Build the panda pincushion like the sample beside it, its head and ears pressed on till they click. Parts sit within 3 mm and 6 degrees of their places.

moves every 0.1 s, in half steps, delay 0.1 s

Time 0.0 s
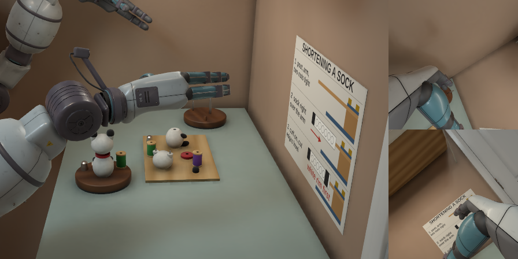C523 R499577499544521587589476461119t521486652i530630654m506630655e360635433 L459570637578536449466457417119t521513652i530370654m506370654e343635640

hold
B499499499
B498495496
B496490492
B494484487
B491479483
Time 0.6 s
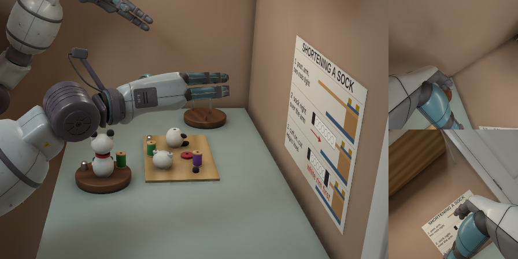C523 R499577496545521587589476460119t521486652i530630654m506630655e359635431 L460570634578536448465456417119t521513652i530370654m506370654e344635637

B489475480
B488471477
B487468474
B485465471
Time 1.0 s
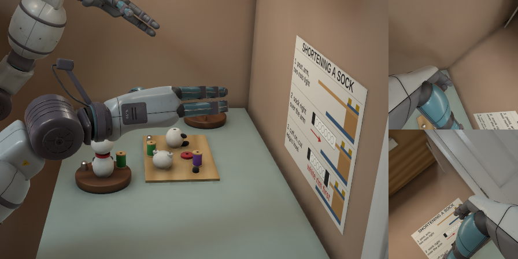C523 R497577475549521584586476455119t521486652i530630654m506630655e354635418 L466570614575536444460457419119t521513652i530370654m506370654e350635625

B484463470
B484462469
B483462468
B483462468
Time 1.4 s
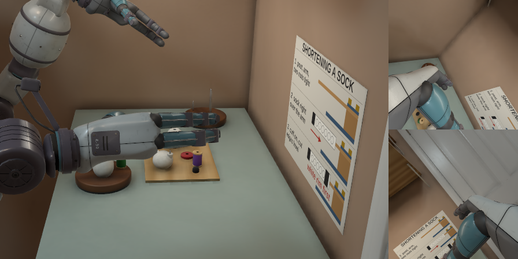C523 R492577443556521580582476448119t521486652i530630654m506630655e345635398 L473570584570536438454457423119t521513652i530370654m506370654e359635605

B484462469
B485464471
B486466472
B487469475
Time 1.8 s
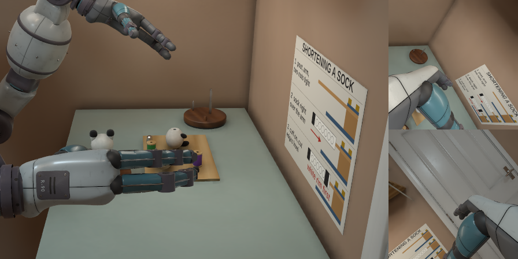C523 R484577410563521575577476441119t521486652i530630654m506630655e333635379 L477570553564536432447457427119t521513652i530370654m506370654e365635584

B488473478
B490477481
B492482484
B494487489
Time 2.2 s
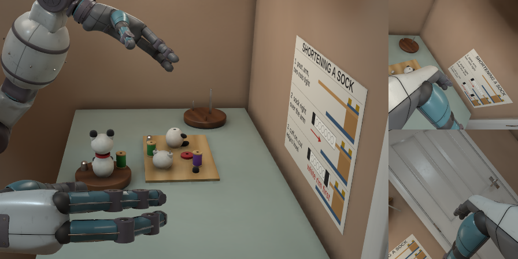C523 R476577386568521570573476436119t521486652i530630654m506630655e323635365 L479570529559536428442457431119t521513652i530370654m506370654e369635568

B497492493
hold
hold
hold
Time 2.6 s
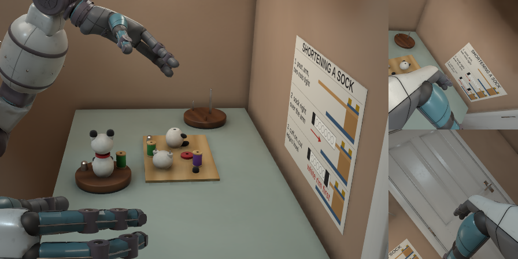C523 R472577378570521569572476435119t521486652i530630654m506630655e320635361 L479570521558536427441457432119t521513652i530370654m506370654e370635562

hold
hold
hold
hold
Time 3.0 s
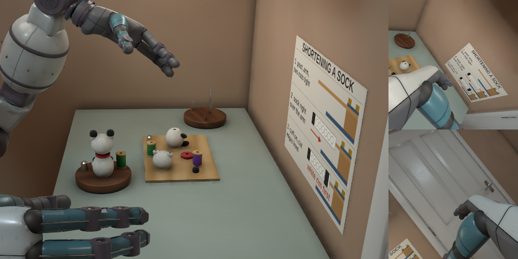C523 R473577379570521569572476435119t521486652i530630654m506630655e320635361 L479570522558536427441457432119t521513652i530370654m506370654e370635562

hold
hold
Li499500500m500502500
Li497500500m500524498
Li494500500m500554482
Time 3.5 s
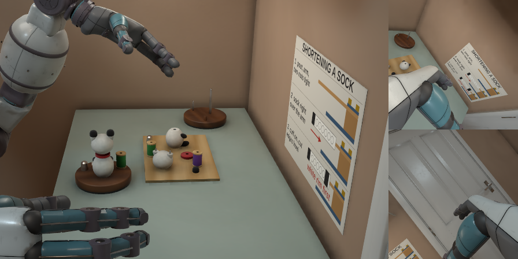C523 R473577379570521569572476435119t521486652i530630654m506630655e320635361 L479570522558536427441457432119t521514652i529370654m506371654e370635562

Li493500499m502567454
Lm503550448
Lm502523461
Lm501506484
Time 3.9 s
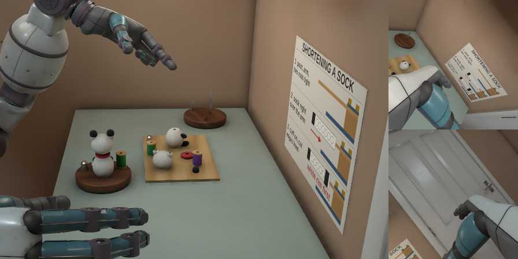C523 R473577379570521569572476435119t521486652i530630654m506630655e320635361 L479570522558536427441457432085t521514652i522374654m508443607e370635562

Lm500502492
Li499501500m500500494
L500502502t500497501i499504500
L500504506502500500500t500493501i499507500
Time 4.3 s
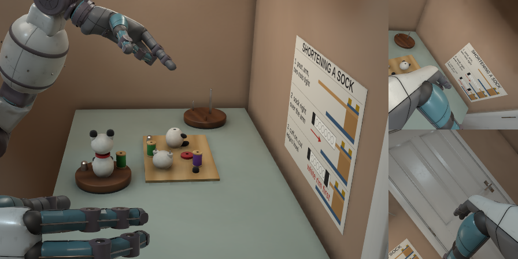C523 R473577379570521569572476435119t521486652i530630654m506630655e320635361 L479570522558536427441457432082t521514652i522377655m508445594e370635562

L499510512504498502500t500490501i500507499
L497518520508496504500t500489501i500507499
L497526528510494507500t500490500i500507499
L496532536514494507500t500489500i500508500
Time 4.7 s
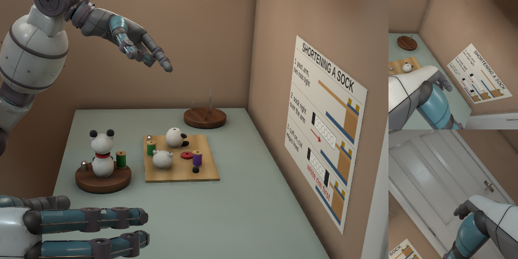C523 R473577379570521569572476435119t521486652i530630654m506630655e320635361 L479573525558540429443458430066t522502653i521387655m508445593e369635564

L496540544516492509500t500489500i500510500
L495548550518492509500t500489500i500511500
L495552554520490509500t500489500i500511500
L495554556521490511500t500490500i501511500e470494544
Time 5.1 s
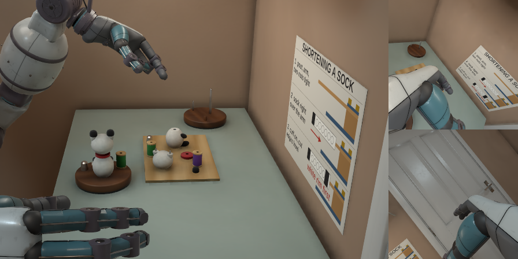C523 R473577379570521569572476435119t521486652i530630654m506630655e320635361 L478582534559551437449463422047t522489653i521399655m508445593e365635570

L495556556521490511500t500490500i501511500e470494544
L495556556519490511500t500491500i501510500e468494540
L495558554519490511500t500490500i500505500
L495556554519490511500t500501500i500501500
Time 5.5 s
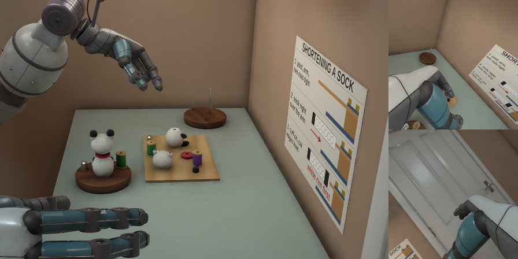C523 R473577379570521569572476435119t521486652i530630654m506630655e320635361 L477594547559563450457471414029t522478653i523412655m508445593e358634579

L495560552519490511500t500493498i501510498m500500498
L495560550520490509500t500499500i500502500m501500500
L495562550520490509500t500495500m500500501e468496530
L495562550520490509500t500500501i500498501m500500501e470494528
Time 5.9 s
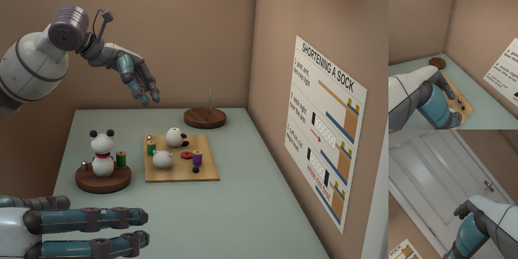C523 R473577379570521569572476435119t521486652i530630654m506630655e320635361 L476607558557574463465481408021t522473653i523417654m509445592e351633584

L497564550518490509500t500489498i501510498m500500498e473494525
L498566546518492509500t500499500i500499500m500501500
L498566542516492509500i499497500m500500501
L496566538514492509500t500504501
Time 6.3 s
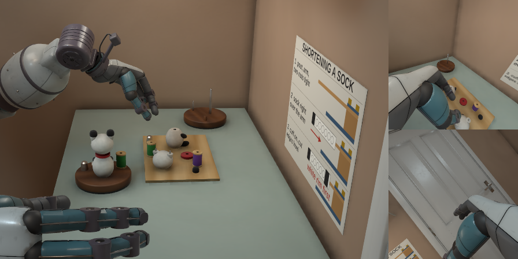C523 R473577379570521569572476435119t521486652i530630654m506630655e320635361 L475620569554581476472491405015t522468653i523418654m509446592e345632589

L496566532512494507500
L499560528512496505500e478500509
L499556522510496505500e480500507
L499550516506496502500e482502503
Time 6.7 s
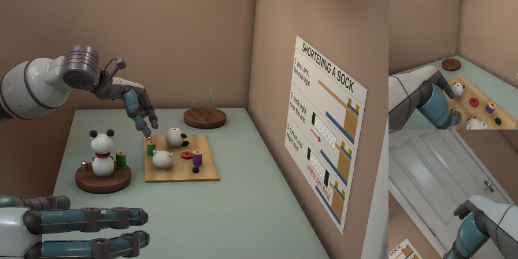C523 R473577379570521569572476435119t521486652i530630654m506630655e320635361 L474633575550585485476498403020t522471653i522414654m509445593e340633591

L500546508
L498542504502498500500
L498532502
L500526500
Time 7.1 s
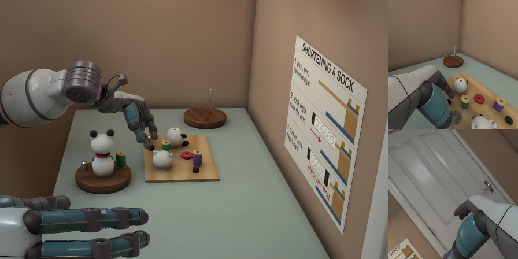C523 R473577379570521569572476435119t521486652i530630654m506630655e320635361 L474643577550586488477499403020t522471653i522414654m509445593e337634590

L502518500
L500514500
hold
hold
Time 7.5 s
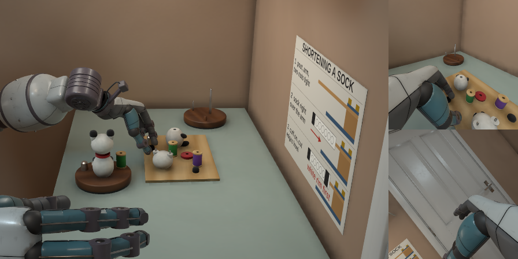C523 R473577379570521569572476435119t521486652i530630654m506630655e320635361 L474646577550586488477500403020t522471653i522414654m509445593e335635589

L500500500
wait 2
L500494500502502502500
L502486500
L508476500504506506500e523484517
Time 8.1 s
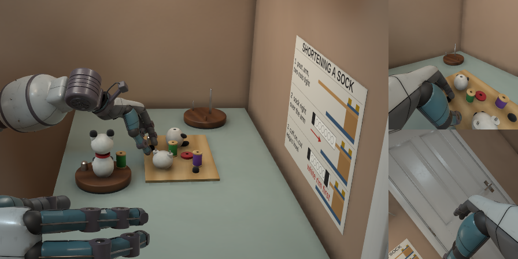C523 R473577379570521569572476435119t521486652i530630654m506630655e320635361 L474646577550586488477500403020t522471653i522414654m509445593e335635589

L516472501505512512500
L526468501509520519500
L530472502511524523500
L534472502513526525500
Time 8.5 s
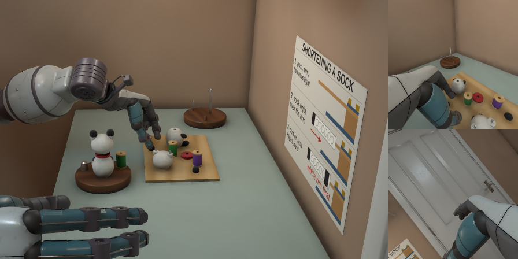C523 R473577379570521569572476435119t521486652i530630654m506630655e320635361 L477641577542590488469502405020t522471653i522414654m509445593e342631593

L534476502515528527500
L536478500515528527500
L536484502513528527500
L532492500513526525500
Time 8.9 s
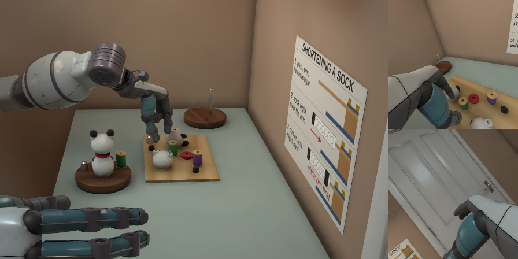C523 R473577379570521569572476435119t521486652i530630654m506630655e320635361 L483636578522597491451504413020t522471653i522414654m509445593e355623598

L530500502513524521500
L526512499511520519500
L522524499507518516500
L514534499505512510500e514490501
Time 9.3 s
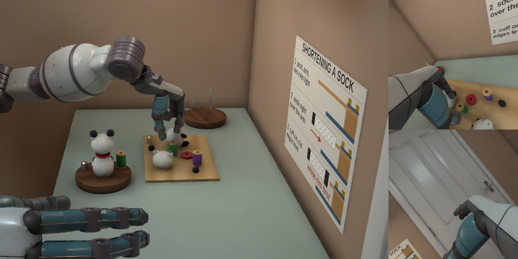C523 R473577379570521569572476435119t521486652i530630654m506630655e320635361 L488636578505600498437502423020t522471653i522414654m509445593e365616599

L508540500504508506500e502498502
L504534500
L500526500
L500512500
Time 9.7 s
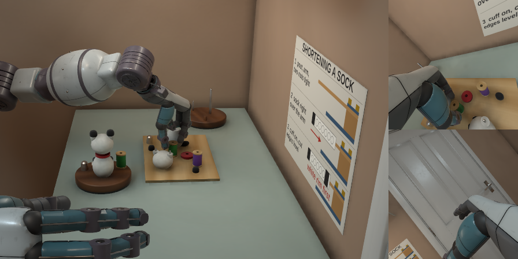C523 R473577379570521569572476435119t521486652i530630654m506630655e320635361 L490644578499600501431500427020t522471653i522414654m509445593e367616599

hold
hold
Lt500499500
L500500500t500495500i500503500
L500500500498500498500t500494500i501504500
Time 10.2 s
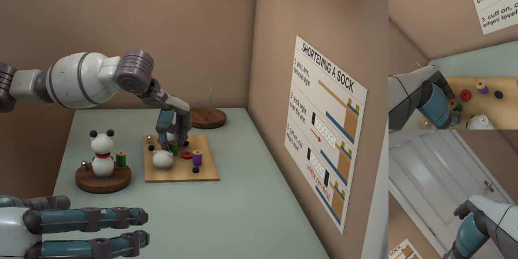C523 R473577379570521569572476435119t521486652i530630654m506630655e320635361 L490645578499600500432500427020t522470653i522414654m509445593e367616599

hold
Lt500496500i501504500
Lt500496500i500504500
Lt500496500
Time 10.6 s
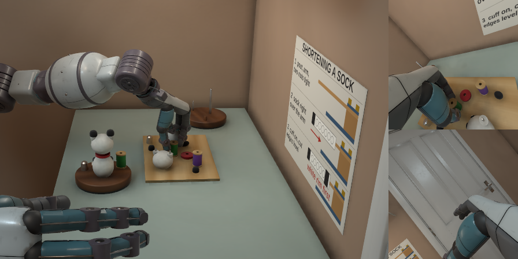C523 R473577379570521569572476435119t521486652i530630654m506630655e320635361 L490645578500600500432500427012t522464653i524419655m509445593e366616599

Lt500496500i500504500
L500498500t500497499i500503499m500500499
L500492500t500493498i501507498m500501496
L500482500t501489497i502511497
L500462500t501489497m500500496
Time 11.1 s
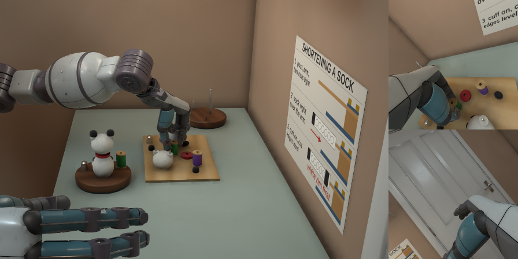C523 R473577379570521569572476435119t521486652i530630654m506630655e320635361 L490645578500600500432500427009t522462653i523420654m509446592e366616599

L502442504t501489497m500500496
L503422516500498500500m500500496
L504412532m500500496e523464523
L511416559500496500500i501511497m500500496e518458531
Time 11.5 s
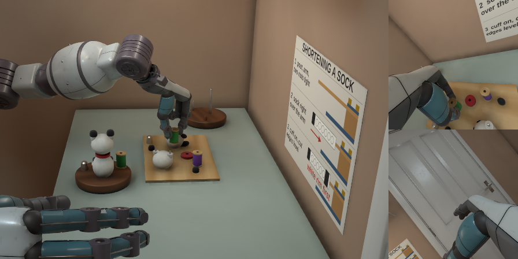C523 R473577379570521569572476435119t521486652i530630654m506630655e320635361 L490634579501600500432500427007t521461653i524421655m509446587e369613600

L514434581500494500500e512458533
L517458599500494502500t502489497m500500496
L518474607500494500500
L518490611500492500500
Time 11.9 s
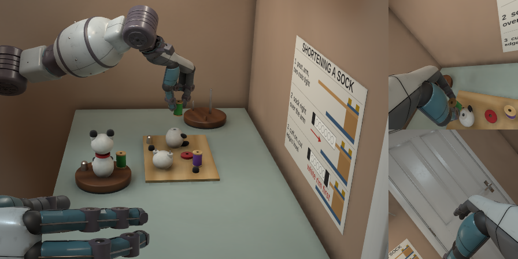C523 R473577379570521569572476435119t521486652i530630654m506630655e320635361 L493620594500600500434500424007t521461653i523421654m509446583e372605607

L520498611500492498500m500499498
L520506611502492500500e497474524
L518512611502494500500
L518518609500494498500
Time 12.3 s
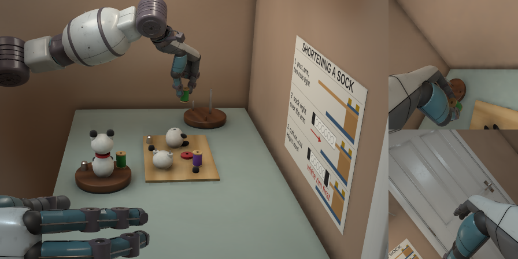C523 R473577379570521569572476435119t521486652i530630654m506630655e320635361 L497619617500600499439499421008t521461653i523421654m509445579e372600611

L518522609500492498500
L517526601502492498500
L515526589502494498500
L514526575502496498500
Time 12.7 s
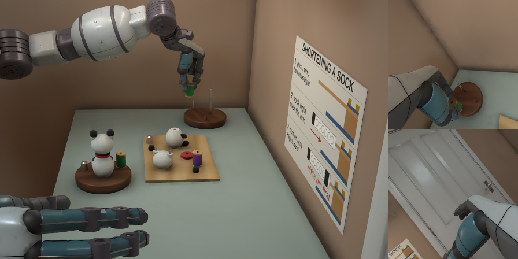C523 R473577379570521569572476435119t521486652i530630654m506630655e320635361 L501623639499600499443499418008t521461653i523421654m509445579e373596613

L511526563502496498500
L509524549
L506522536502498498500e504492502
L505518522
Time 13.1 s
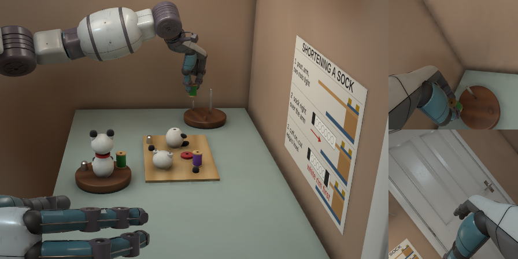C523 R473577379570521569572476435119t521486652i530630654m506630655e320635361 L503628653500600499445499417008t521461653i523421654m509445579e375594613

L501514510
L500508502
hold
hold
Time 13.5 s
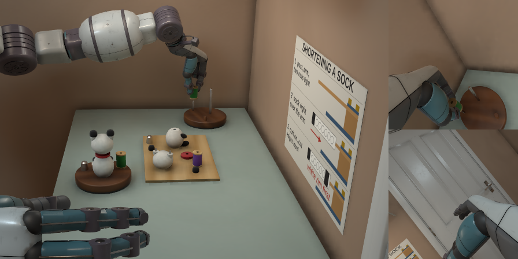C523 R473577379570521569572476435119t521486652i530630654m506630655e320635361 L503631656500600500445500416008t521461653i523421654m509445579e376593613

hold
L500504496502500498500
L498508494
L498516496502500498500
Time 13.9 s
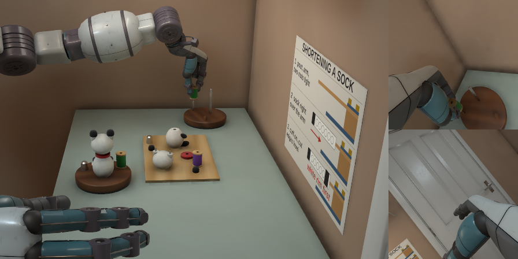C523 R473577379570521569572476435119t521486652i530630654m506630655e320635361 L503631655501600501445501416008t521461653i523421654m509445579e375593614

L500516500
L500520500
L500520500
L500526500
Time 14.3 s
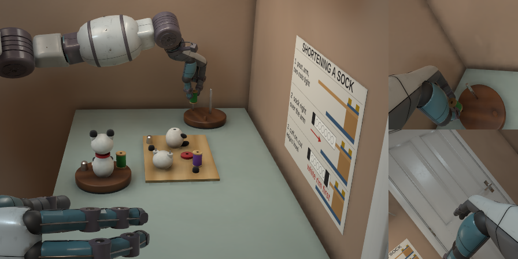C523 R473577379570521569572476435119t521486652i530630654m506630655e320635361 L503635655502600501445502416008t521461653i523421654m509445579e374595613

L500532500
L500530500
L500524500
hold
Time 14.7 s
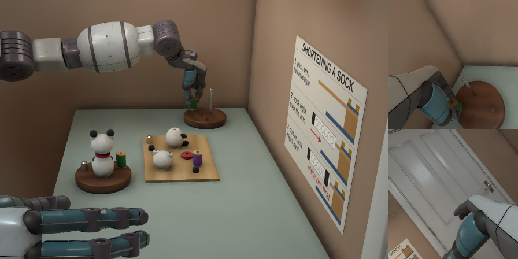C523 R473577379570521569572476435119t521486652i530630654m506630655e320635361 L503641655502600501445502416008t521461653i523421654m509445579e374597612

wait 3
Lt501495499i501506499
L500498500t501500500i500501500
Lt500501500i500499500
hold
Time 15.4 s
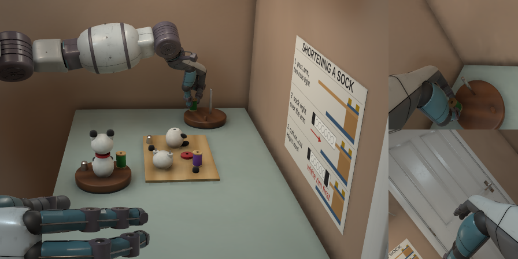C523 R473577379570521569572476435119t521486652i530630654m506630655e320635361 L503641655502600501445502416009t521462653i523420655m509445579e374597612

Lt500501500i500499500
Li500499500
L500494500t500503500i500497500
L500484498
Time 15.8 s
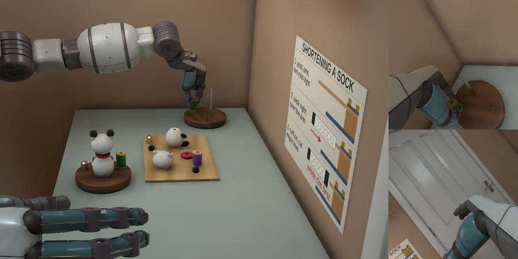C523 R473577379570521569572476435119t521486652i530630654m506630655e320635361 L503641655502600501445502416011t521464653i523418655m509445579e374597612

L498464496500498500500t500503500m500500502
L494450492498498498500t500503500m500501507
L483442475496496494500m500502509e477496519
L470448454495492490500m500501509
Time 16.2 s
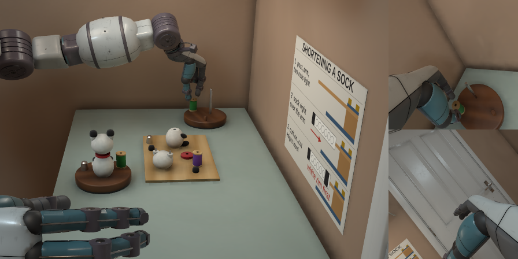C523 R473577379570521569572476435119t521486652i530630654m506630655e320635361 L503633654503600500446502416016t521467653i523416655m509446583e374596613

L458466432493488484500m500500503
L448488415489486479500m500500503
L443510409487484477500i499500500m500500503
L443522407487484479500
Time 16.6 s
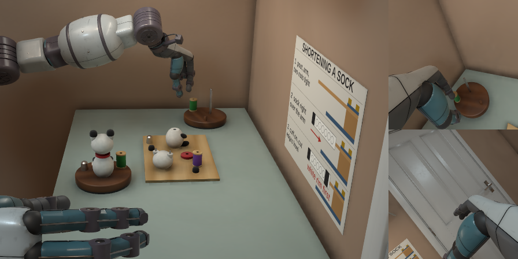C523 R473577379570521569572476435119t521486652i530630654m506630655e320635361 L494627639516599496454504411016t521468653i523416655m509446590e362602615

L445532407487484479500m500499502e429558482
L447536409489484479500m500499501e429556476
L447542411489486479500
L448544413489486479500
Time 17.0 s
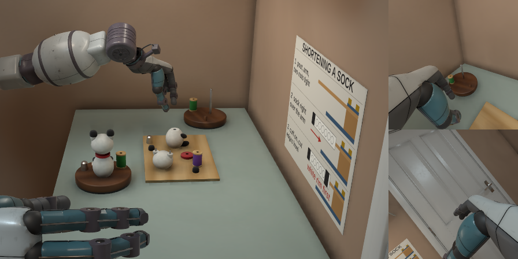C523 R473577379570521569572476435119t521486652i530630654m506630655e320635361 L484633620532594492465504406017t521468653i523416655m509446592e347614612

L452546421489486481500
L460544430491488483500
L467540442493490488500e454538466
L473538450493492490500
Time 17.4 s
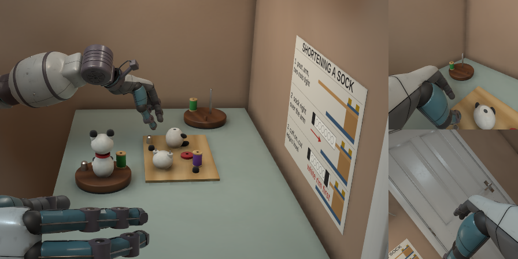C523 R473577379570521569572476435119t521486652i530630654m506630655e320635361 L475641605546588489474502404017t521468653i523416655m509446592e334625603

L480534465494494492500
L485532475
L493522488500498498500
L496514494
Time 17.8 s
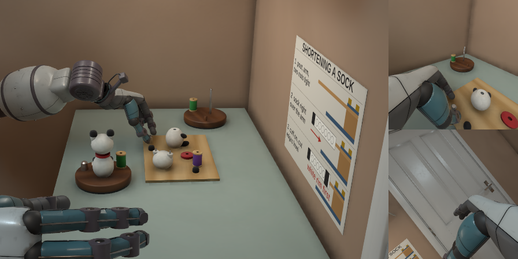C523 R473577379570521569572476435119t521486652i530630654m506630655e320635361 L471648598550586488477500403017t521468653i523416655m509446592e328631598

L500510498
hold
hold
hold
L500500502498500500500t500497500i500504500
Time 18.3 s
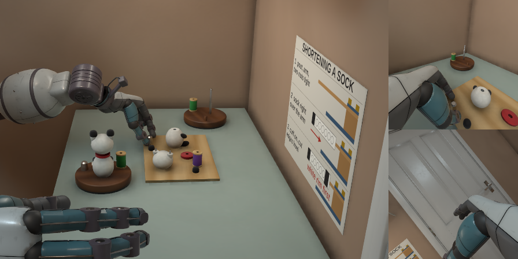C523 R473577379570521569572476435119t521486652i530630654m506630655e320635361 L471649598550586489478500403017t521468653i523416655m509446592e327631596

Lt500495500i501505500
Li501505500
L500498500t500496500i501505500
L500500500t500496500i500505500
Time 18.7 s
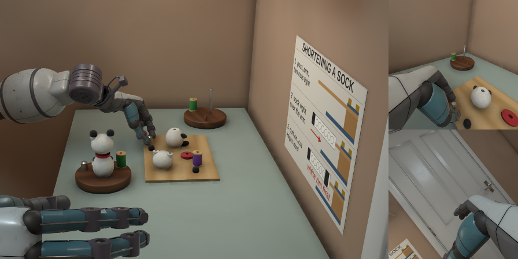C523 R473577379570521569572476435119t521486652i530630654m506630655e320635361 L471649598550585488478499403010t521464653i523420655m509446593e327631597

Li500505500
Lt500496500i500505500
Lt500496500i501505500
Lt499500500i500501500
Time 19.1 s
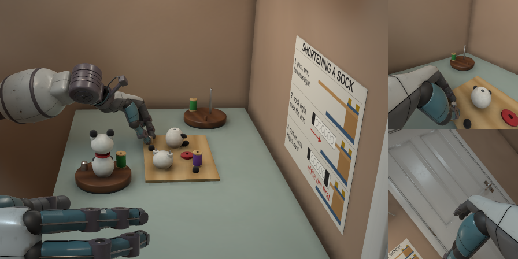C523 R473577379570521569572476435119t521486652i530630654m506630655e320635361 L471649598550585488478499403004t522460653i524426655m509446593e327631596

Lt500497499i501504499m500500499
L500494500t501493498i501507497m500500496
L504484504t501491497i501509497
L515472515m500500496e517488515
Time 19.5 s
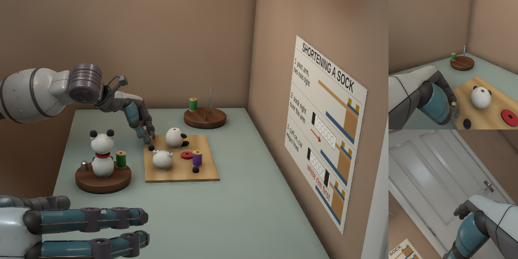C523 R473577379570521569572476435119t521486652i530630654m506630655e320635361 L471649598550585488478499403003t521460653i524427655m509446590e327631597

L529468528500502500500t501490498i501509498m500500496
L548468543t501491498m500500496
L563472557m500500496
L575474566m500500496e565474515
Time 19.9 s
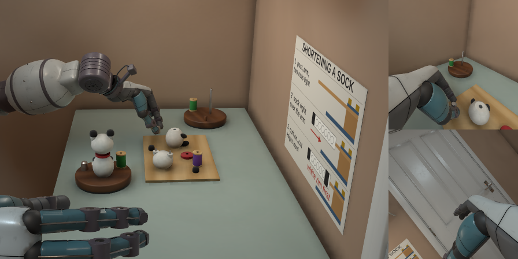C523 R473577379570521569572476435119t521486652i530630654m506630655e320635361 L479642604550585487477499403002t521459653i524427655m509445585e333629599

L578480570e567470516
L578484572m500500496e567470512
L576488570e568472506
L571490566e562472501
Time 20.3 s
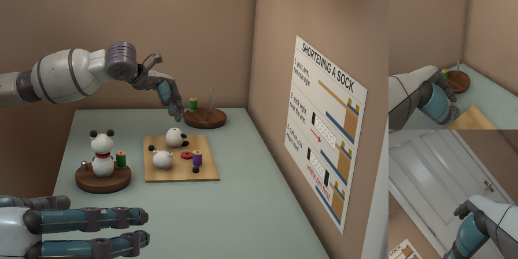C523 R473577379570521569572476435119t521486652i530630654m506630655e320635361 L494639619550586487477499403002t521459653i524427655m509445581e347623602

L563494557m500499498e558474499
L556498549e550476499
L546504542e542482498
L536504534e532484498
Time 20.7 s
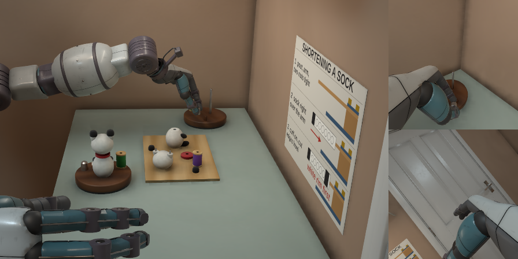C523 R473577379570521569572476435119t521486652i530630654m506630655e320635361 L507638630550586487477499403002t521459653i524427655m509444579e359617602

L529508526
L517510515
L508512506
hold
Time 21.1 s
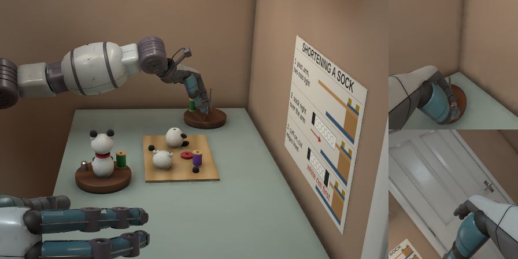C523 R473577379570521569572476435119t521486652i530630654m506630655e320635361 L512639635550586487477499403003t521459653i524427655m509444579e365614602

hold
hold
L500504500502500498500
L502510500504500496500
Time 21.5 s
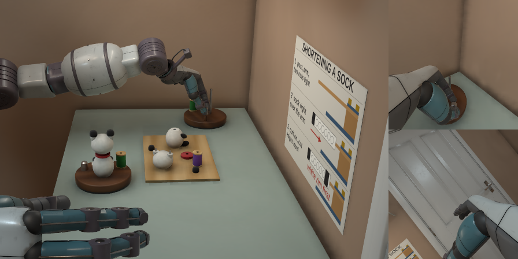C523 R473577379570521569572476435119t521486652i530630654m506630655e320635361 L512640635550585487477499403003t521459653i524427655m509444579e365615602

L502516500
L500518500
L500522500
L498524500
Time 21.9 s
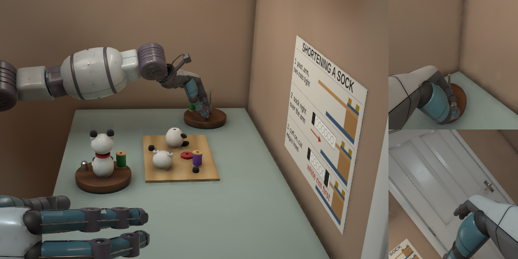C523 R473577379570521569572476435119t521486652i530630654m506630655e320635361 L513643635552585489477501403003t521459653i524427655m509444579e364616601

L500516500
hold
hold
hold
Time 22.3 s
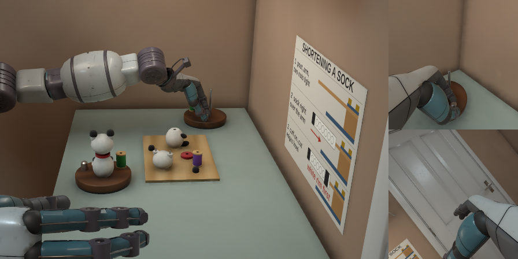C523 R473577379570521569572476435119t521486652i530630654m506630655e320635361 L513645635552585489477501403002t521459653i524427655m509444579e364617600

L500500500t501495499i501505499
L500498500t500501500i500501500
L500498500500500498500i500499500
L500498500t500501500
Li500499500
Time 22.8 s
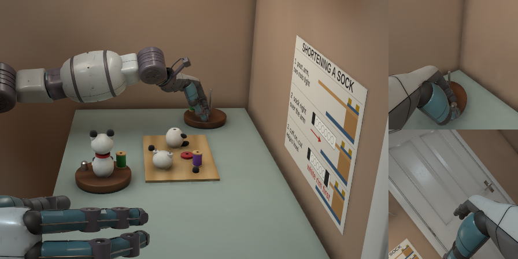C523 R473577379570521569572476435119t521486652i530630654m506630655e320635361 L513645635552584489477502403005t521461653i524426656m509444579e364617600

Lt500501500i500499500
L500492500t500505500i499495500m500500501
L498484498502504500500t500509500i498489499m500500502
L496476492502510502500t500511500i498488499m500501509
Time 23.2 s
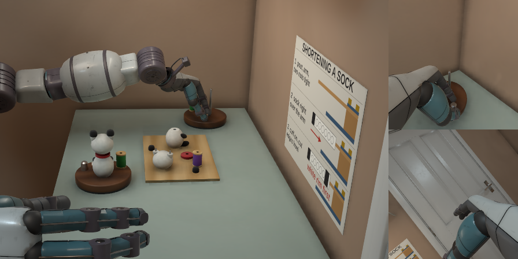C523 R473577379570521569572476435119t521486652i530630654m506630655e320635361 L513644635553584489477502403009t521463653i523423655m509444579e364617600

L493478488502518502500t501511500i499488499m500501506
L491480481504528502500t501511500i499490500m500501509
L487486477506536502500t500511500i499490500m500500506e466482540
L487486475506538500500t499511500i499490500m500500506e466476544
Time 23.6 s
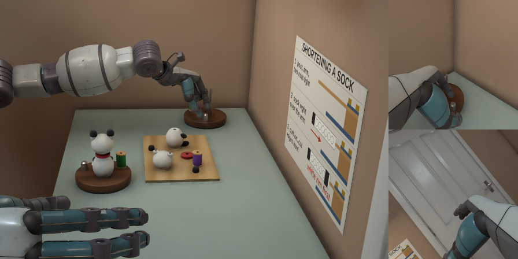C523 R473577379570521569572476435119t521486652i530630654m506630655e320635361 L511640632549586484462504407029t522476653i522409655m509446588e361615604

L487490475504540500500t500506500
L487492473504542502500
L487494475504542502500
L487494475506542502500
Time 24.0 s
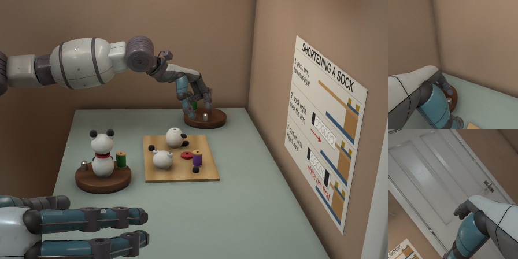C523 R473577379570521569572476435119t521486652i530630654m506630655e320635361 L508638626542587475438507422040t521484653i521400655m509446592e355610612

L487496473504542502500
L487494473504542502500
L487496473504540502500
L487498473504540502500
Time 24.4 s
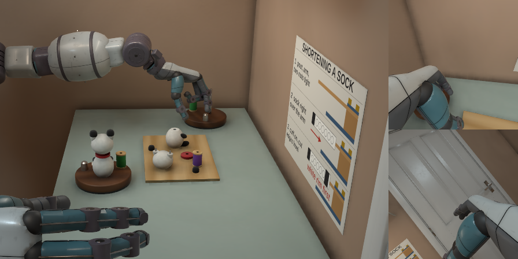C523 R473577379570521569572476435119t521486652i530630654m506630655e320635361 L505637620532589468418509443040t522484653i521400654m509446592e352604618

L487500471504542502500
L489500473506542502500
L489500471506542502500
L489500471504540502500
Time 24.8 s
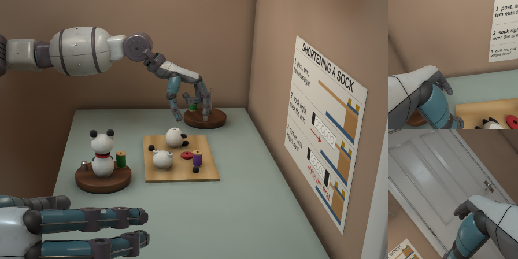C523 R473577379570521569572476435119t521486652i530630654m506630655e320635361 L502637614520591464405509469040t522484653i521400654m509446592e352599622

L489500471504540502500
L489502471504542502500
L487504471506542502500
L490502469506540502500
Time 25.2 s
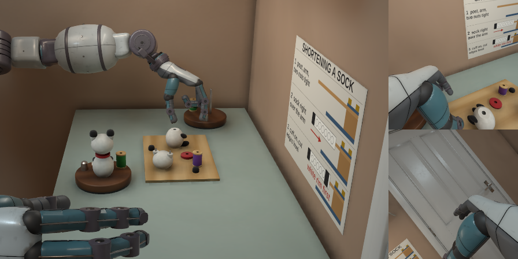C523 R473577379570521569572476435119t521486652i530630654m506630655e320635361 L499637608508593463400508498040t522484653i521400654m509446592e355597622

L488504469506540504500
L490504469506540504500
L489506471506540504500
L489506471506540502500
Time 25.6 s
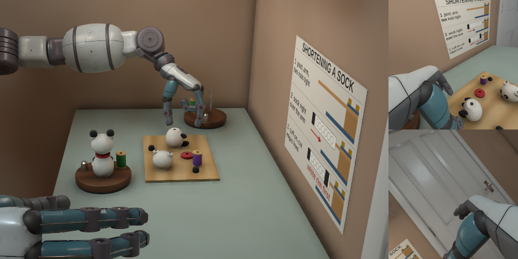C523 R473577379570521569572476435119t521486652i530630654m506630655e320635361 L497638602497594467404506527040t522484653i521400654m509446592e361596620

L487508471506540502500
L489508471504538502500
L489510471504536504500
L491512476504530504500
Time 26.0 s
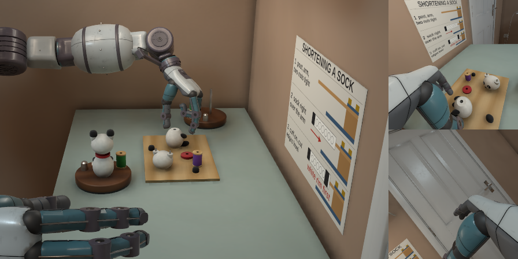C523 R473577379570521569572476435119t521486652i530630654m506630655e320635361 L494640596487595472415504552040t522484653i521400654m509446592e368595617

L493514480504526502500
L495516486504520502500
L495520490502516502500
L496518492
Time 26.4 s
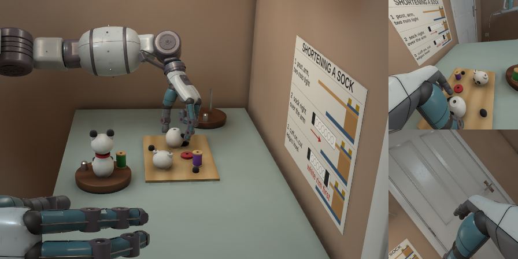C523 R473577379570521569572476435119t521486652i530630654m506630655e320635361 L492643593481596478425501566040t522484653i521400654m509446592e374595614

L498514496500504500500
L500508500
hold
hold
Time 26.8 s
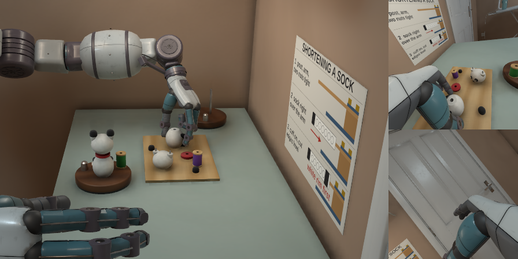C523 R473577379570521569572476435119t521486652i530630654m506630655e320635361 L492646592481596478427501569040t522484653i521400654m509446592e375595612

hold
L500500500502500500500t500496500i500502500
L498500502t500493500i500505500
L498500502502498500500
Lt500495500i501505500
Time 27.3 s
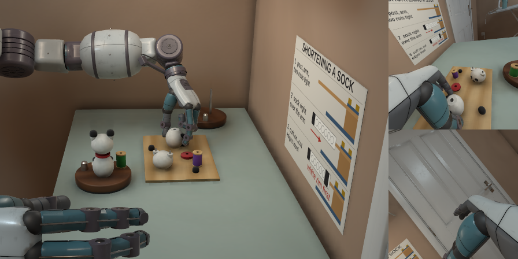C523 R473577379570521569572476435119t521486652i530630654m506630655e320635361 L491646592481596479427500568035t522480653i521403655m509446592e375595612

Lt500496500i501505500
Li501505500
Lt500501500i500505500
L500498500t500497499
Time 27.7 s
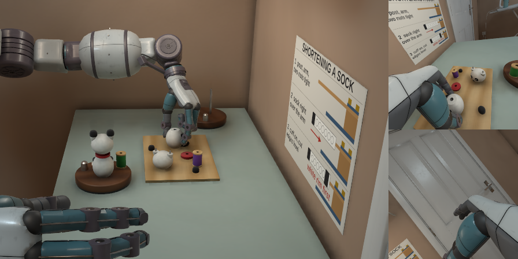C523 R473577379570521569572476435119t521486652i530630654m506630655e320635361 L491646592481596480427500568029t521476653i522408655m509446592e374595613

L500490500t501490499i501508499m500500496
L502480502t501484498i501512498
L504468506500492500500t501486498m500500496
L505458512500482500500t501485497i502515497m500500496e485484523
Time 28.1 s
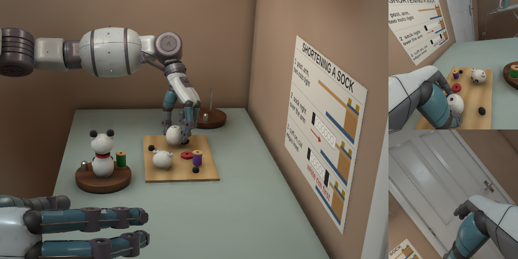C523 R473577379570521569572476435119t521486652i530630654m506630655e320635361 L492643593481596479426500568027t522475653i522409655m509446589e375595613

L505458518500472500500m500500496
L507464526500464500500m500500496
L509474526500460500500m500500496
L511476529500460500500
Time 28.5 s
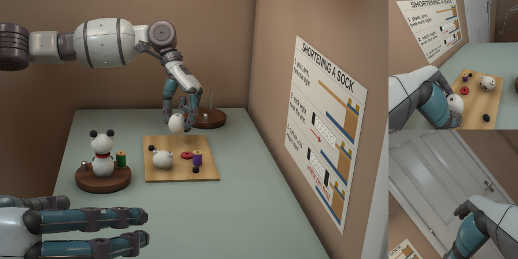C523 R473577379570521569572476435119t521486652i530630654m506630655e320635361 L493635597485596476414499550027t522475653i522409655m509445584e370592618

L511480527498460500500m500500496
L511480529500460500500
L509482526500460498500
L509484526500460498500m500499498
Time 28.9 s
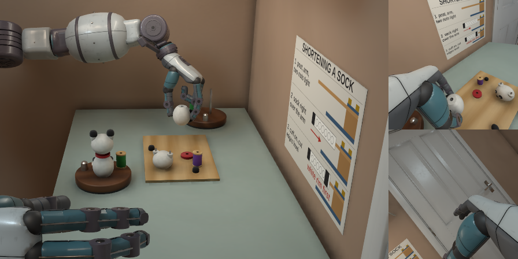C523 R473577379570521569572476435119t521486652i530630654m506630655e320635361 L496631602492596473403499524027t522475653i522409655m509445580e364591622

L509486526500460500500
L511486527500460500500
L511488527502460500500
L509488526502460500500
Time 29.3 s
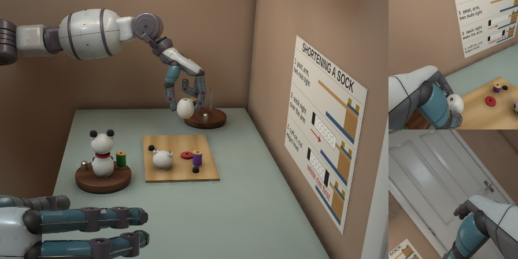C523 R473577379570521569572476435119t521486652i530630654m506630655e320635361 L498628608500596471400499495028t522475653i522409655m509444578e360591624

L509486526500460500500
L511488527500460498500
L511488527500460498500
L511490525502458500500
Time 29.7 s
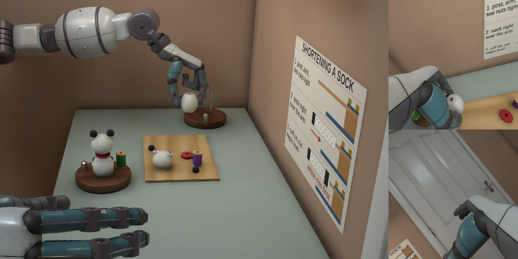C523 R473577379570521569572476435119t521486652i530630654m506630655e320635361 L501625613509596473406499467028t522475653i522409655m509444578e358591625

L511490525502458500500e506500496
L511490525502460500500
L511490527500460500500
L511492525500460500500
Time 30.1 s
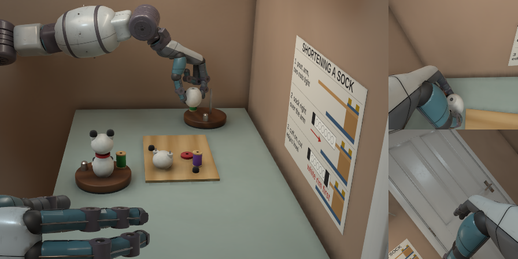C523 R473577379570521569572476435119t521486652i530630654m506630655e320635361 L503623619516596477419499441028t522475653i522409655m509444578e359591625

L511490525502460500500
L511490525502460500500
L511492525502460502500
L511494525500458502500
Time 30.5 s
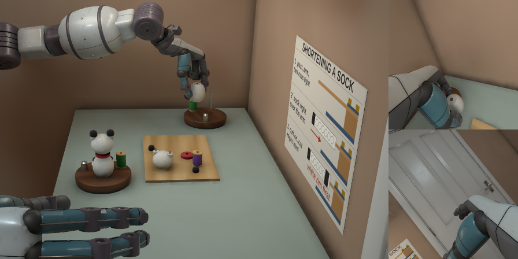C523 R473577379570521569572476435119t521486652i530630654m506630655e320635361 L505621625522596482439499421028t522475653i522409655m509444578e363593622

L513492525500458500500
L513492525502460500500e539498480
L511494523502460502500e541494478
L511492525502460502500
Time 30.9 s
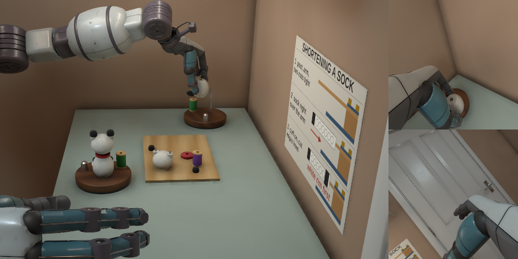C523 R473577379570521569572476435119t521486652i530630654m506630655e320635361 L508620630527596489464499407028t522475653i522409655m509444578e370594617

L513494525502460502500
L513496525502460502500
L513496523500460502500
L513494523500458502500
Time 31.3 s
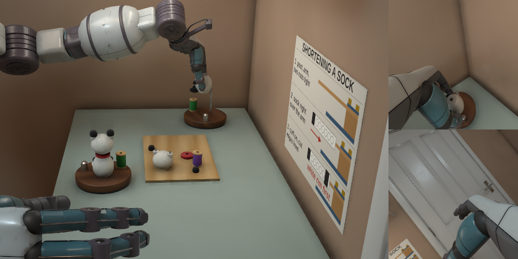C523 R473577379570521569572476435119t521486652i530630654m506630655e320635361 L510618636528596497492499400028t522475653i522409655m509444578e379593612

L513494523502458502500
L513496523502460502500
L513498523502460500500
L513498523500460500500e556468467
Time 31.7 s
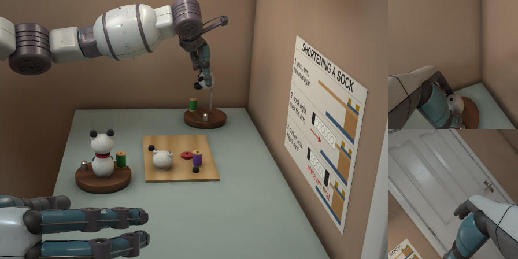C523 R473577379570521569572476435119t521486652i530630654m506630655e320635361 L513617641528596505521499402028t522475653i522409655m509444578e389590605

L513498521500462502500
L511496523500466502500
L509500517500470502500
L509502515502474500500
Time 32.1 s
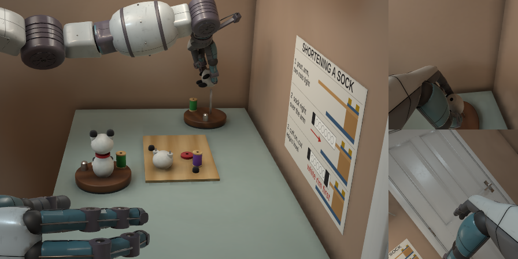C523 R473577379570521569572476435119t521486652i530630654m506630655e320635361 L515617646525596512546499411028t522475653i522409655m509444578e400583598

L507502510502480500500
L506504508502484500500
L504506506500488500500
L502506504
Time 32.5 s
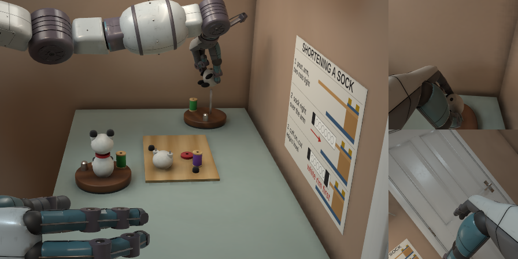C523 R473577379570521569572476435119t521486652i530630654m506630655e320635361 L516618649523596516558499418028t522475653i522409655m509444578e407577592

L500506502
hold
hold
hold
L500502500502498504500
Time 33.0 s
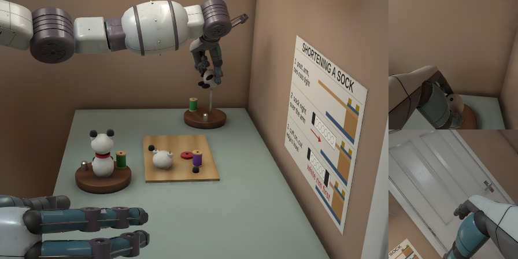C523 R473577379570521569572476435119t521486652i530630654m506630655e320635361 L516618649523596516559499419028t522475653i522409655m509444578e409576591

L500508498504498506500
L502512496
L500518498
L500518500
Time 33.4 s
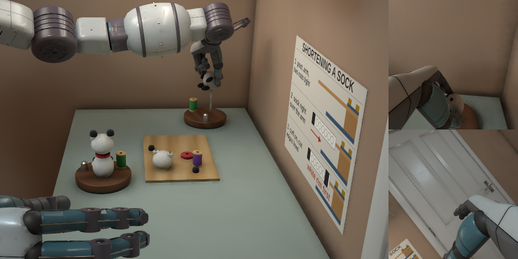C523 R473577379570521569572476435119t521486652i530630654m506630655e320635361 L516620649520596518560502420028t522475653i522409655m509444578e410575589

L500522500
L500534500
L500548502
L500562502
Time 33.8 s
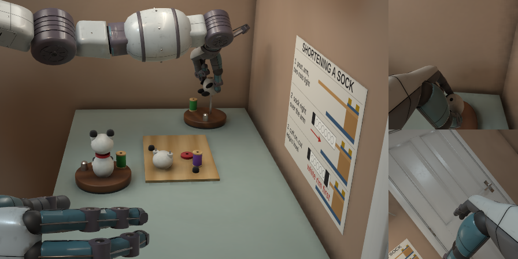C523 R473577379570521569572476435119t521486652i530630654m506630655e320635361 L516626649520596517560502420028t522475653i522410654m509444578e411576588

L498566500
L498558500
L500544500t500485498
L500528500
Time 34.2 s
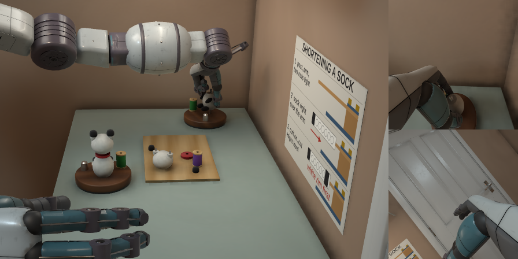C523 R473577379570521569572476435119t521486652i530630654m506630655e320635361 L516639649520596517560502420028t522475653i522410654m509444578e412579585

L498520500
hold
hold
hold
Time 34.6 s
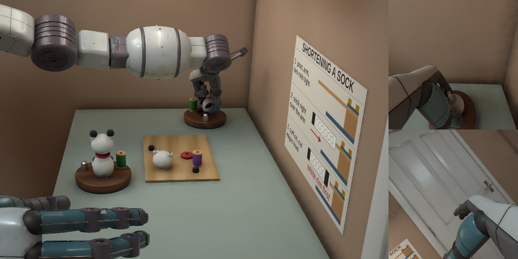C523 R473577379570521569572476435119t521486652i530630654m506630655e320635361 L516642649520596517560502420028t522476653i522410654m509444578e412579583

L500502500
Lt499490499i501506500m500500501
Lt499506502i500494502m500501504
Lt499523502i499473502m500502509
Lt499533499i499467499m500502510
Lt501527498i500473497m500501509
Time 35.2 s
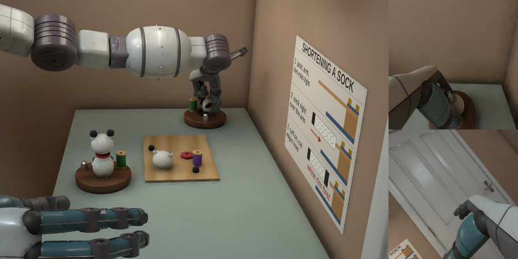C523 R473577379570521569572476435119t521486652i530630654m506630655e320635361 L516642649520596518560502420038t521482655i522401657m509446582e412579583

Lt501519496i501484496m499499507
hold
Li500494498
hold
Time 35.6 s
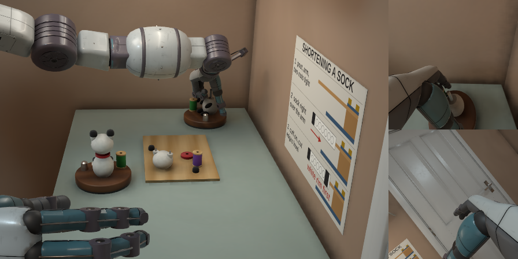C523 R473577379570521569572476435119t521486652i530630654m506630655e320635361 L516642649520596518560502420082t521512652i522373654m508446593e412579583

hold
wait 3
L500494500t500493502i500502501
L500486500t500490502i500505501
L498474496t500487501i500508501
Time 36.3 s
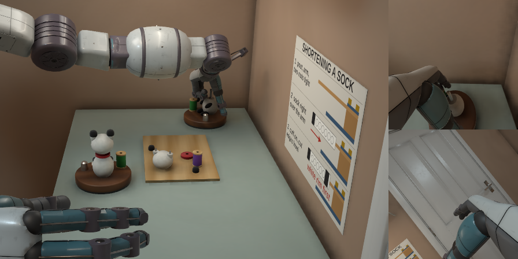C523 R473577379570521569572476435119t521486652i530630654m506630655e320635361 L516642649520596518560502420083t521513652i522373654m508446593e412579583

L497464490500504500500t500488500i500510500
L493458474498510500500t500490500i500510500e466526532
L488460455498516500500t500490500i500510500e454540538
L483468433500522500500t500491499i500510500e446552537
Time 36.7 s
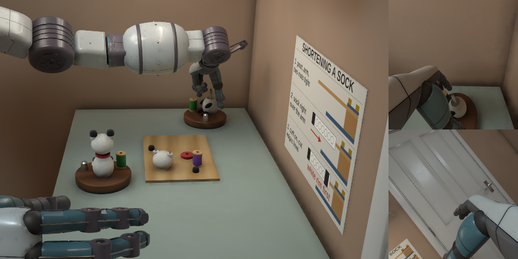C523 R473577379570521569572476435119t521486652i530630654m506630655e320635361 L516635646521596517557502418061t522497653i522385655m508446593e408582587

L480478419500528500500t500490495i500511495
L479486411498530502500t501489487i501511489
L479492411498532502500t502489483i502510484
L479498411498532500500i503509485
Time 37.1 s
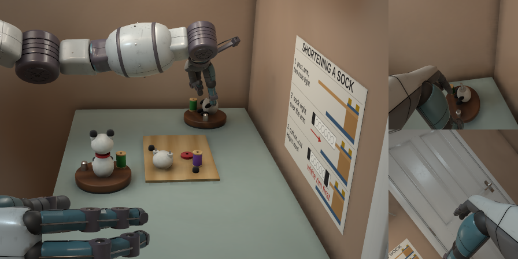C523 R473577379570521569572476435119t521486652i530630654m506630655e320635361 L512629630524596513542502409041t522484649i522400650m508446593e397593594

L479504411498532500500t501496491i501503492
L479508411496532500500t501496496i501504496e459532512
L481512411496530500500t500495497i499500501m500500499e463528510
L481518411498530500500t500494498i500503501m501500497e466528506
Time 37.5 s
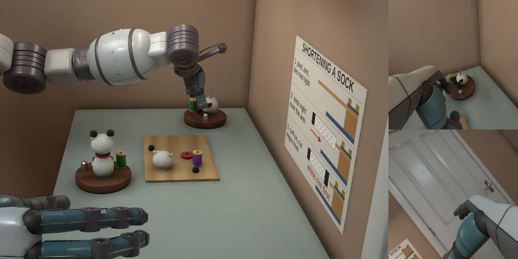C523 R473577379570521569572476435119t521486652i530630654m506630655e320635361 L508629612526596507520501402029t524476634i524408636m508446593e388601596

L481524411498532500500t500501500i500501499m501500500e468528502
L480526415498530500500t500501500e468526502
L480530417498528500500t501499500i501504497m500500499
L482538423498526500500t500500501i500501500m499500500
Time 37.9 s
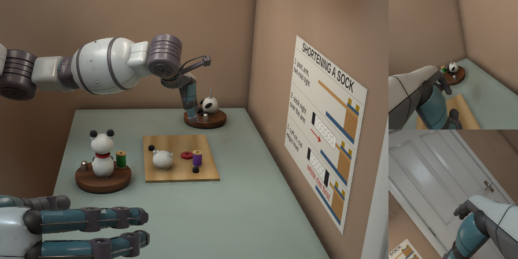C523 R473577379570521569572476435119t521486652i530630654m506630655e320635361 L504633594528596501499501400025t524473633i525410635m509446592e381607597

L485542433498524500500i500500501
L489548447498520500500t500501500
L492548462498514500500i500499500m500500501
L495546476498508500500e486512497
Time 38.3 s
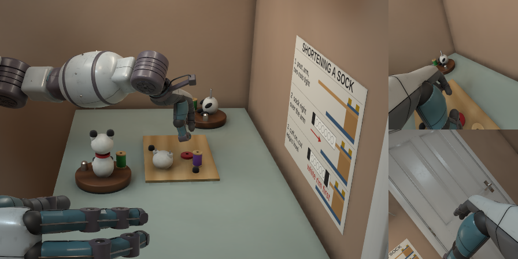C523 R473577379570521569572476435119t521486652i530630654m506630655e320635361 L501642580527596496482500402024t524473634i525411635m508446592e376612596

L497544488500506500500
L498538496
L498530498
L500518498
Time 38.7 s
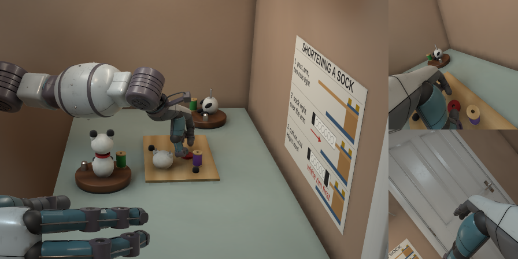C523 R473577379570521569572476435119t521486652i530630654m506630655e320635361 L500651576527596494477500403024t524473633i525411635m508446593e373615595

L500512500
hold
hold
hold
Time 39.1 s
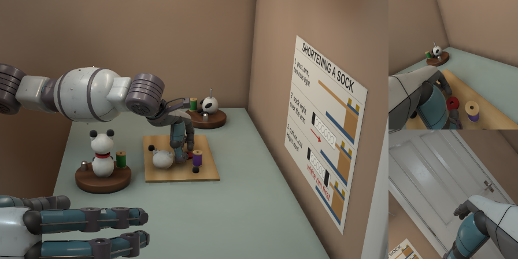C523 R473577379570521569572476435119t521486652i530630654m506630655e320635361 L500654576527596494478500403024t524473633i525411635m508446593e372616594

L500500500t500497500i500503500
L500502498498500498500t500495500i501505500
hold
Li501505500
Lt500498500i500505500
L500502500i500505500
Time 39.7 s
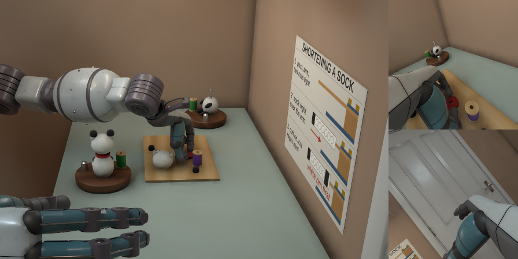C523 R473577379570521569572476435119t521486652i530630654m506630655e320635361 L500654576528596493478500403017t524468633i526416635m508446593e372616594

Lt500502500i499500500
Lt500500499i500501499m500500499
Lt500497499i500503499m500501496
L500500500t500498499i500502499
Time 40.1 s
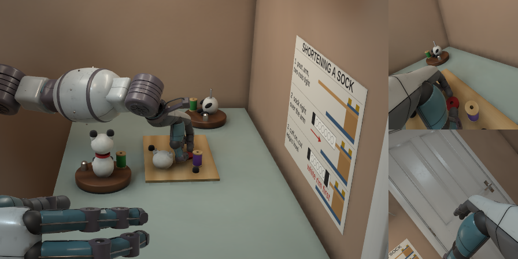C523 R473577379570521569572476435119t521486652i530630654m506630655e320635361 L500654576528596493478500403017t524469633i526418635m508446593e372616594

L500492502t500498500m500500496
L500482504m501500496
L503464510
L507450522500502500500t500500499m500499497e509478520
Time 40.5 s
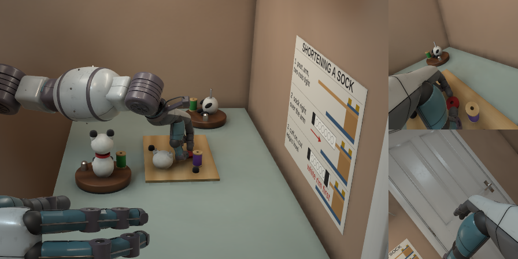C523 R473577379570521569572476435119t521486652i530630654m506630655e320635361 L500652576528596493478500403015t524468633i526418635m508446588e372616595

L511442549500504500500e506468534
L516442573500506500500e504462540
L521448589500506500500e500462540
L525452597500506500500t500498500i501503500e500460540
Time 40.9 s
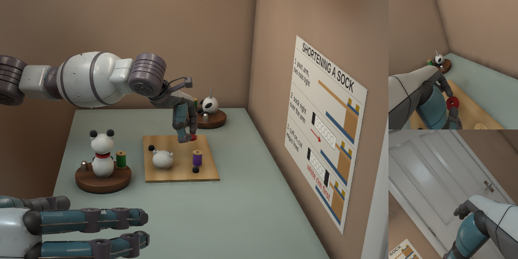C523 R473577379570521569572476435119t521486652i530630654m506630655e320635361 L502642585527596493475500403016t525468633i526418635m508445585e373610600

L523462603500506500500e498462540
L525464605500508500500e498462536
L525468605500508500500t500498499i500504499m500500499e498462532
L524470605500508498500i500504498m500500498e501462528
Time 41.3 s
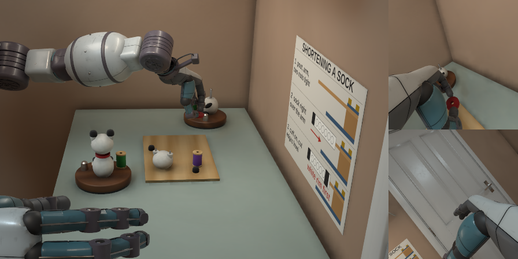C523 R473577379570521569572476435119t521486652i530630654m506630655e320635361 L507633605526596491471500404016t524468634i526418636m508445585e373602608

L525474605500506498500t500497498m500500497e503466526
L525478603500506498500i501505498m500500496e507466522
L523482597500506498500
L521484589500506498500m500499497
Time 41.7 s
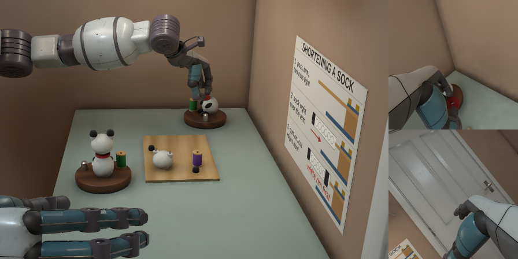C523 R473577379570521569572476435119t521486652i530630654m506630655e320635361 L512628627526596490466499406015t525467633i526418636m508445582e374595613

L518490577
L517492567502504498500
L513498553502504498500
L510504541
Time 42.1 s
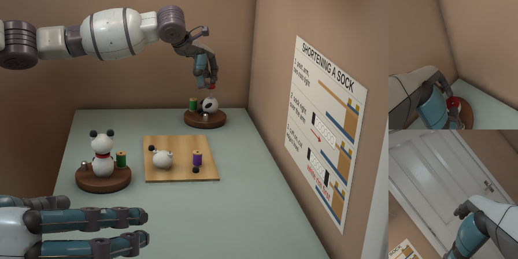C523 R473577379570521569572476435119t521486652i530630654m506630655e320635361 L516625643526596488462499407016t525467633i526418636m508444579e377589615

L505508522
L501510510500500500500
hold
L502502500
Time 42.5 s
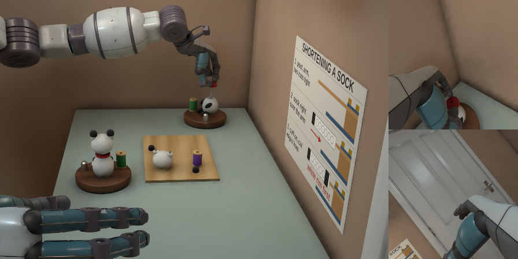C523 R473577379570521569572476435119t521486652i530630654m506630655e320635361 L517626649526596488461499408016t525467633i526418636m508444579e378588615

hold
hold
L498504502506500500500
L498508502512500503500
L498514500
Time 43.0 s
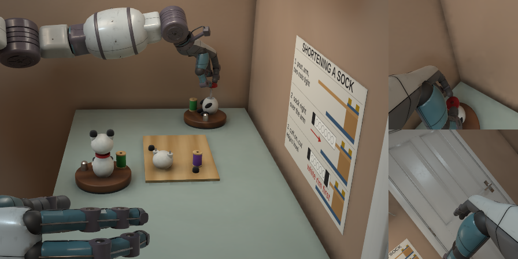C523 R473577379570521569572476435119t521486652i530630654m506630655e320635361 L518627649526596489461500408016t525467633i526418636m508444579e378588615

L500518498
L500528500
L500534500e498506498
L502534500
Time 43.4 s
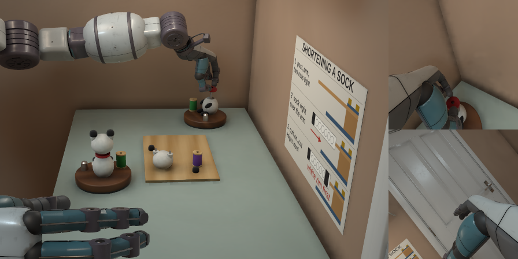C523 R473577379570521569572476435119t521486652i530630654m506630655e320635361 L517630650525597493461504408016t525467633i526418636m508444579e378590614

L502526502
L500516500
L500510500
hold
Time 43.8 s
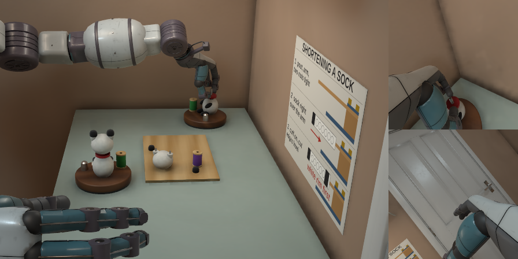C523 R473577379570521569572476435119t521486652i530630654m506630655e320635361 L517636650525597493461504408016t525467633i526418636m508444579e378591613

hold
L502502500t500498499
Lt500500503i499500505
Lt502512514i497484516m500501504
Lt499529520i496463519m500502509
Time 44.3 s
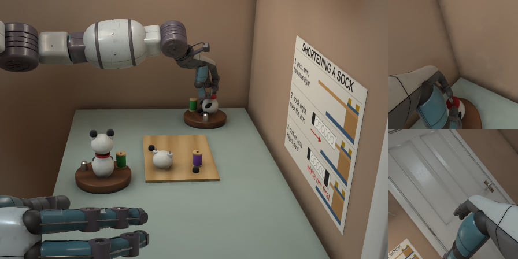C523 R473577379570521569572476435119t521486652i530630654m506630655e320635361 L517636650525597493461504408016t525468634i526418636m508444579e378591613

Lt496540516i497460512m500501508
Lt497533506i499469501m500500508
Lt498519499m500500507
Lt499508498
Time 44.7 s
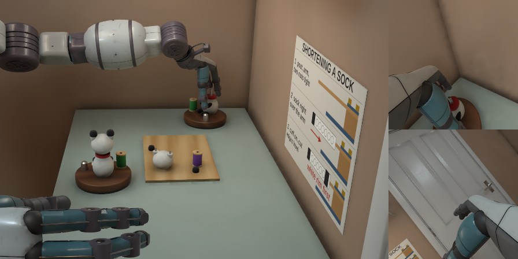C523 R473577379570521569572476435119t521486652i530630654m506630655e320635361 L518637650525597493461504408075t522506654i522376654m508446588e378591613

Lt499504499
hold
Lt500498501i500502501
L500490500t500494501i500505501
L498478500t500491501i500509501
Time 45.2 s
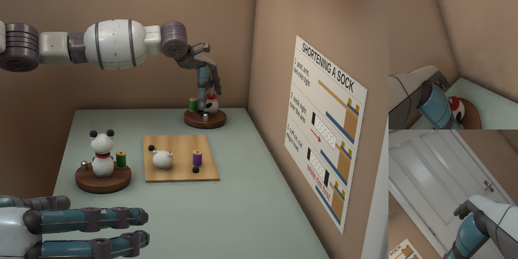C523 R473577379570521569572476435119t521486652i530630654m506630655e320635361 L517637650525597493461504408083t521513652i522373654m508446593e378591613

L496458496500502500500t500489501i500510500
L493444486498506500500t500489501i500510500
L482434463496514498500i500510500
L467438438494522496500i500510500e450494535
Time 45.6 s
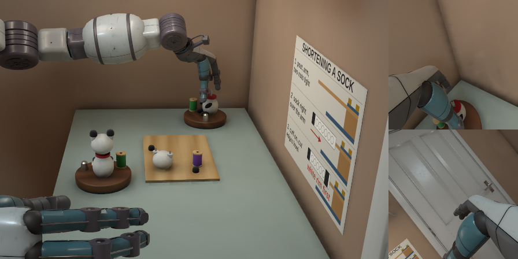C523 R473577379570521569572476435119t521486652i530630654m506630655e320635361 L517629648525596493460503409066t521502654i522385655m508446593e377589615

L456454418492528496500t500499498i500511500e436502539
L451472405490532495500t500496499i500505500e432508534
L449494397488534495500t500492499i500505500e432514528
L451500397488536493500t500490500i500504500
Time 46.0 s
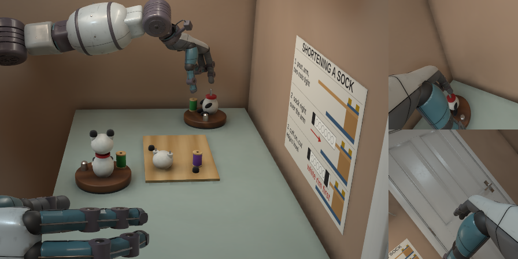C523 R473577379570521569572476435119t521486652i530630654m506630655e320635361 L509619633526595484444502417054t522496654i522397655m508446593e366590622

L451510397488536495500t500490500
L451514397488534495500t500498500i500504500m500500499
L453518395486534495500i500501500m500499500
L453526395488534493500t500499500m500499500
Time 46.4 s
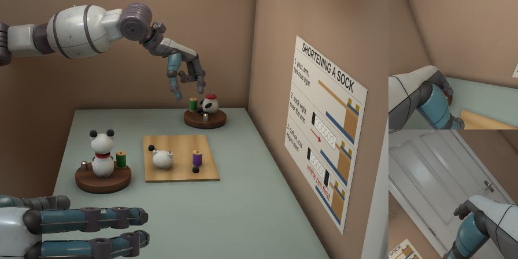C523 R473577379570521569572476435119t521486652i530630654m506630655e320635361 L499620611525593472426500433042t522486653i522401655m508446593e353593626

L455532398488532493500t500498500i500501500m500500501e458512506
L459536398488532495500t500494500i500505500m500501498e464512502
L463540400488530495500t500498500i500499500m500501500e472516497
L467548400490528495500t499498500
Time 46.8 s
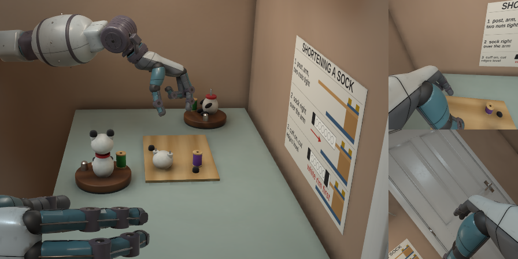C523 R473577379570521569572476435119t521486652i530630654m506630655e320635361 L490625590521589461413499451040t522485653i522403655m508446593e345595627

L473554408492524496500m500500501
L480554419492520496500
L487556435494514498500
L495552448496510500500
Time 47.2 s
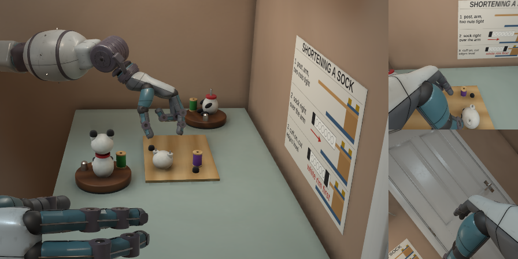C523 R473577379570521569572476435119t521486652i530630654m506630655e320635361 L484635571517587453406500467039t521483653i522401655m508446593e341601624

L500546462498506500500
L503538472
L505526484
L503516490
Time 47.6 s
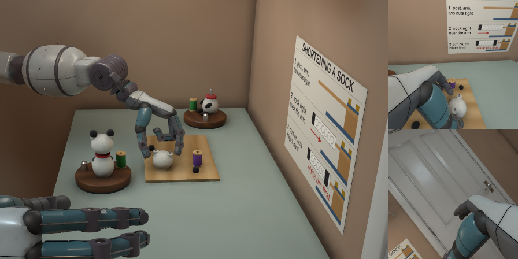C523 R473577379570521569572476435119t521486652i530630654m506630655e320635361 L484644562515586451404500471039t521483653i522401655m508446593e342606620

hold
L500504498
L500500500
hold
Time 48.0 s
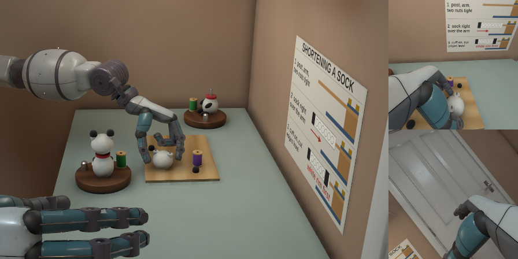C523 R473577379570521569572476435119t521486652i530630654m506630655e320635361 L484647560515586451404500471039t521483653i522401655m508446593e342608619

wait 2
Lt501496500i500503500
L500498500t501495500i500505500
hold
Lt500496500i500505500
L500502500t500496500i500505500
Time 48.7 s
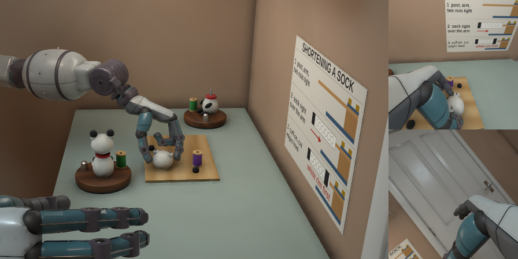C523 R473577379570521569572476435119t521486652i530630654m506630655e320635361 L484646561515586451404500471033t522479653i522405655m508446593e342608619

L502506500498500500500i500505500
Lt500501500i500501500
Lt500488498i501512498m500500498
Lt501475495i503524495m500501496
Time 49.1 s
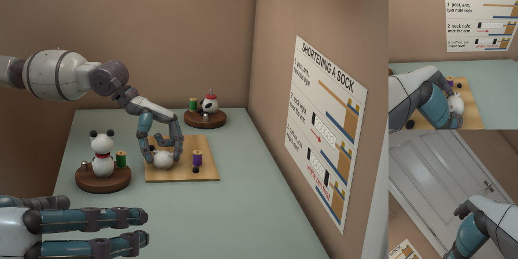C523 R473577379570521569572476435119t521486652i530630654m506630655e320635361 L484647561515585450404500471030t522478654i522408655m508446593e342608619

L500500500t502465491i505533491
L500492500m500500496
L500482502500498500500t503465490i505533490m500500496
L503464510500490500500m500500496
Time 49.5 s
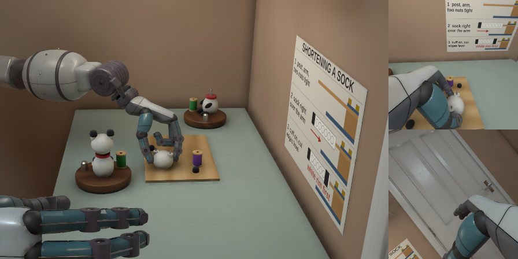C523 R473577379570521569572476435119t521486652i530630654m506630655e320635361 L484646560515585450404500471027t521476653i522410654m509447589e342608619

L507454522500482500500m500500496
L510452535500474500500
L512462543500468500500m500500496e502502500
L516468547500462500500e504508494
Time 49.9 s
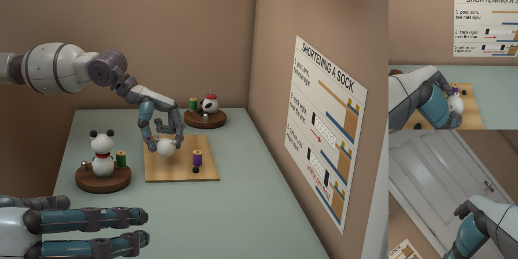C523 R473577379570521569572476435119t521486652i530630654m506630655e320635361 L486638565520585452408500461027t521475653i522410654m509446584e342607619

L517474551500460500500m500499497
L517474549500460500500
L515480549502460500500
L517482549502458500500m500499498
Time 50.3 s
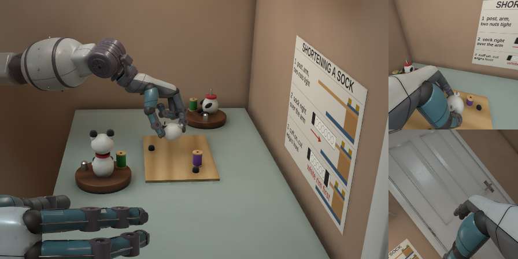C523 R473577379570521569572476435119t521486652i530630654m506630655e320635361 L489632575533585458422499437027t521475653i522410654m509446580e343610617

L517484549502458502500
L518484547500460502500
L519484549502460500500
L520486547502460500500e535508476
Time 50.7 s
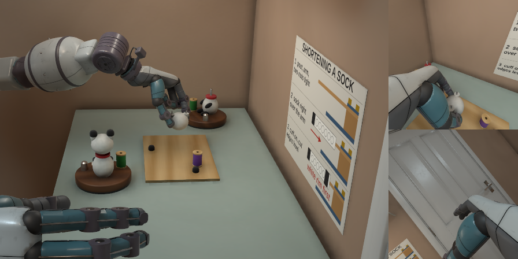C523 R473577379570521569572476435119t521486652i530630654m506630655e320635361 L493628586543585469443499418027t521475653i522410654m509445579e347613612

L520486547502460500500e539506476
L519486549502458500500e543504474
L518490547502458502500
L520488547502460500500
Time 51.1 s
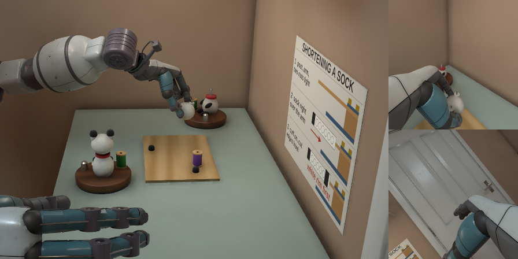C523 R473577379570521569572476435119t521486652i530630654m506630655e320635361 L497626597550585483469499405027t521475653i522410654m509445579e355615607

L520490547500460500500
L519490549500458500500
L522488547502458502500
L522490547502460502500e559484473
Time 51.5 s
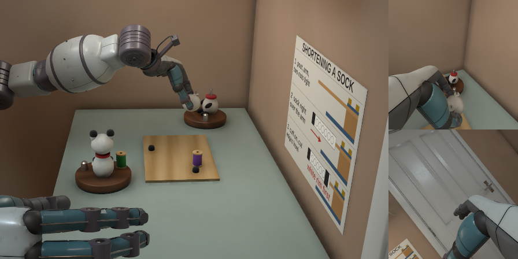C523 R473577379570521569572476435119t521486652i530630654m506630655e320635361 L501623607553585497497499400027t521475653i522410654m509445579e364615601

L522490547502460502500e559480475
L521492549500458500500e561480473
L522492547500458500500
L522492547502460502500
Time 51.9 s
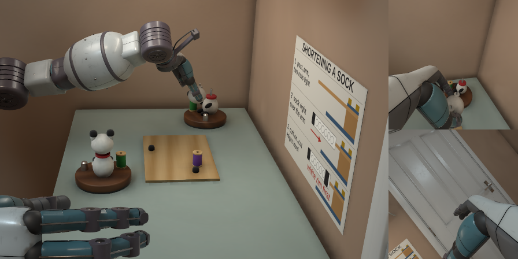C523 R473577379570521569572476435119t521486652i530630654m506630655e320635361 L505621618551585512525499403027t521475653i522410654m509445579e376612596

L522490547502460502500
L522492547502460500500
L524492547500460500500
L523494549500460500500
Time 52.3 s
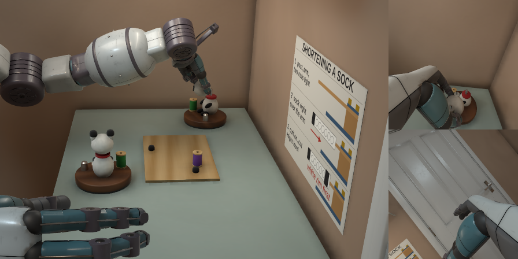C523 R473577379570521569572476435119t521486652i530630654m506630655e320635361 L509619629545585526552499414027t521475653i522410654m509445579e389606589

L523494549500460500500
L522496545502462502500
L520496541502466502500
L518498535502470500500
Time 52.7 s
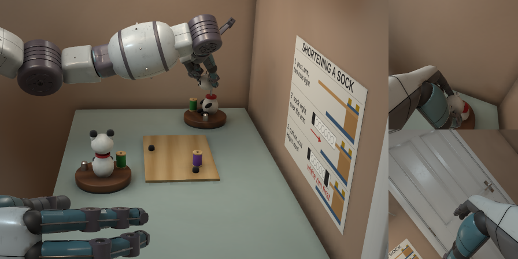C523 R473577379570521569572476435119t521486652i530630654m506630655e320635361 L513618639536586538573499432027t521475653i522410654m509445579e404594583

L514500531500474500500
L513502525500480500500
L509502519500484500500
L505506510500490500500
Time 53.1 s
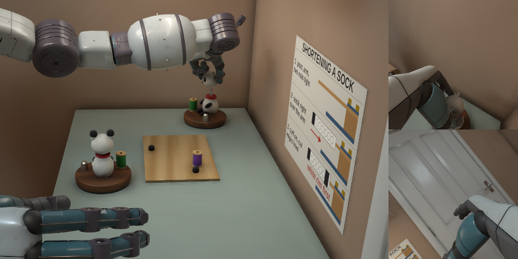C523 R473577379570521569572476434119t521486652i530630654m506630655e320635361 L516618646528585544585500447027t521475653i522410654m509445579e415580577

L504506504
L500506504
hold
hold
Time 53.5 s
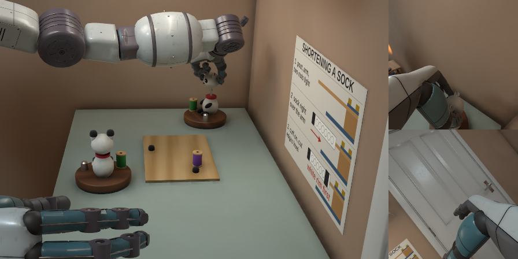C523 R473577379570521569572476435119t521486652i530630654m506630655e320635361 L517620648526585545587500451027t521475653i522410654m509445579e419574575

hold
L500504498500496500500
L502508496502494502500
L502512496
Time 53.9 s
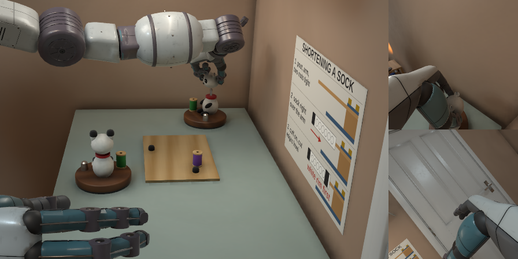C523 R473577379570521569572476435119t521486652i530630654m506630655e320635361 L516620648525585546588500452027t521475653i522410654m509445579e419573575

L500518496
L498524500
L500526502
L500522500
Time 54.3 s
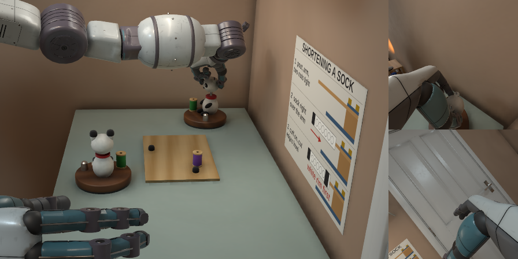C523 R473577379570521569572476435119t521486652i530630654m506630655e320635361 L517624648524585547588501453028t522475653i522410654m509445579e421570573

L500518500
L500516500
L500518500
L500522500
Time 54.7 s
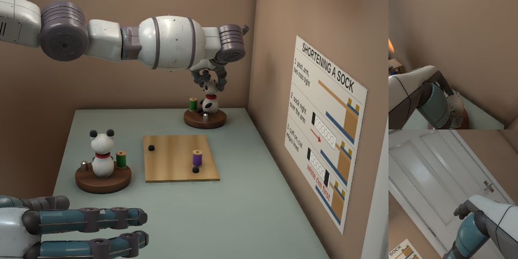C523 R473577379570521569572476435119t521486652i530630654m506630655e320635361 L517626648524585547588501453027t523475653i522410654m509445579e422569572

L500524500
hold
hold
L500506500
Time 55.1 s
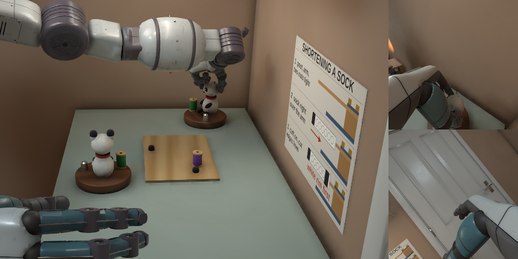C523 R473577379570521569572476435119t521486652i530630654m506630655e320635361 L516627648524585547588501453028t523475653i522410654m509445579e422568571

L500500500
L500500500498498500500
hold
hold
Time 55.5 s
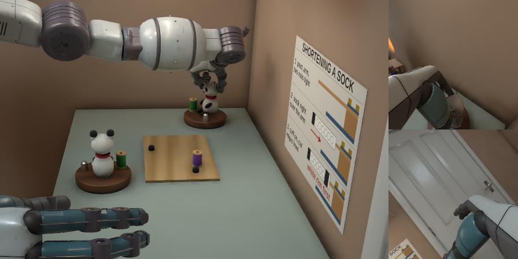C523 R473577379570521569572476435119t521486652i530630654m506630655e320635361 L517627648523585547589501454028t522475653i522410654m509445579e422568571

hold
Lt501472493i505529492m500499500
Lt501476495i504524495m500500501
Lt500494501i501504501m500501504
Lt500514503i499480502m500502509
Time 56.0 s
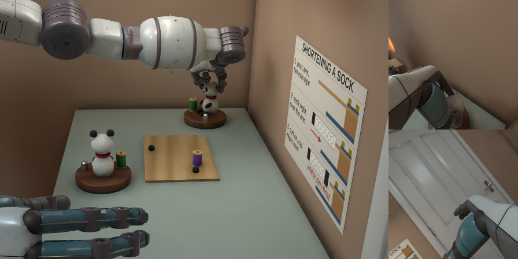C523 R473577379570521569572476435119t521486652i530630654m506630655e320635361 L517627648523585546589501454028t522476653i523410655m509444579e423567571

Lt499531500i499463498m500501511
Lt499534498m500501509
Lt500524497i500479497m500499506
Lt500513497
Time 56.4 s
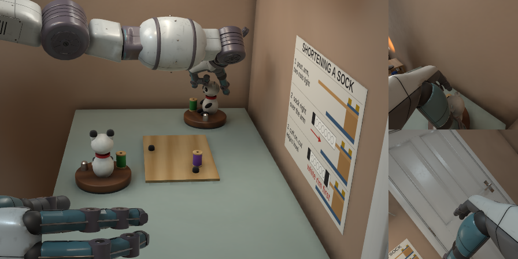C523 R473577379570521569572476435119t521486652i530630654m506630655e320635361 L516627648523585546589501454069t521501655i522378655m509446590e423568571

Li500498499
Lt500497500i500501500
L498496498500502500500t500492501i500502501
L496494496500504500500t500489501i500503500
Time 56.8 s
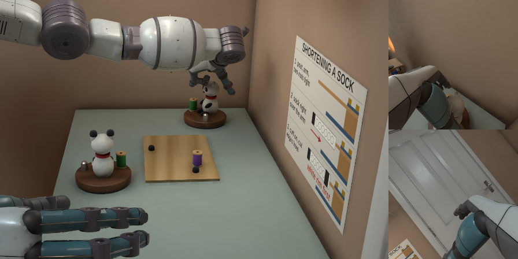C523 R473577379570521569572476435119t521486652i530630654m506630655e320635361 L516627648523585546589501454082t521513652i522375654m509445593e423568571

L492496492500508502500t500489501i500506500
L487496485500512502500t500489500i500509500
L481502475498518504500t500489500i500510500
L476506469498522504500t500489500i500510500e438586533
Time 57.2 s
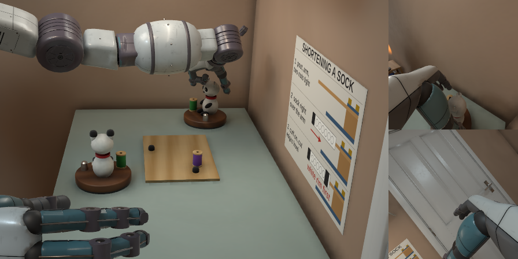C523 R473577379570521569572476435119t521486652i530630654m506630655e320635361 L515625646525586545586501449065t522499653i522382655m509445593e417579575

L472506464498526504500t500490496i500511499
L468510460498530506500t501489490i500511494
L468514456498532506500t502490485i501511488
L468514456498532506500t502492485i502510484
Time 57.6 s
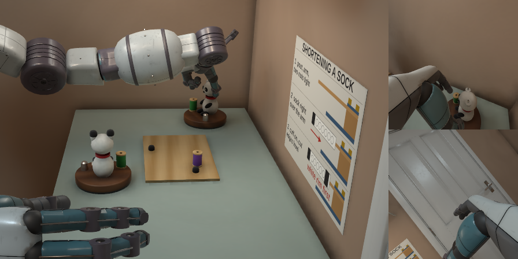C523 R473577379570521569572476435119t521486652i530630654m506630655e320635361 L510627638530587539576503435043t522485650i522397653m509445593e403596581

L468514456498530506500t501494489i502509486
L468514458498530506500t500493494i502509492
L468514458498532506500t500491497i502509497
L468514458498532506500t500490499i501506499e440532529
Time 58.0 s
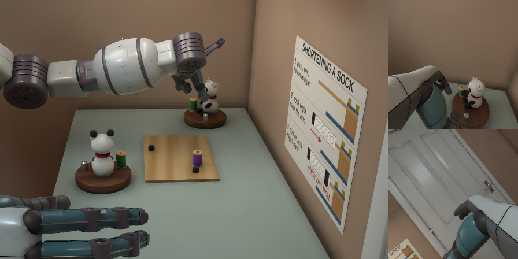C523 R473577379570521569572476435119t521486652i530630654m506630655e320635361 L504629629534589531559505420027t524475634i525410636m509445593e390608586

L468514456498530506500t500494500i500505500
L470516456498530506500t500496500i500504500
L470518456496532506500t500501500
L470516458496532506500t500500499
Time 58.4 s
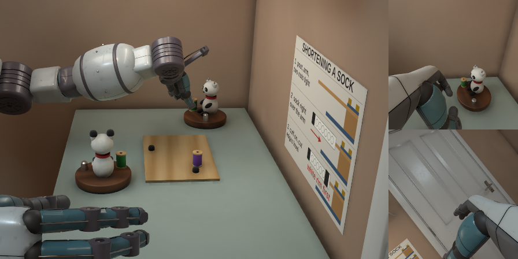C523 R473577379570521569572476435119t521486652i530630654m506630655e320635361 L497632619536591522540506409014t524466634i526417635m509445593e378614591

L468516458496532506500t500498500i500501500
L468518458498530506500t501499499i501503499m500500499
L470516458498530504500t501500500i500501500m500500501e450510527
L472518456498530506500t500500499i500501500m500501500
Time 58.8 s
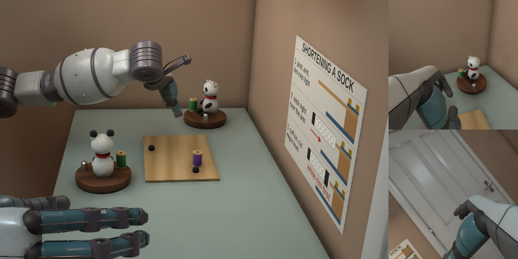C523 R473577379570521569572476435119t521486652i530630654m506630655e320635361 L491636610536592512518505402012t524465633i526419635m509445592e367619595

L470520458498532506500t500499501i500499501m500500501
L470520456496532506500i500499500
L470520458496532506500
L472522458496530506500
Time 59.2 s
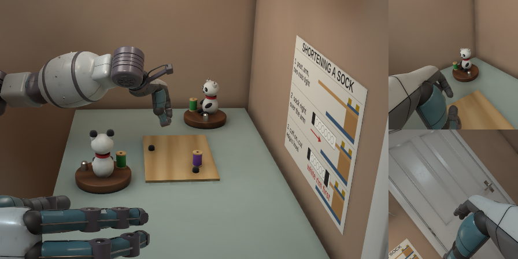C523 R473577379570521569572476435119t521486652i530630654m506630655e320635361 L485640601534594503496504400012t524465633i526420635m509446593e357620600

L472524462498528504500
L476524465498526504500e461496520
L478524467498524504500
L480522471498522504500
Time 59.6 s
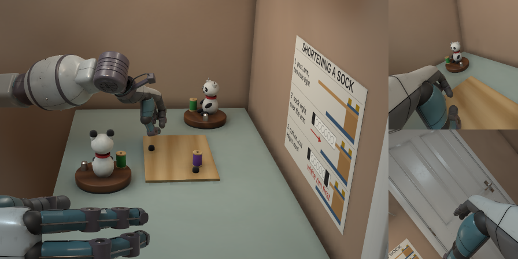C523 R473577379570521569572476435119t521486652i530630654m506630655e320635361 L479644592531595495476503403012t524464634i526419635m509445593e349621604

L481526473496518504500
L487526481498514502500
L491528487498510502500
L496524492
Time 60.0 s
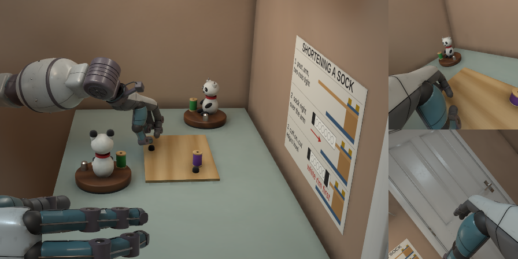C523 R473577379570521569572476435119t521486652i530630654m506630655e320635361 L475649587528596490463501407012t524464634i526419635m509445593e343621606

L498518496500504500500
L500512498500502500500
hold
hold
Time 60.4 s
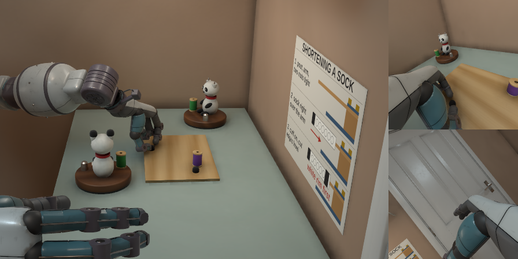C523 R473577379570521569572476435119t521486652i530630654m506630655e320635361 L475653586527596489460500408012t524464634i526419635m509445593e342621605

hold
L498502502t500497499i500503500
L498504502t499495499i500505500
hold
Lt500497500i501505500
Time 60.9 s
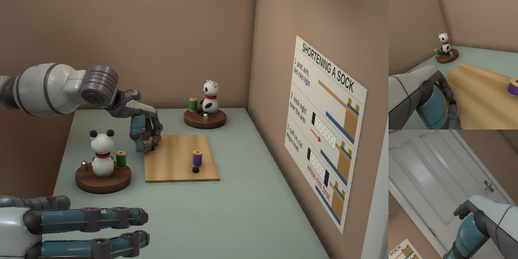C523 R473577379570521569572476435119t521486652i530630654m506630655e320635361 L474654586527596488460500408007t524461633i526423635m509445593e341621605

Li500505500
Lt500499500
L500502500t500497500i500505500
Lt500500499i500501499m500500499
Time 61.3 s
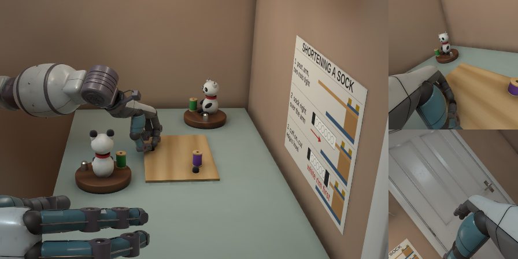C523 R473577379570521569572476435119t521486652i530630654m506630655e320635361 L475654586527596488460500408003t524460633i527427636m509445593e341622605

Lt501498498i501502498m500500496
hold
L500502500t501496499i501504499m500500496
L500500500t500496499m500500496
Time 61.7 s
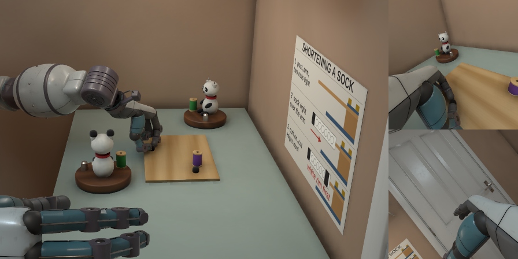C523 R473577379570521569572476435119t521486652i530630654m506630655e320635361 L475654586527596488460500408003t525460633i527427635m509445590e341622605

L500492500m500500496
L502482500m500500496
L506462506e513486513
L511444515m500500496e519478519
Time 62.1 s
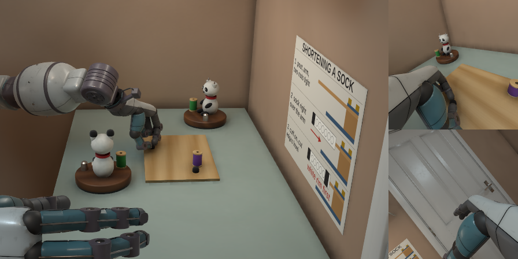C523 R473577379570521569572476435119t521486652i530630654m506630655e320635361 L475652586527596488460500408003t524460633i527428636m509445585e342621605

L526432533500502500500
L539430552498504500500
L552436569498506500500
L558442577500506500500
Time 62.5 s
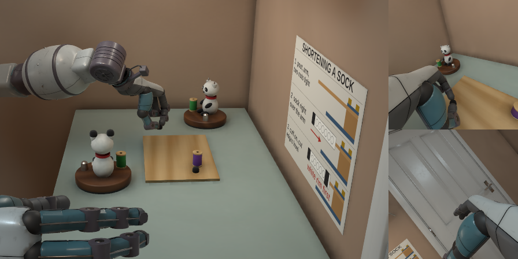C523 R473577379570521569572476435119t521486652i530630654m506630655e320635361 L481638594527596487459500409003t524460633i527428636m509445582e347616609

L562448581500508500500
L564452583500508500500e543456520
L564458587500506500500e543456518
L565462588502506498500e545458512
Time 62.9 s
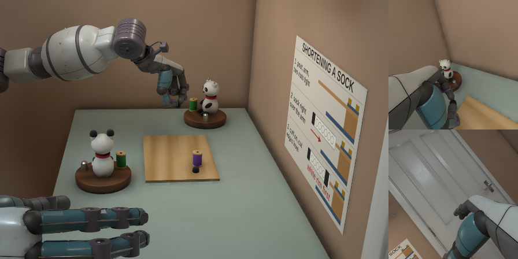C523 R473577379570521569572476435119t521486652i530630654m506630655e320635361 L493628610525596486454499411003t524460633i527428636m509445582e356608613

L565466588500508498500
L566468586500508498500
L562474581500506498500
L556480575502506498500
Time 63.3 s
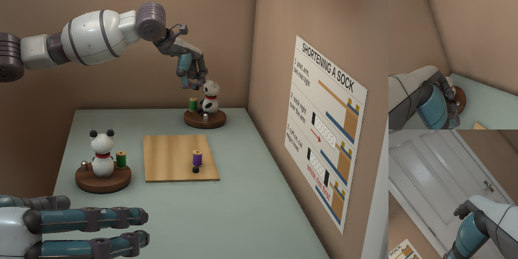C523 R473577379570521569572476435119t521486652i530630654m506630655e320635361 L507621628524596484449498414003t524460633i527428636m509445582e366599615

L549484565
L543488554502504498500
L534496542
L526500535502502498500
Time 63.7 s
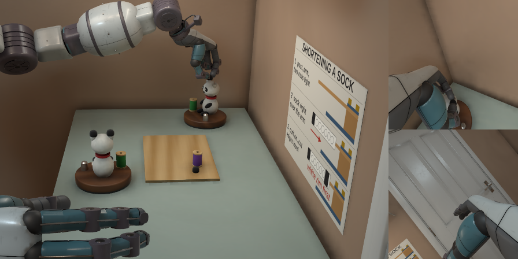C523 R473577379570521569572476435119t521486652i530630654m506630655e320635361 L516618641524596483446498416003t524460633i527428636m509445582e376592614

L517506523
L507510510
L502508502
hold
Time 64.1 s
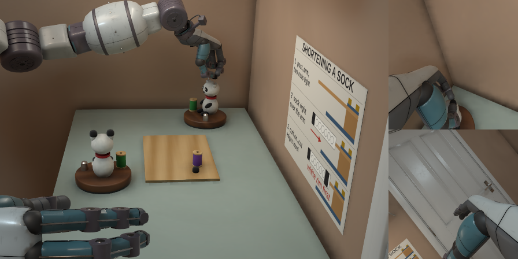C523 R473577379570521569572476435119t521486652i530630654m506630655e320635361 L519619645524596484446499416003t524460633i527428636m509445582e380590612

hold
hold
L502504500
L502508500502502500500
L502514500
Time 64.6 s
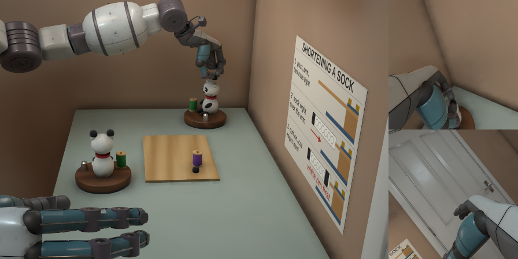C523 R473577379570521569572476435119t521486652i530630654m506630655e320635361 L520619645524596484446500416003t524460633i527428636m509445582e380590612

L500518500
L500514500
hold
hold
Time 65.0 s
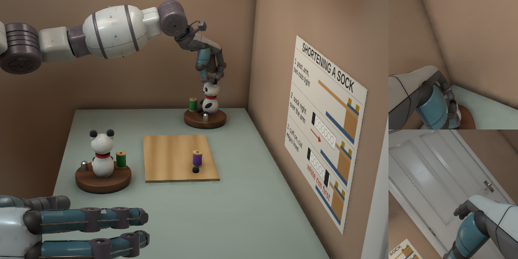C523 R473577379570521569572476435119t521486652i530630654m506630655e320635361 L520622645524596485445500416003t524460633i527428636m509445582e379591612

hold
L500508500500498500500t502494498i501506496
L500516500t502491497i501509495m500499499
L500520500t502490496i502510494m500499498
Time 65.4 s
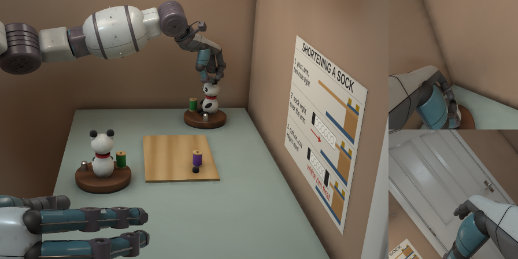C523 R473577379570521569572476435119t521486652i530630654m506630655e320635361 L520623645524596485446500416003t524460633i527428635m509445582e379592612

L500518500
L500518500m500500498
L500516500i501510496
L500506500
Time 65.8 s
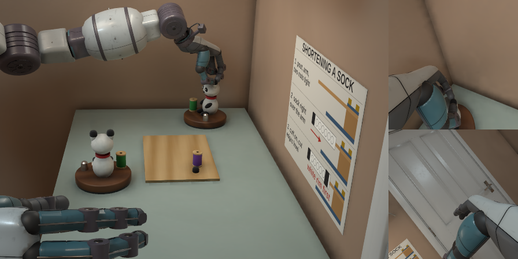C523 R472577379570521569572476435119t521486652i530630654m506630655e320635361 L520624645525596485446501416003t525460633i528428635m509444579e379592611

L500498500e500494506
L500498500
hold
hold
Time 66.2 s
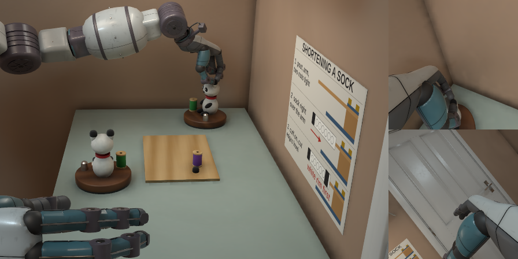C523 R473577379570521569572476435119t521486652i530630654m506630655e320635361 L520623645524596485446500416003t525460633i527428635m509444579e379592612

hold
L500504500t501488495i502511494
L500508500t501486494i502512493
L500514500
L500518500
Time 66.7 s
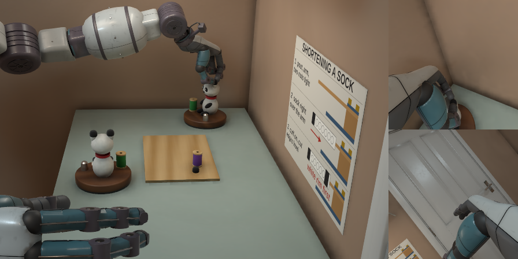C523 R473577379570521569572476435119t521486652i530630654m506630655e320635361 L519623645524596485446500416003t525460633i527428636m509444579e379592612

L500524500
L500528500
L500528502
L500522502
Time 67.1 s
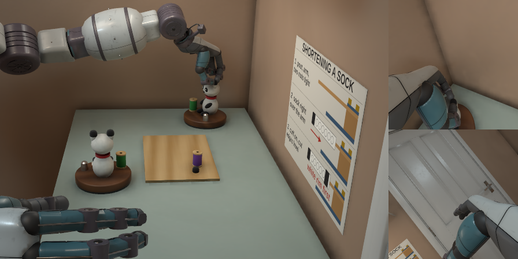C523 R472577378570521569572476435119t521486652i530630654m506630655e320635361 L519624645525596485446501416003t525460633i527428635m509444579e379592612

L502508500
L502494500
L502492500
hold
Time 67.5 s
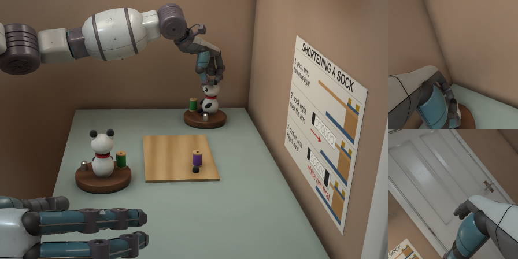C523 R473577379570521569572476435119t521486652i530630654m506630655e320635361 L519624645524596485446500416003t525460633i527428635m509444579e379592612

hold
L500498500t501490495i502510495
Lt501497498i501504498
L500498500500498500500t500501500i500500499
L500498500i500499500
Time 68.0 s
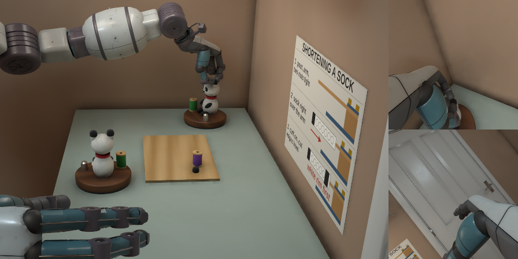C523 R473577379570521569572476435119t521486652i530630654m506630655e320635361 L519624646524596485446500416003t524459634i527428636m509444579e379592612

Lt500501500
Lt500502500i500498500
L500494500500502500500t500504500i499497500
L498486496500504500500t500506500i499493500m500501504
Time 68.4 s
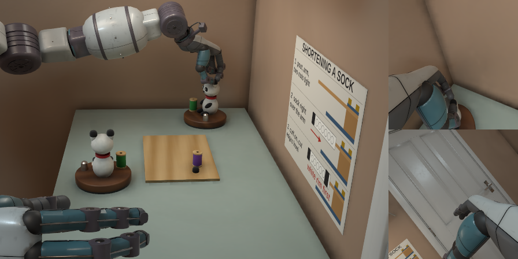C523 R473577379570521569572476435119t521486652i530630654m506630655e320635361 L520623645524596485447500415005t524461634i527426635m509444579e379592612

L497478480502510500500t500503500m500502508
L494478464504518502500m500502509
L493480446506526502500t500499500m500500508
L491484435506532502500m500499506
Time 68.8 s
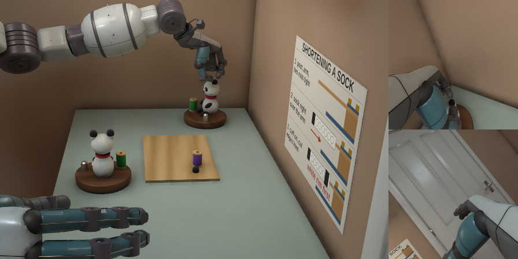C523 R473577379570521569572476435119t521486652i530630654m506630655e320635361 L519619642523596485441501419011t524465634i526420636m509447586e378591613

L490492425506538502500m500499504e479502515
L490494423506540502500m500500503
L490498423506540502500
L490500423506538502500m500500501
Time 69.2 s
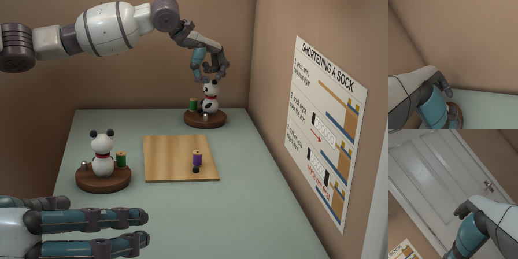C523 R473577379570521569572476435119t521486652i530630654m506630655e320635361 L517617627518597485423504437011t524464634i526420636m509446592e374592615

L490504421506538502500
L490504421506540502500
L490506421506540502500
L490508423506540502500
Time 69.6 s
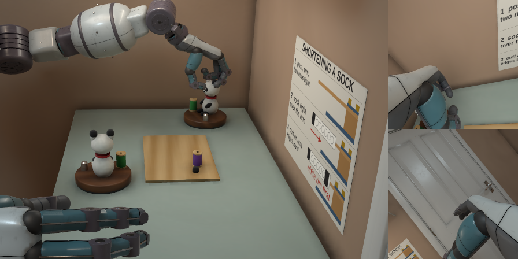C523 R473577379570521569572476435119t521486652i530630654m506630655e320635361 L515617611512598486408506460011t524464634i526419636m509446593e372593616

L490512421506538502500
L490512421506538500500
L490516421506540502500e504500496
L490516423506540502500
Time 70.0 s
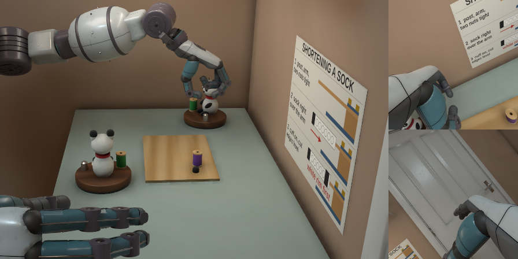C523 R473577379570521569572476435119t521486652i530630654m506630655e320635361 L512620595508599489401506487011t524464634i526419636m509446593e372595615

L490518423506538502500
L490524421506538502500
L490528421508538502500
L490532421508538502500
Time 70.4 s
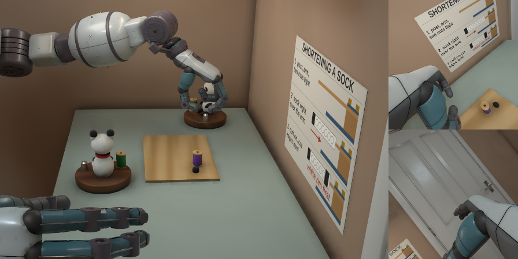C523 R473577379570521569572476435119t521486652i530630654m506630655e320635361 L510624579503600492401505515011t524464634i526419636m509446593e374595613

L490542421506538502500
L490552423506538502500
L492564431506534502500
L493570448504526502500
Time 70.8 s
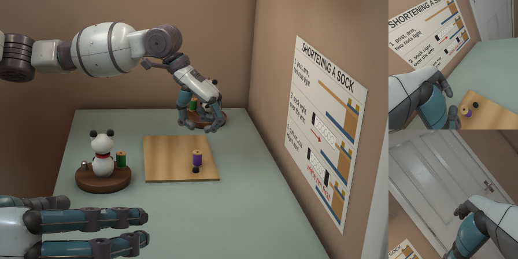C523 R473577379570521569572476435119t521486652i530630654m506630655e320635361 L508632563501600498409502541011t524464634i526419636m509446593e378598608

L494572464502518502500
L497566480502510500500
L498554492
L498544496500502500500
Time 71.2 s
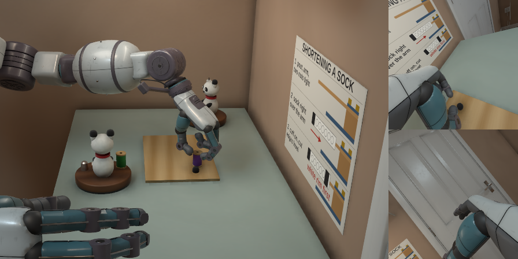C523 R473577379570521569572476435119t521486652i530630654m506630655e320635361 L507646555499600500416499554011t524464634i526419636m509446593e379603603

L500528500
L500518500
L500508502
hold
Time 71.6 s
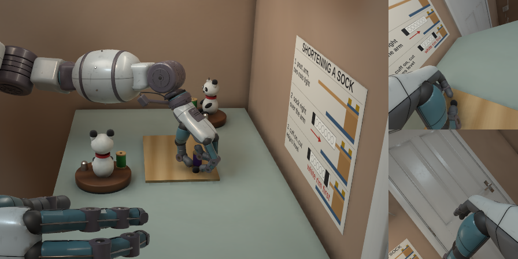C523 R473577379570521569572476435119t521486652i530630654m506630655e320635361 L506653555499600500416499555011t524464634i526419636m509446593e378605602

L500500500
hold
Lt500499500i500502500
L500502500t500495500i501505500
L502504500498500500500i501505500
Li501505500
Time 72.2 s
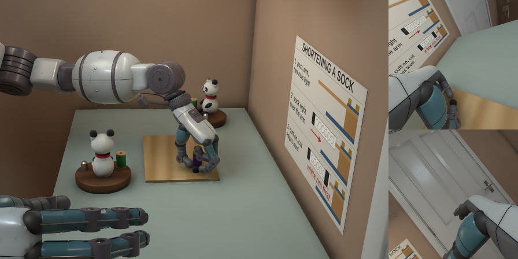C523 R473577379570521569572476435119t521486652i530630654m506630655e320635361 L506653555499600500416499555007t524462634i526422636m509446593e378605602

Lt500498500i500505500
Lt500498500i500505500
Lt500497500i500505500
Lt500500499i500501499
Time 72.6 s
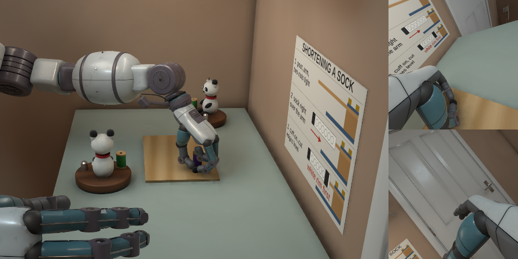C523 R473577379570521569572476435119t521486652i530630654m506630655e320635361 L507654555500600499416500555002t524459634i527427636m509446593e378605601

L500502500t501498498i501503498m500500497
L500504500m500501496
Lt501495498i501504498
Lm500500496
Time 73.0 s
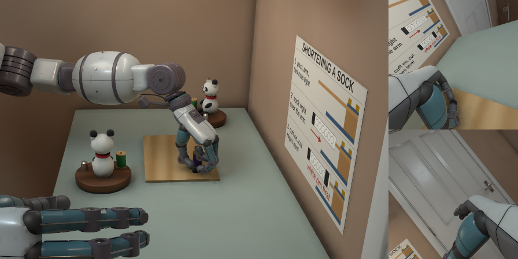C523 R473577379570521569572476435119t521486652i530630654m506630655e320635361 L507654555500600499416500555002t525460633i527428635m509446590e378605601

L500500500m500500496
L500492500t500496499m500500496
L500480502m500500496
L500456504500498500500
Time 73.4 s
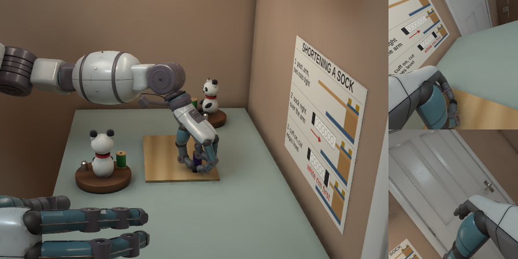C523 R473577379570521569572476435119t521486652i530630654m506630655e320635361 L507653555499600499416500555002t524460634i527428636m509446585e378605601

L501438512500496500500m500499497e505474520
L504422532500492500500
L505416556500488500500
L506422576500482500500
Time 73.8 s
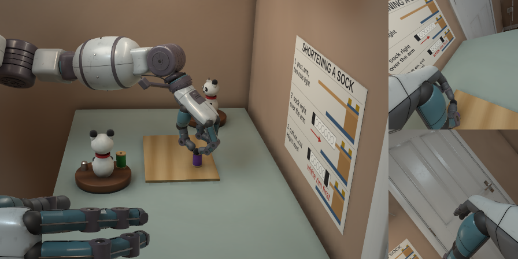C523 R473577379570521569572476435119t521486652i530630654m506630655e320635361 L507640559500600500414500551003t524460634i527428636m509445582e379601605

L509434595500476500500
L509450605500474502500
L510458609500472500500
L510462611500472500500
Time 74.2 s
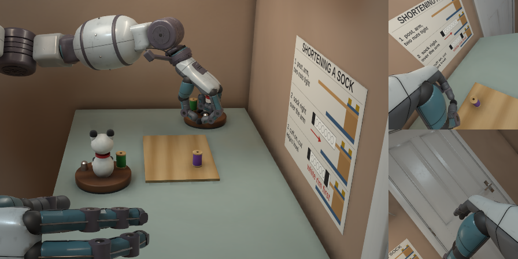C523 R473577379570521569572476435119t521486652i530630654m506630655e320635361 L509627578499600499407500536003t524460634i527428636m509445582e377594612

L510468613500472500500
L510474615502472500500
L510480615502470500500e493470522
L510480615502470500500
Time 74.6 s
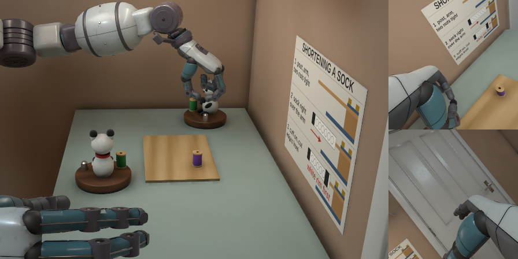C523 R473577379570521569572476435119t521486652i530630654m506630655e320635361 L511621602499600499401500517003t524460634i527428636m509445582e375589617

L510480617502470500500
L510488617502470500500
L512490613502470498500
L510492609502472498500
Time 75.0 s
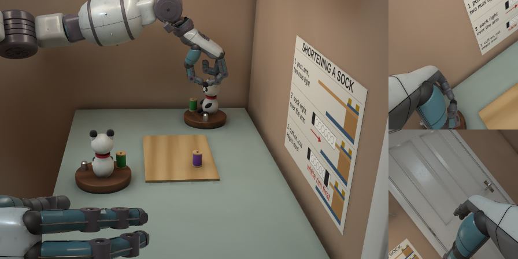C523 R473577379570521569572476435119t521486652i530630654m506630655e320635361 L513617626499600499400499495003t524460634i527428636m509445582e376583620

L509494601502476498500
L509496587502478500500
L508502573502482500500
L507506556502484500500
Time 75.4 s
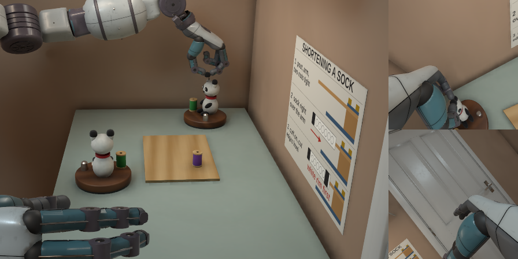C523 R473577379570521569572476435119t521486652i530630654m506630655e320635361 L514616646499600499402499478003t524460634i527428636m509445582e379579620

L504510544502488500500
L505510526
L503508514502496498500
hold
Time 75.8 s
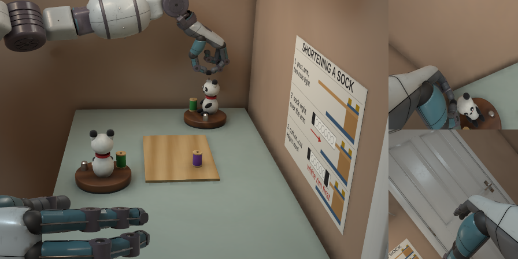C523 R473577379570521569572476435119t521486652i530630654m506630655e320635361 L515618654500600499404499471003t524460634i527428636m509445582e382577619

L498504500
hold
hold
L504502504
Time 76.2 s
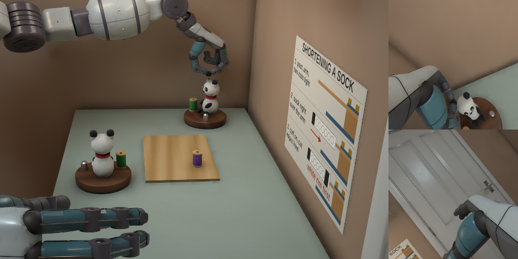C523 R473577379570521569572476435119t521486652i530630654m506630655e320635361 L515619654500600500404500470003t524460634i527428636m509445582e381578619

L506508506502500500500
L504514504
L500518502
L500516500
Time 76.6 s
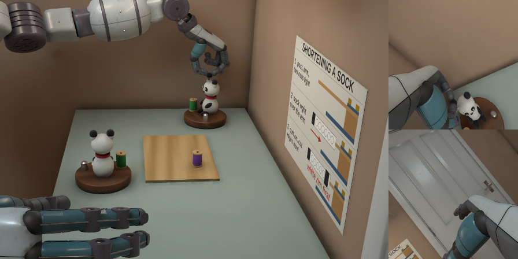C523 R473577379570521569572476435119t521486652i530630654m506630655e320635361 L516621655500600500404500470003t524460634i527428636m509445582e382578618

L500510500
hold
L500502500
hold
hold
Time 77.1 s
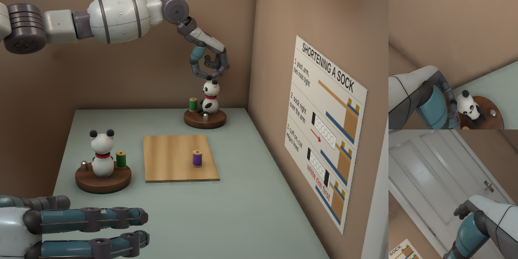C523 R473577379570521569572476435119t521486652i530630654m506630655e320635361 L516622655500600500404500470003t524460634i527428636m509445582e382579618

L500510500t501494497i501505498m500499499
L500518498t501491496i501508497
L500522498t501489495i501510495
L502522498m500500498
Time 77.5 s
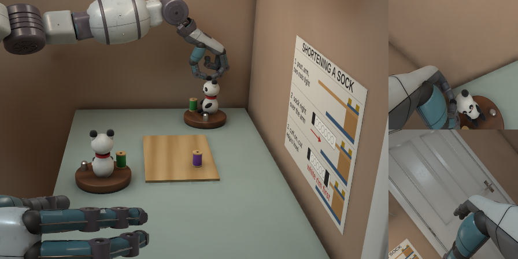C523 R473577379570521569572476435119t521486652i530630654m506630655e320635361 L516623655500600500404501470003t524460633i527428636m509445581e382579618

L502522500t502489496
hold
L502510498e498496504
L502502498
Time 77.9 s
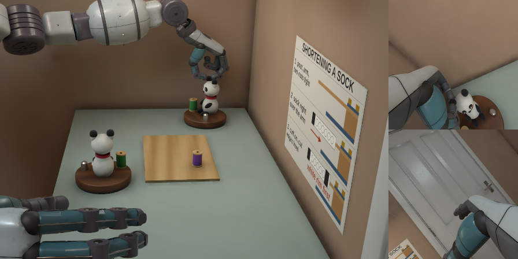C523 R472577379570521569572476435119t521486652i530630654m506630655e320635361 L516624655501600500404501470003t523460633i527428635m509445579e382579617

L502500500
hold
hold
L500500500t502492497i501507497
L500498500t501497499i501503499
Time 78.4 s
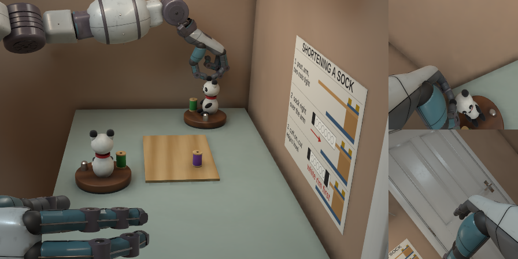C523 R473577379570521569572476435119t521486652i530630654m506630655e320635361 L516623655500600500404500470003t523460634i527428636m509445579e381578618

Lt500501500i500500499
Li500499500
Lt500502500
Li500498500
L500494500t500504500i500496500
L500486500t500506500i499492500m500501504
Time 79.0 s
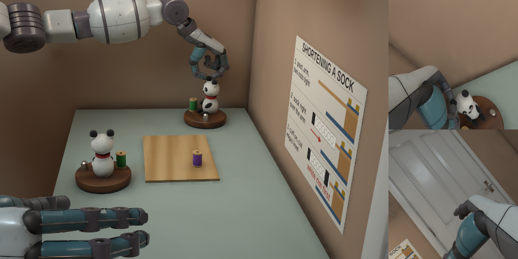C523 R473577379570521569572476435119t521486652i530630654m506630655e320635361 L516623655500600500404500470005t524461634i527427636m509445579e381578618

L500468500t500509500i498490500m500500507
L500452500t500510500i498489500m500500507
L500432500t500511502i498489500m500500508
L500422500t498510507i498489504m500500507
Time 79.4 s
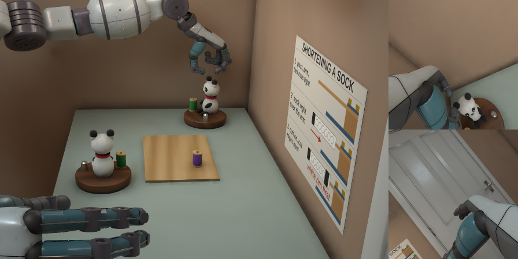C523 R473577379570521569572476435119t521486652i530630654m506630655e320635361 L516617655500600500404500470019t524470634i525416636m509445585e382576619

L500418498t496511513i497490509
L500426498t498509515i498492513m500500503
L500440500t500507512i498491513
L500452500t501504506
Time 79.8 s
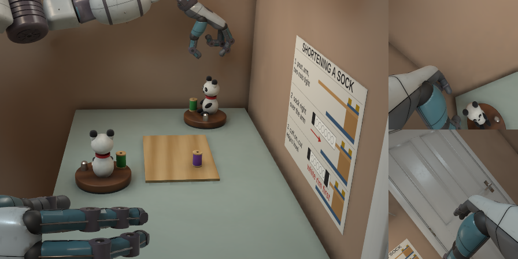C523 R473577379570521569572476435119t521486652i530630654m506630655e320635361 L516601655500600500404500470039t520483646i522402645m509445592e383571621

L500468500t501502502
L500480500t500502500i500500501
Lt500500499
Lt500501500
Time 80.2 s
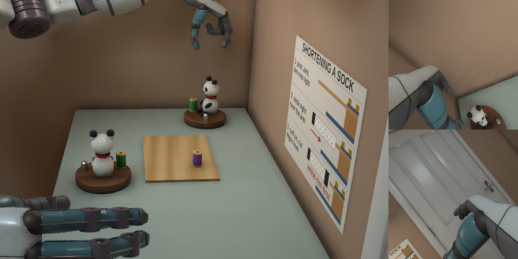C523 R473577379570521569572476435119t521486652i530630654m506630655e320635361 L516594655500600500404500470046t522487652i521396653m509446593e384568621

L500500500t500499500
Lt500500501
hold
hold
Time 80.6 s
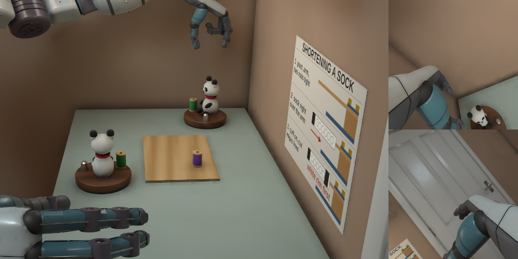C523 R473577379570521569572476435119t521486652i530630654m506630655e320635361 L516594655500600500404500470046t521488652i521397653m509446593e384567621

hold
hold
hold
hold
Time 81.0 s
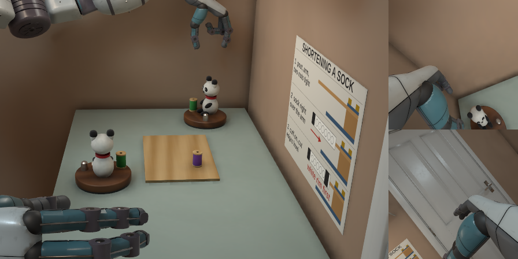C523 R473577379570521569572476435119t521486652i530630654m506630655e320635361 L516594655500600500404500470046t521488653i521397653m509446593e384567621

done
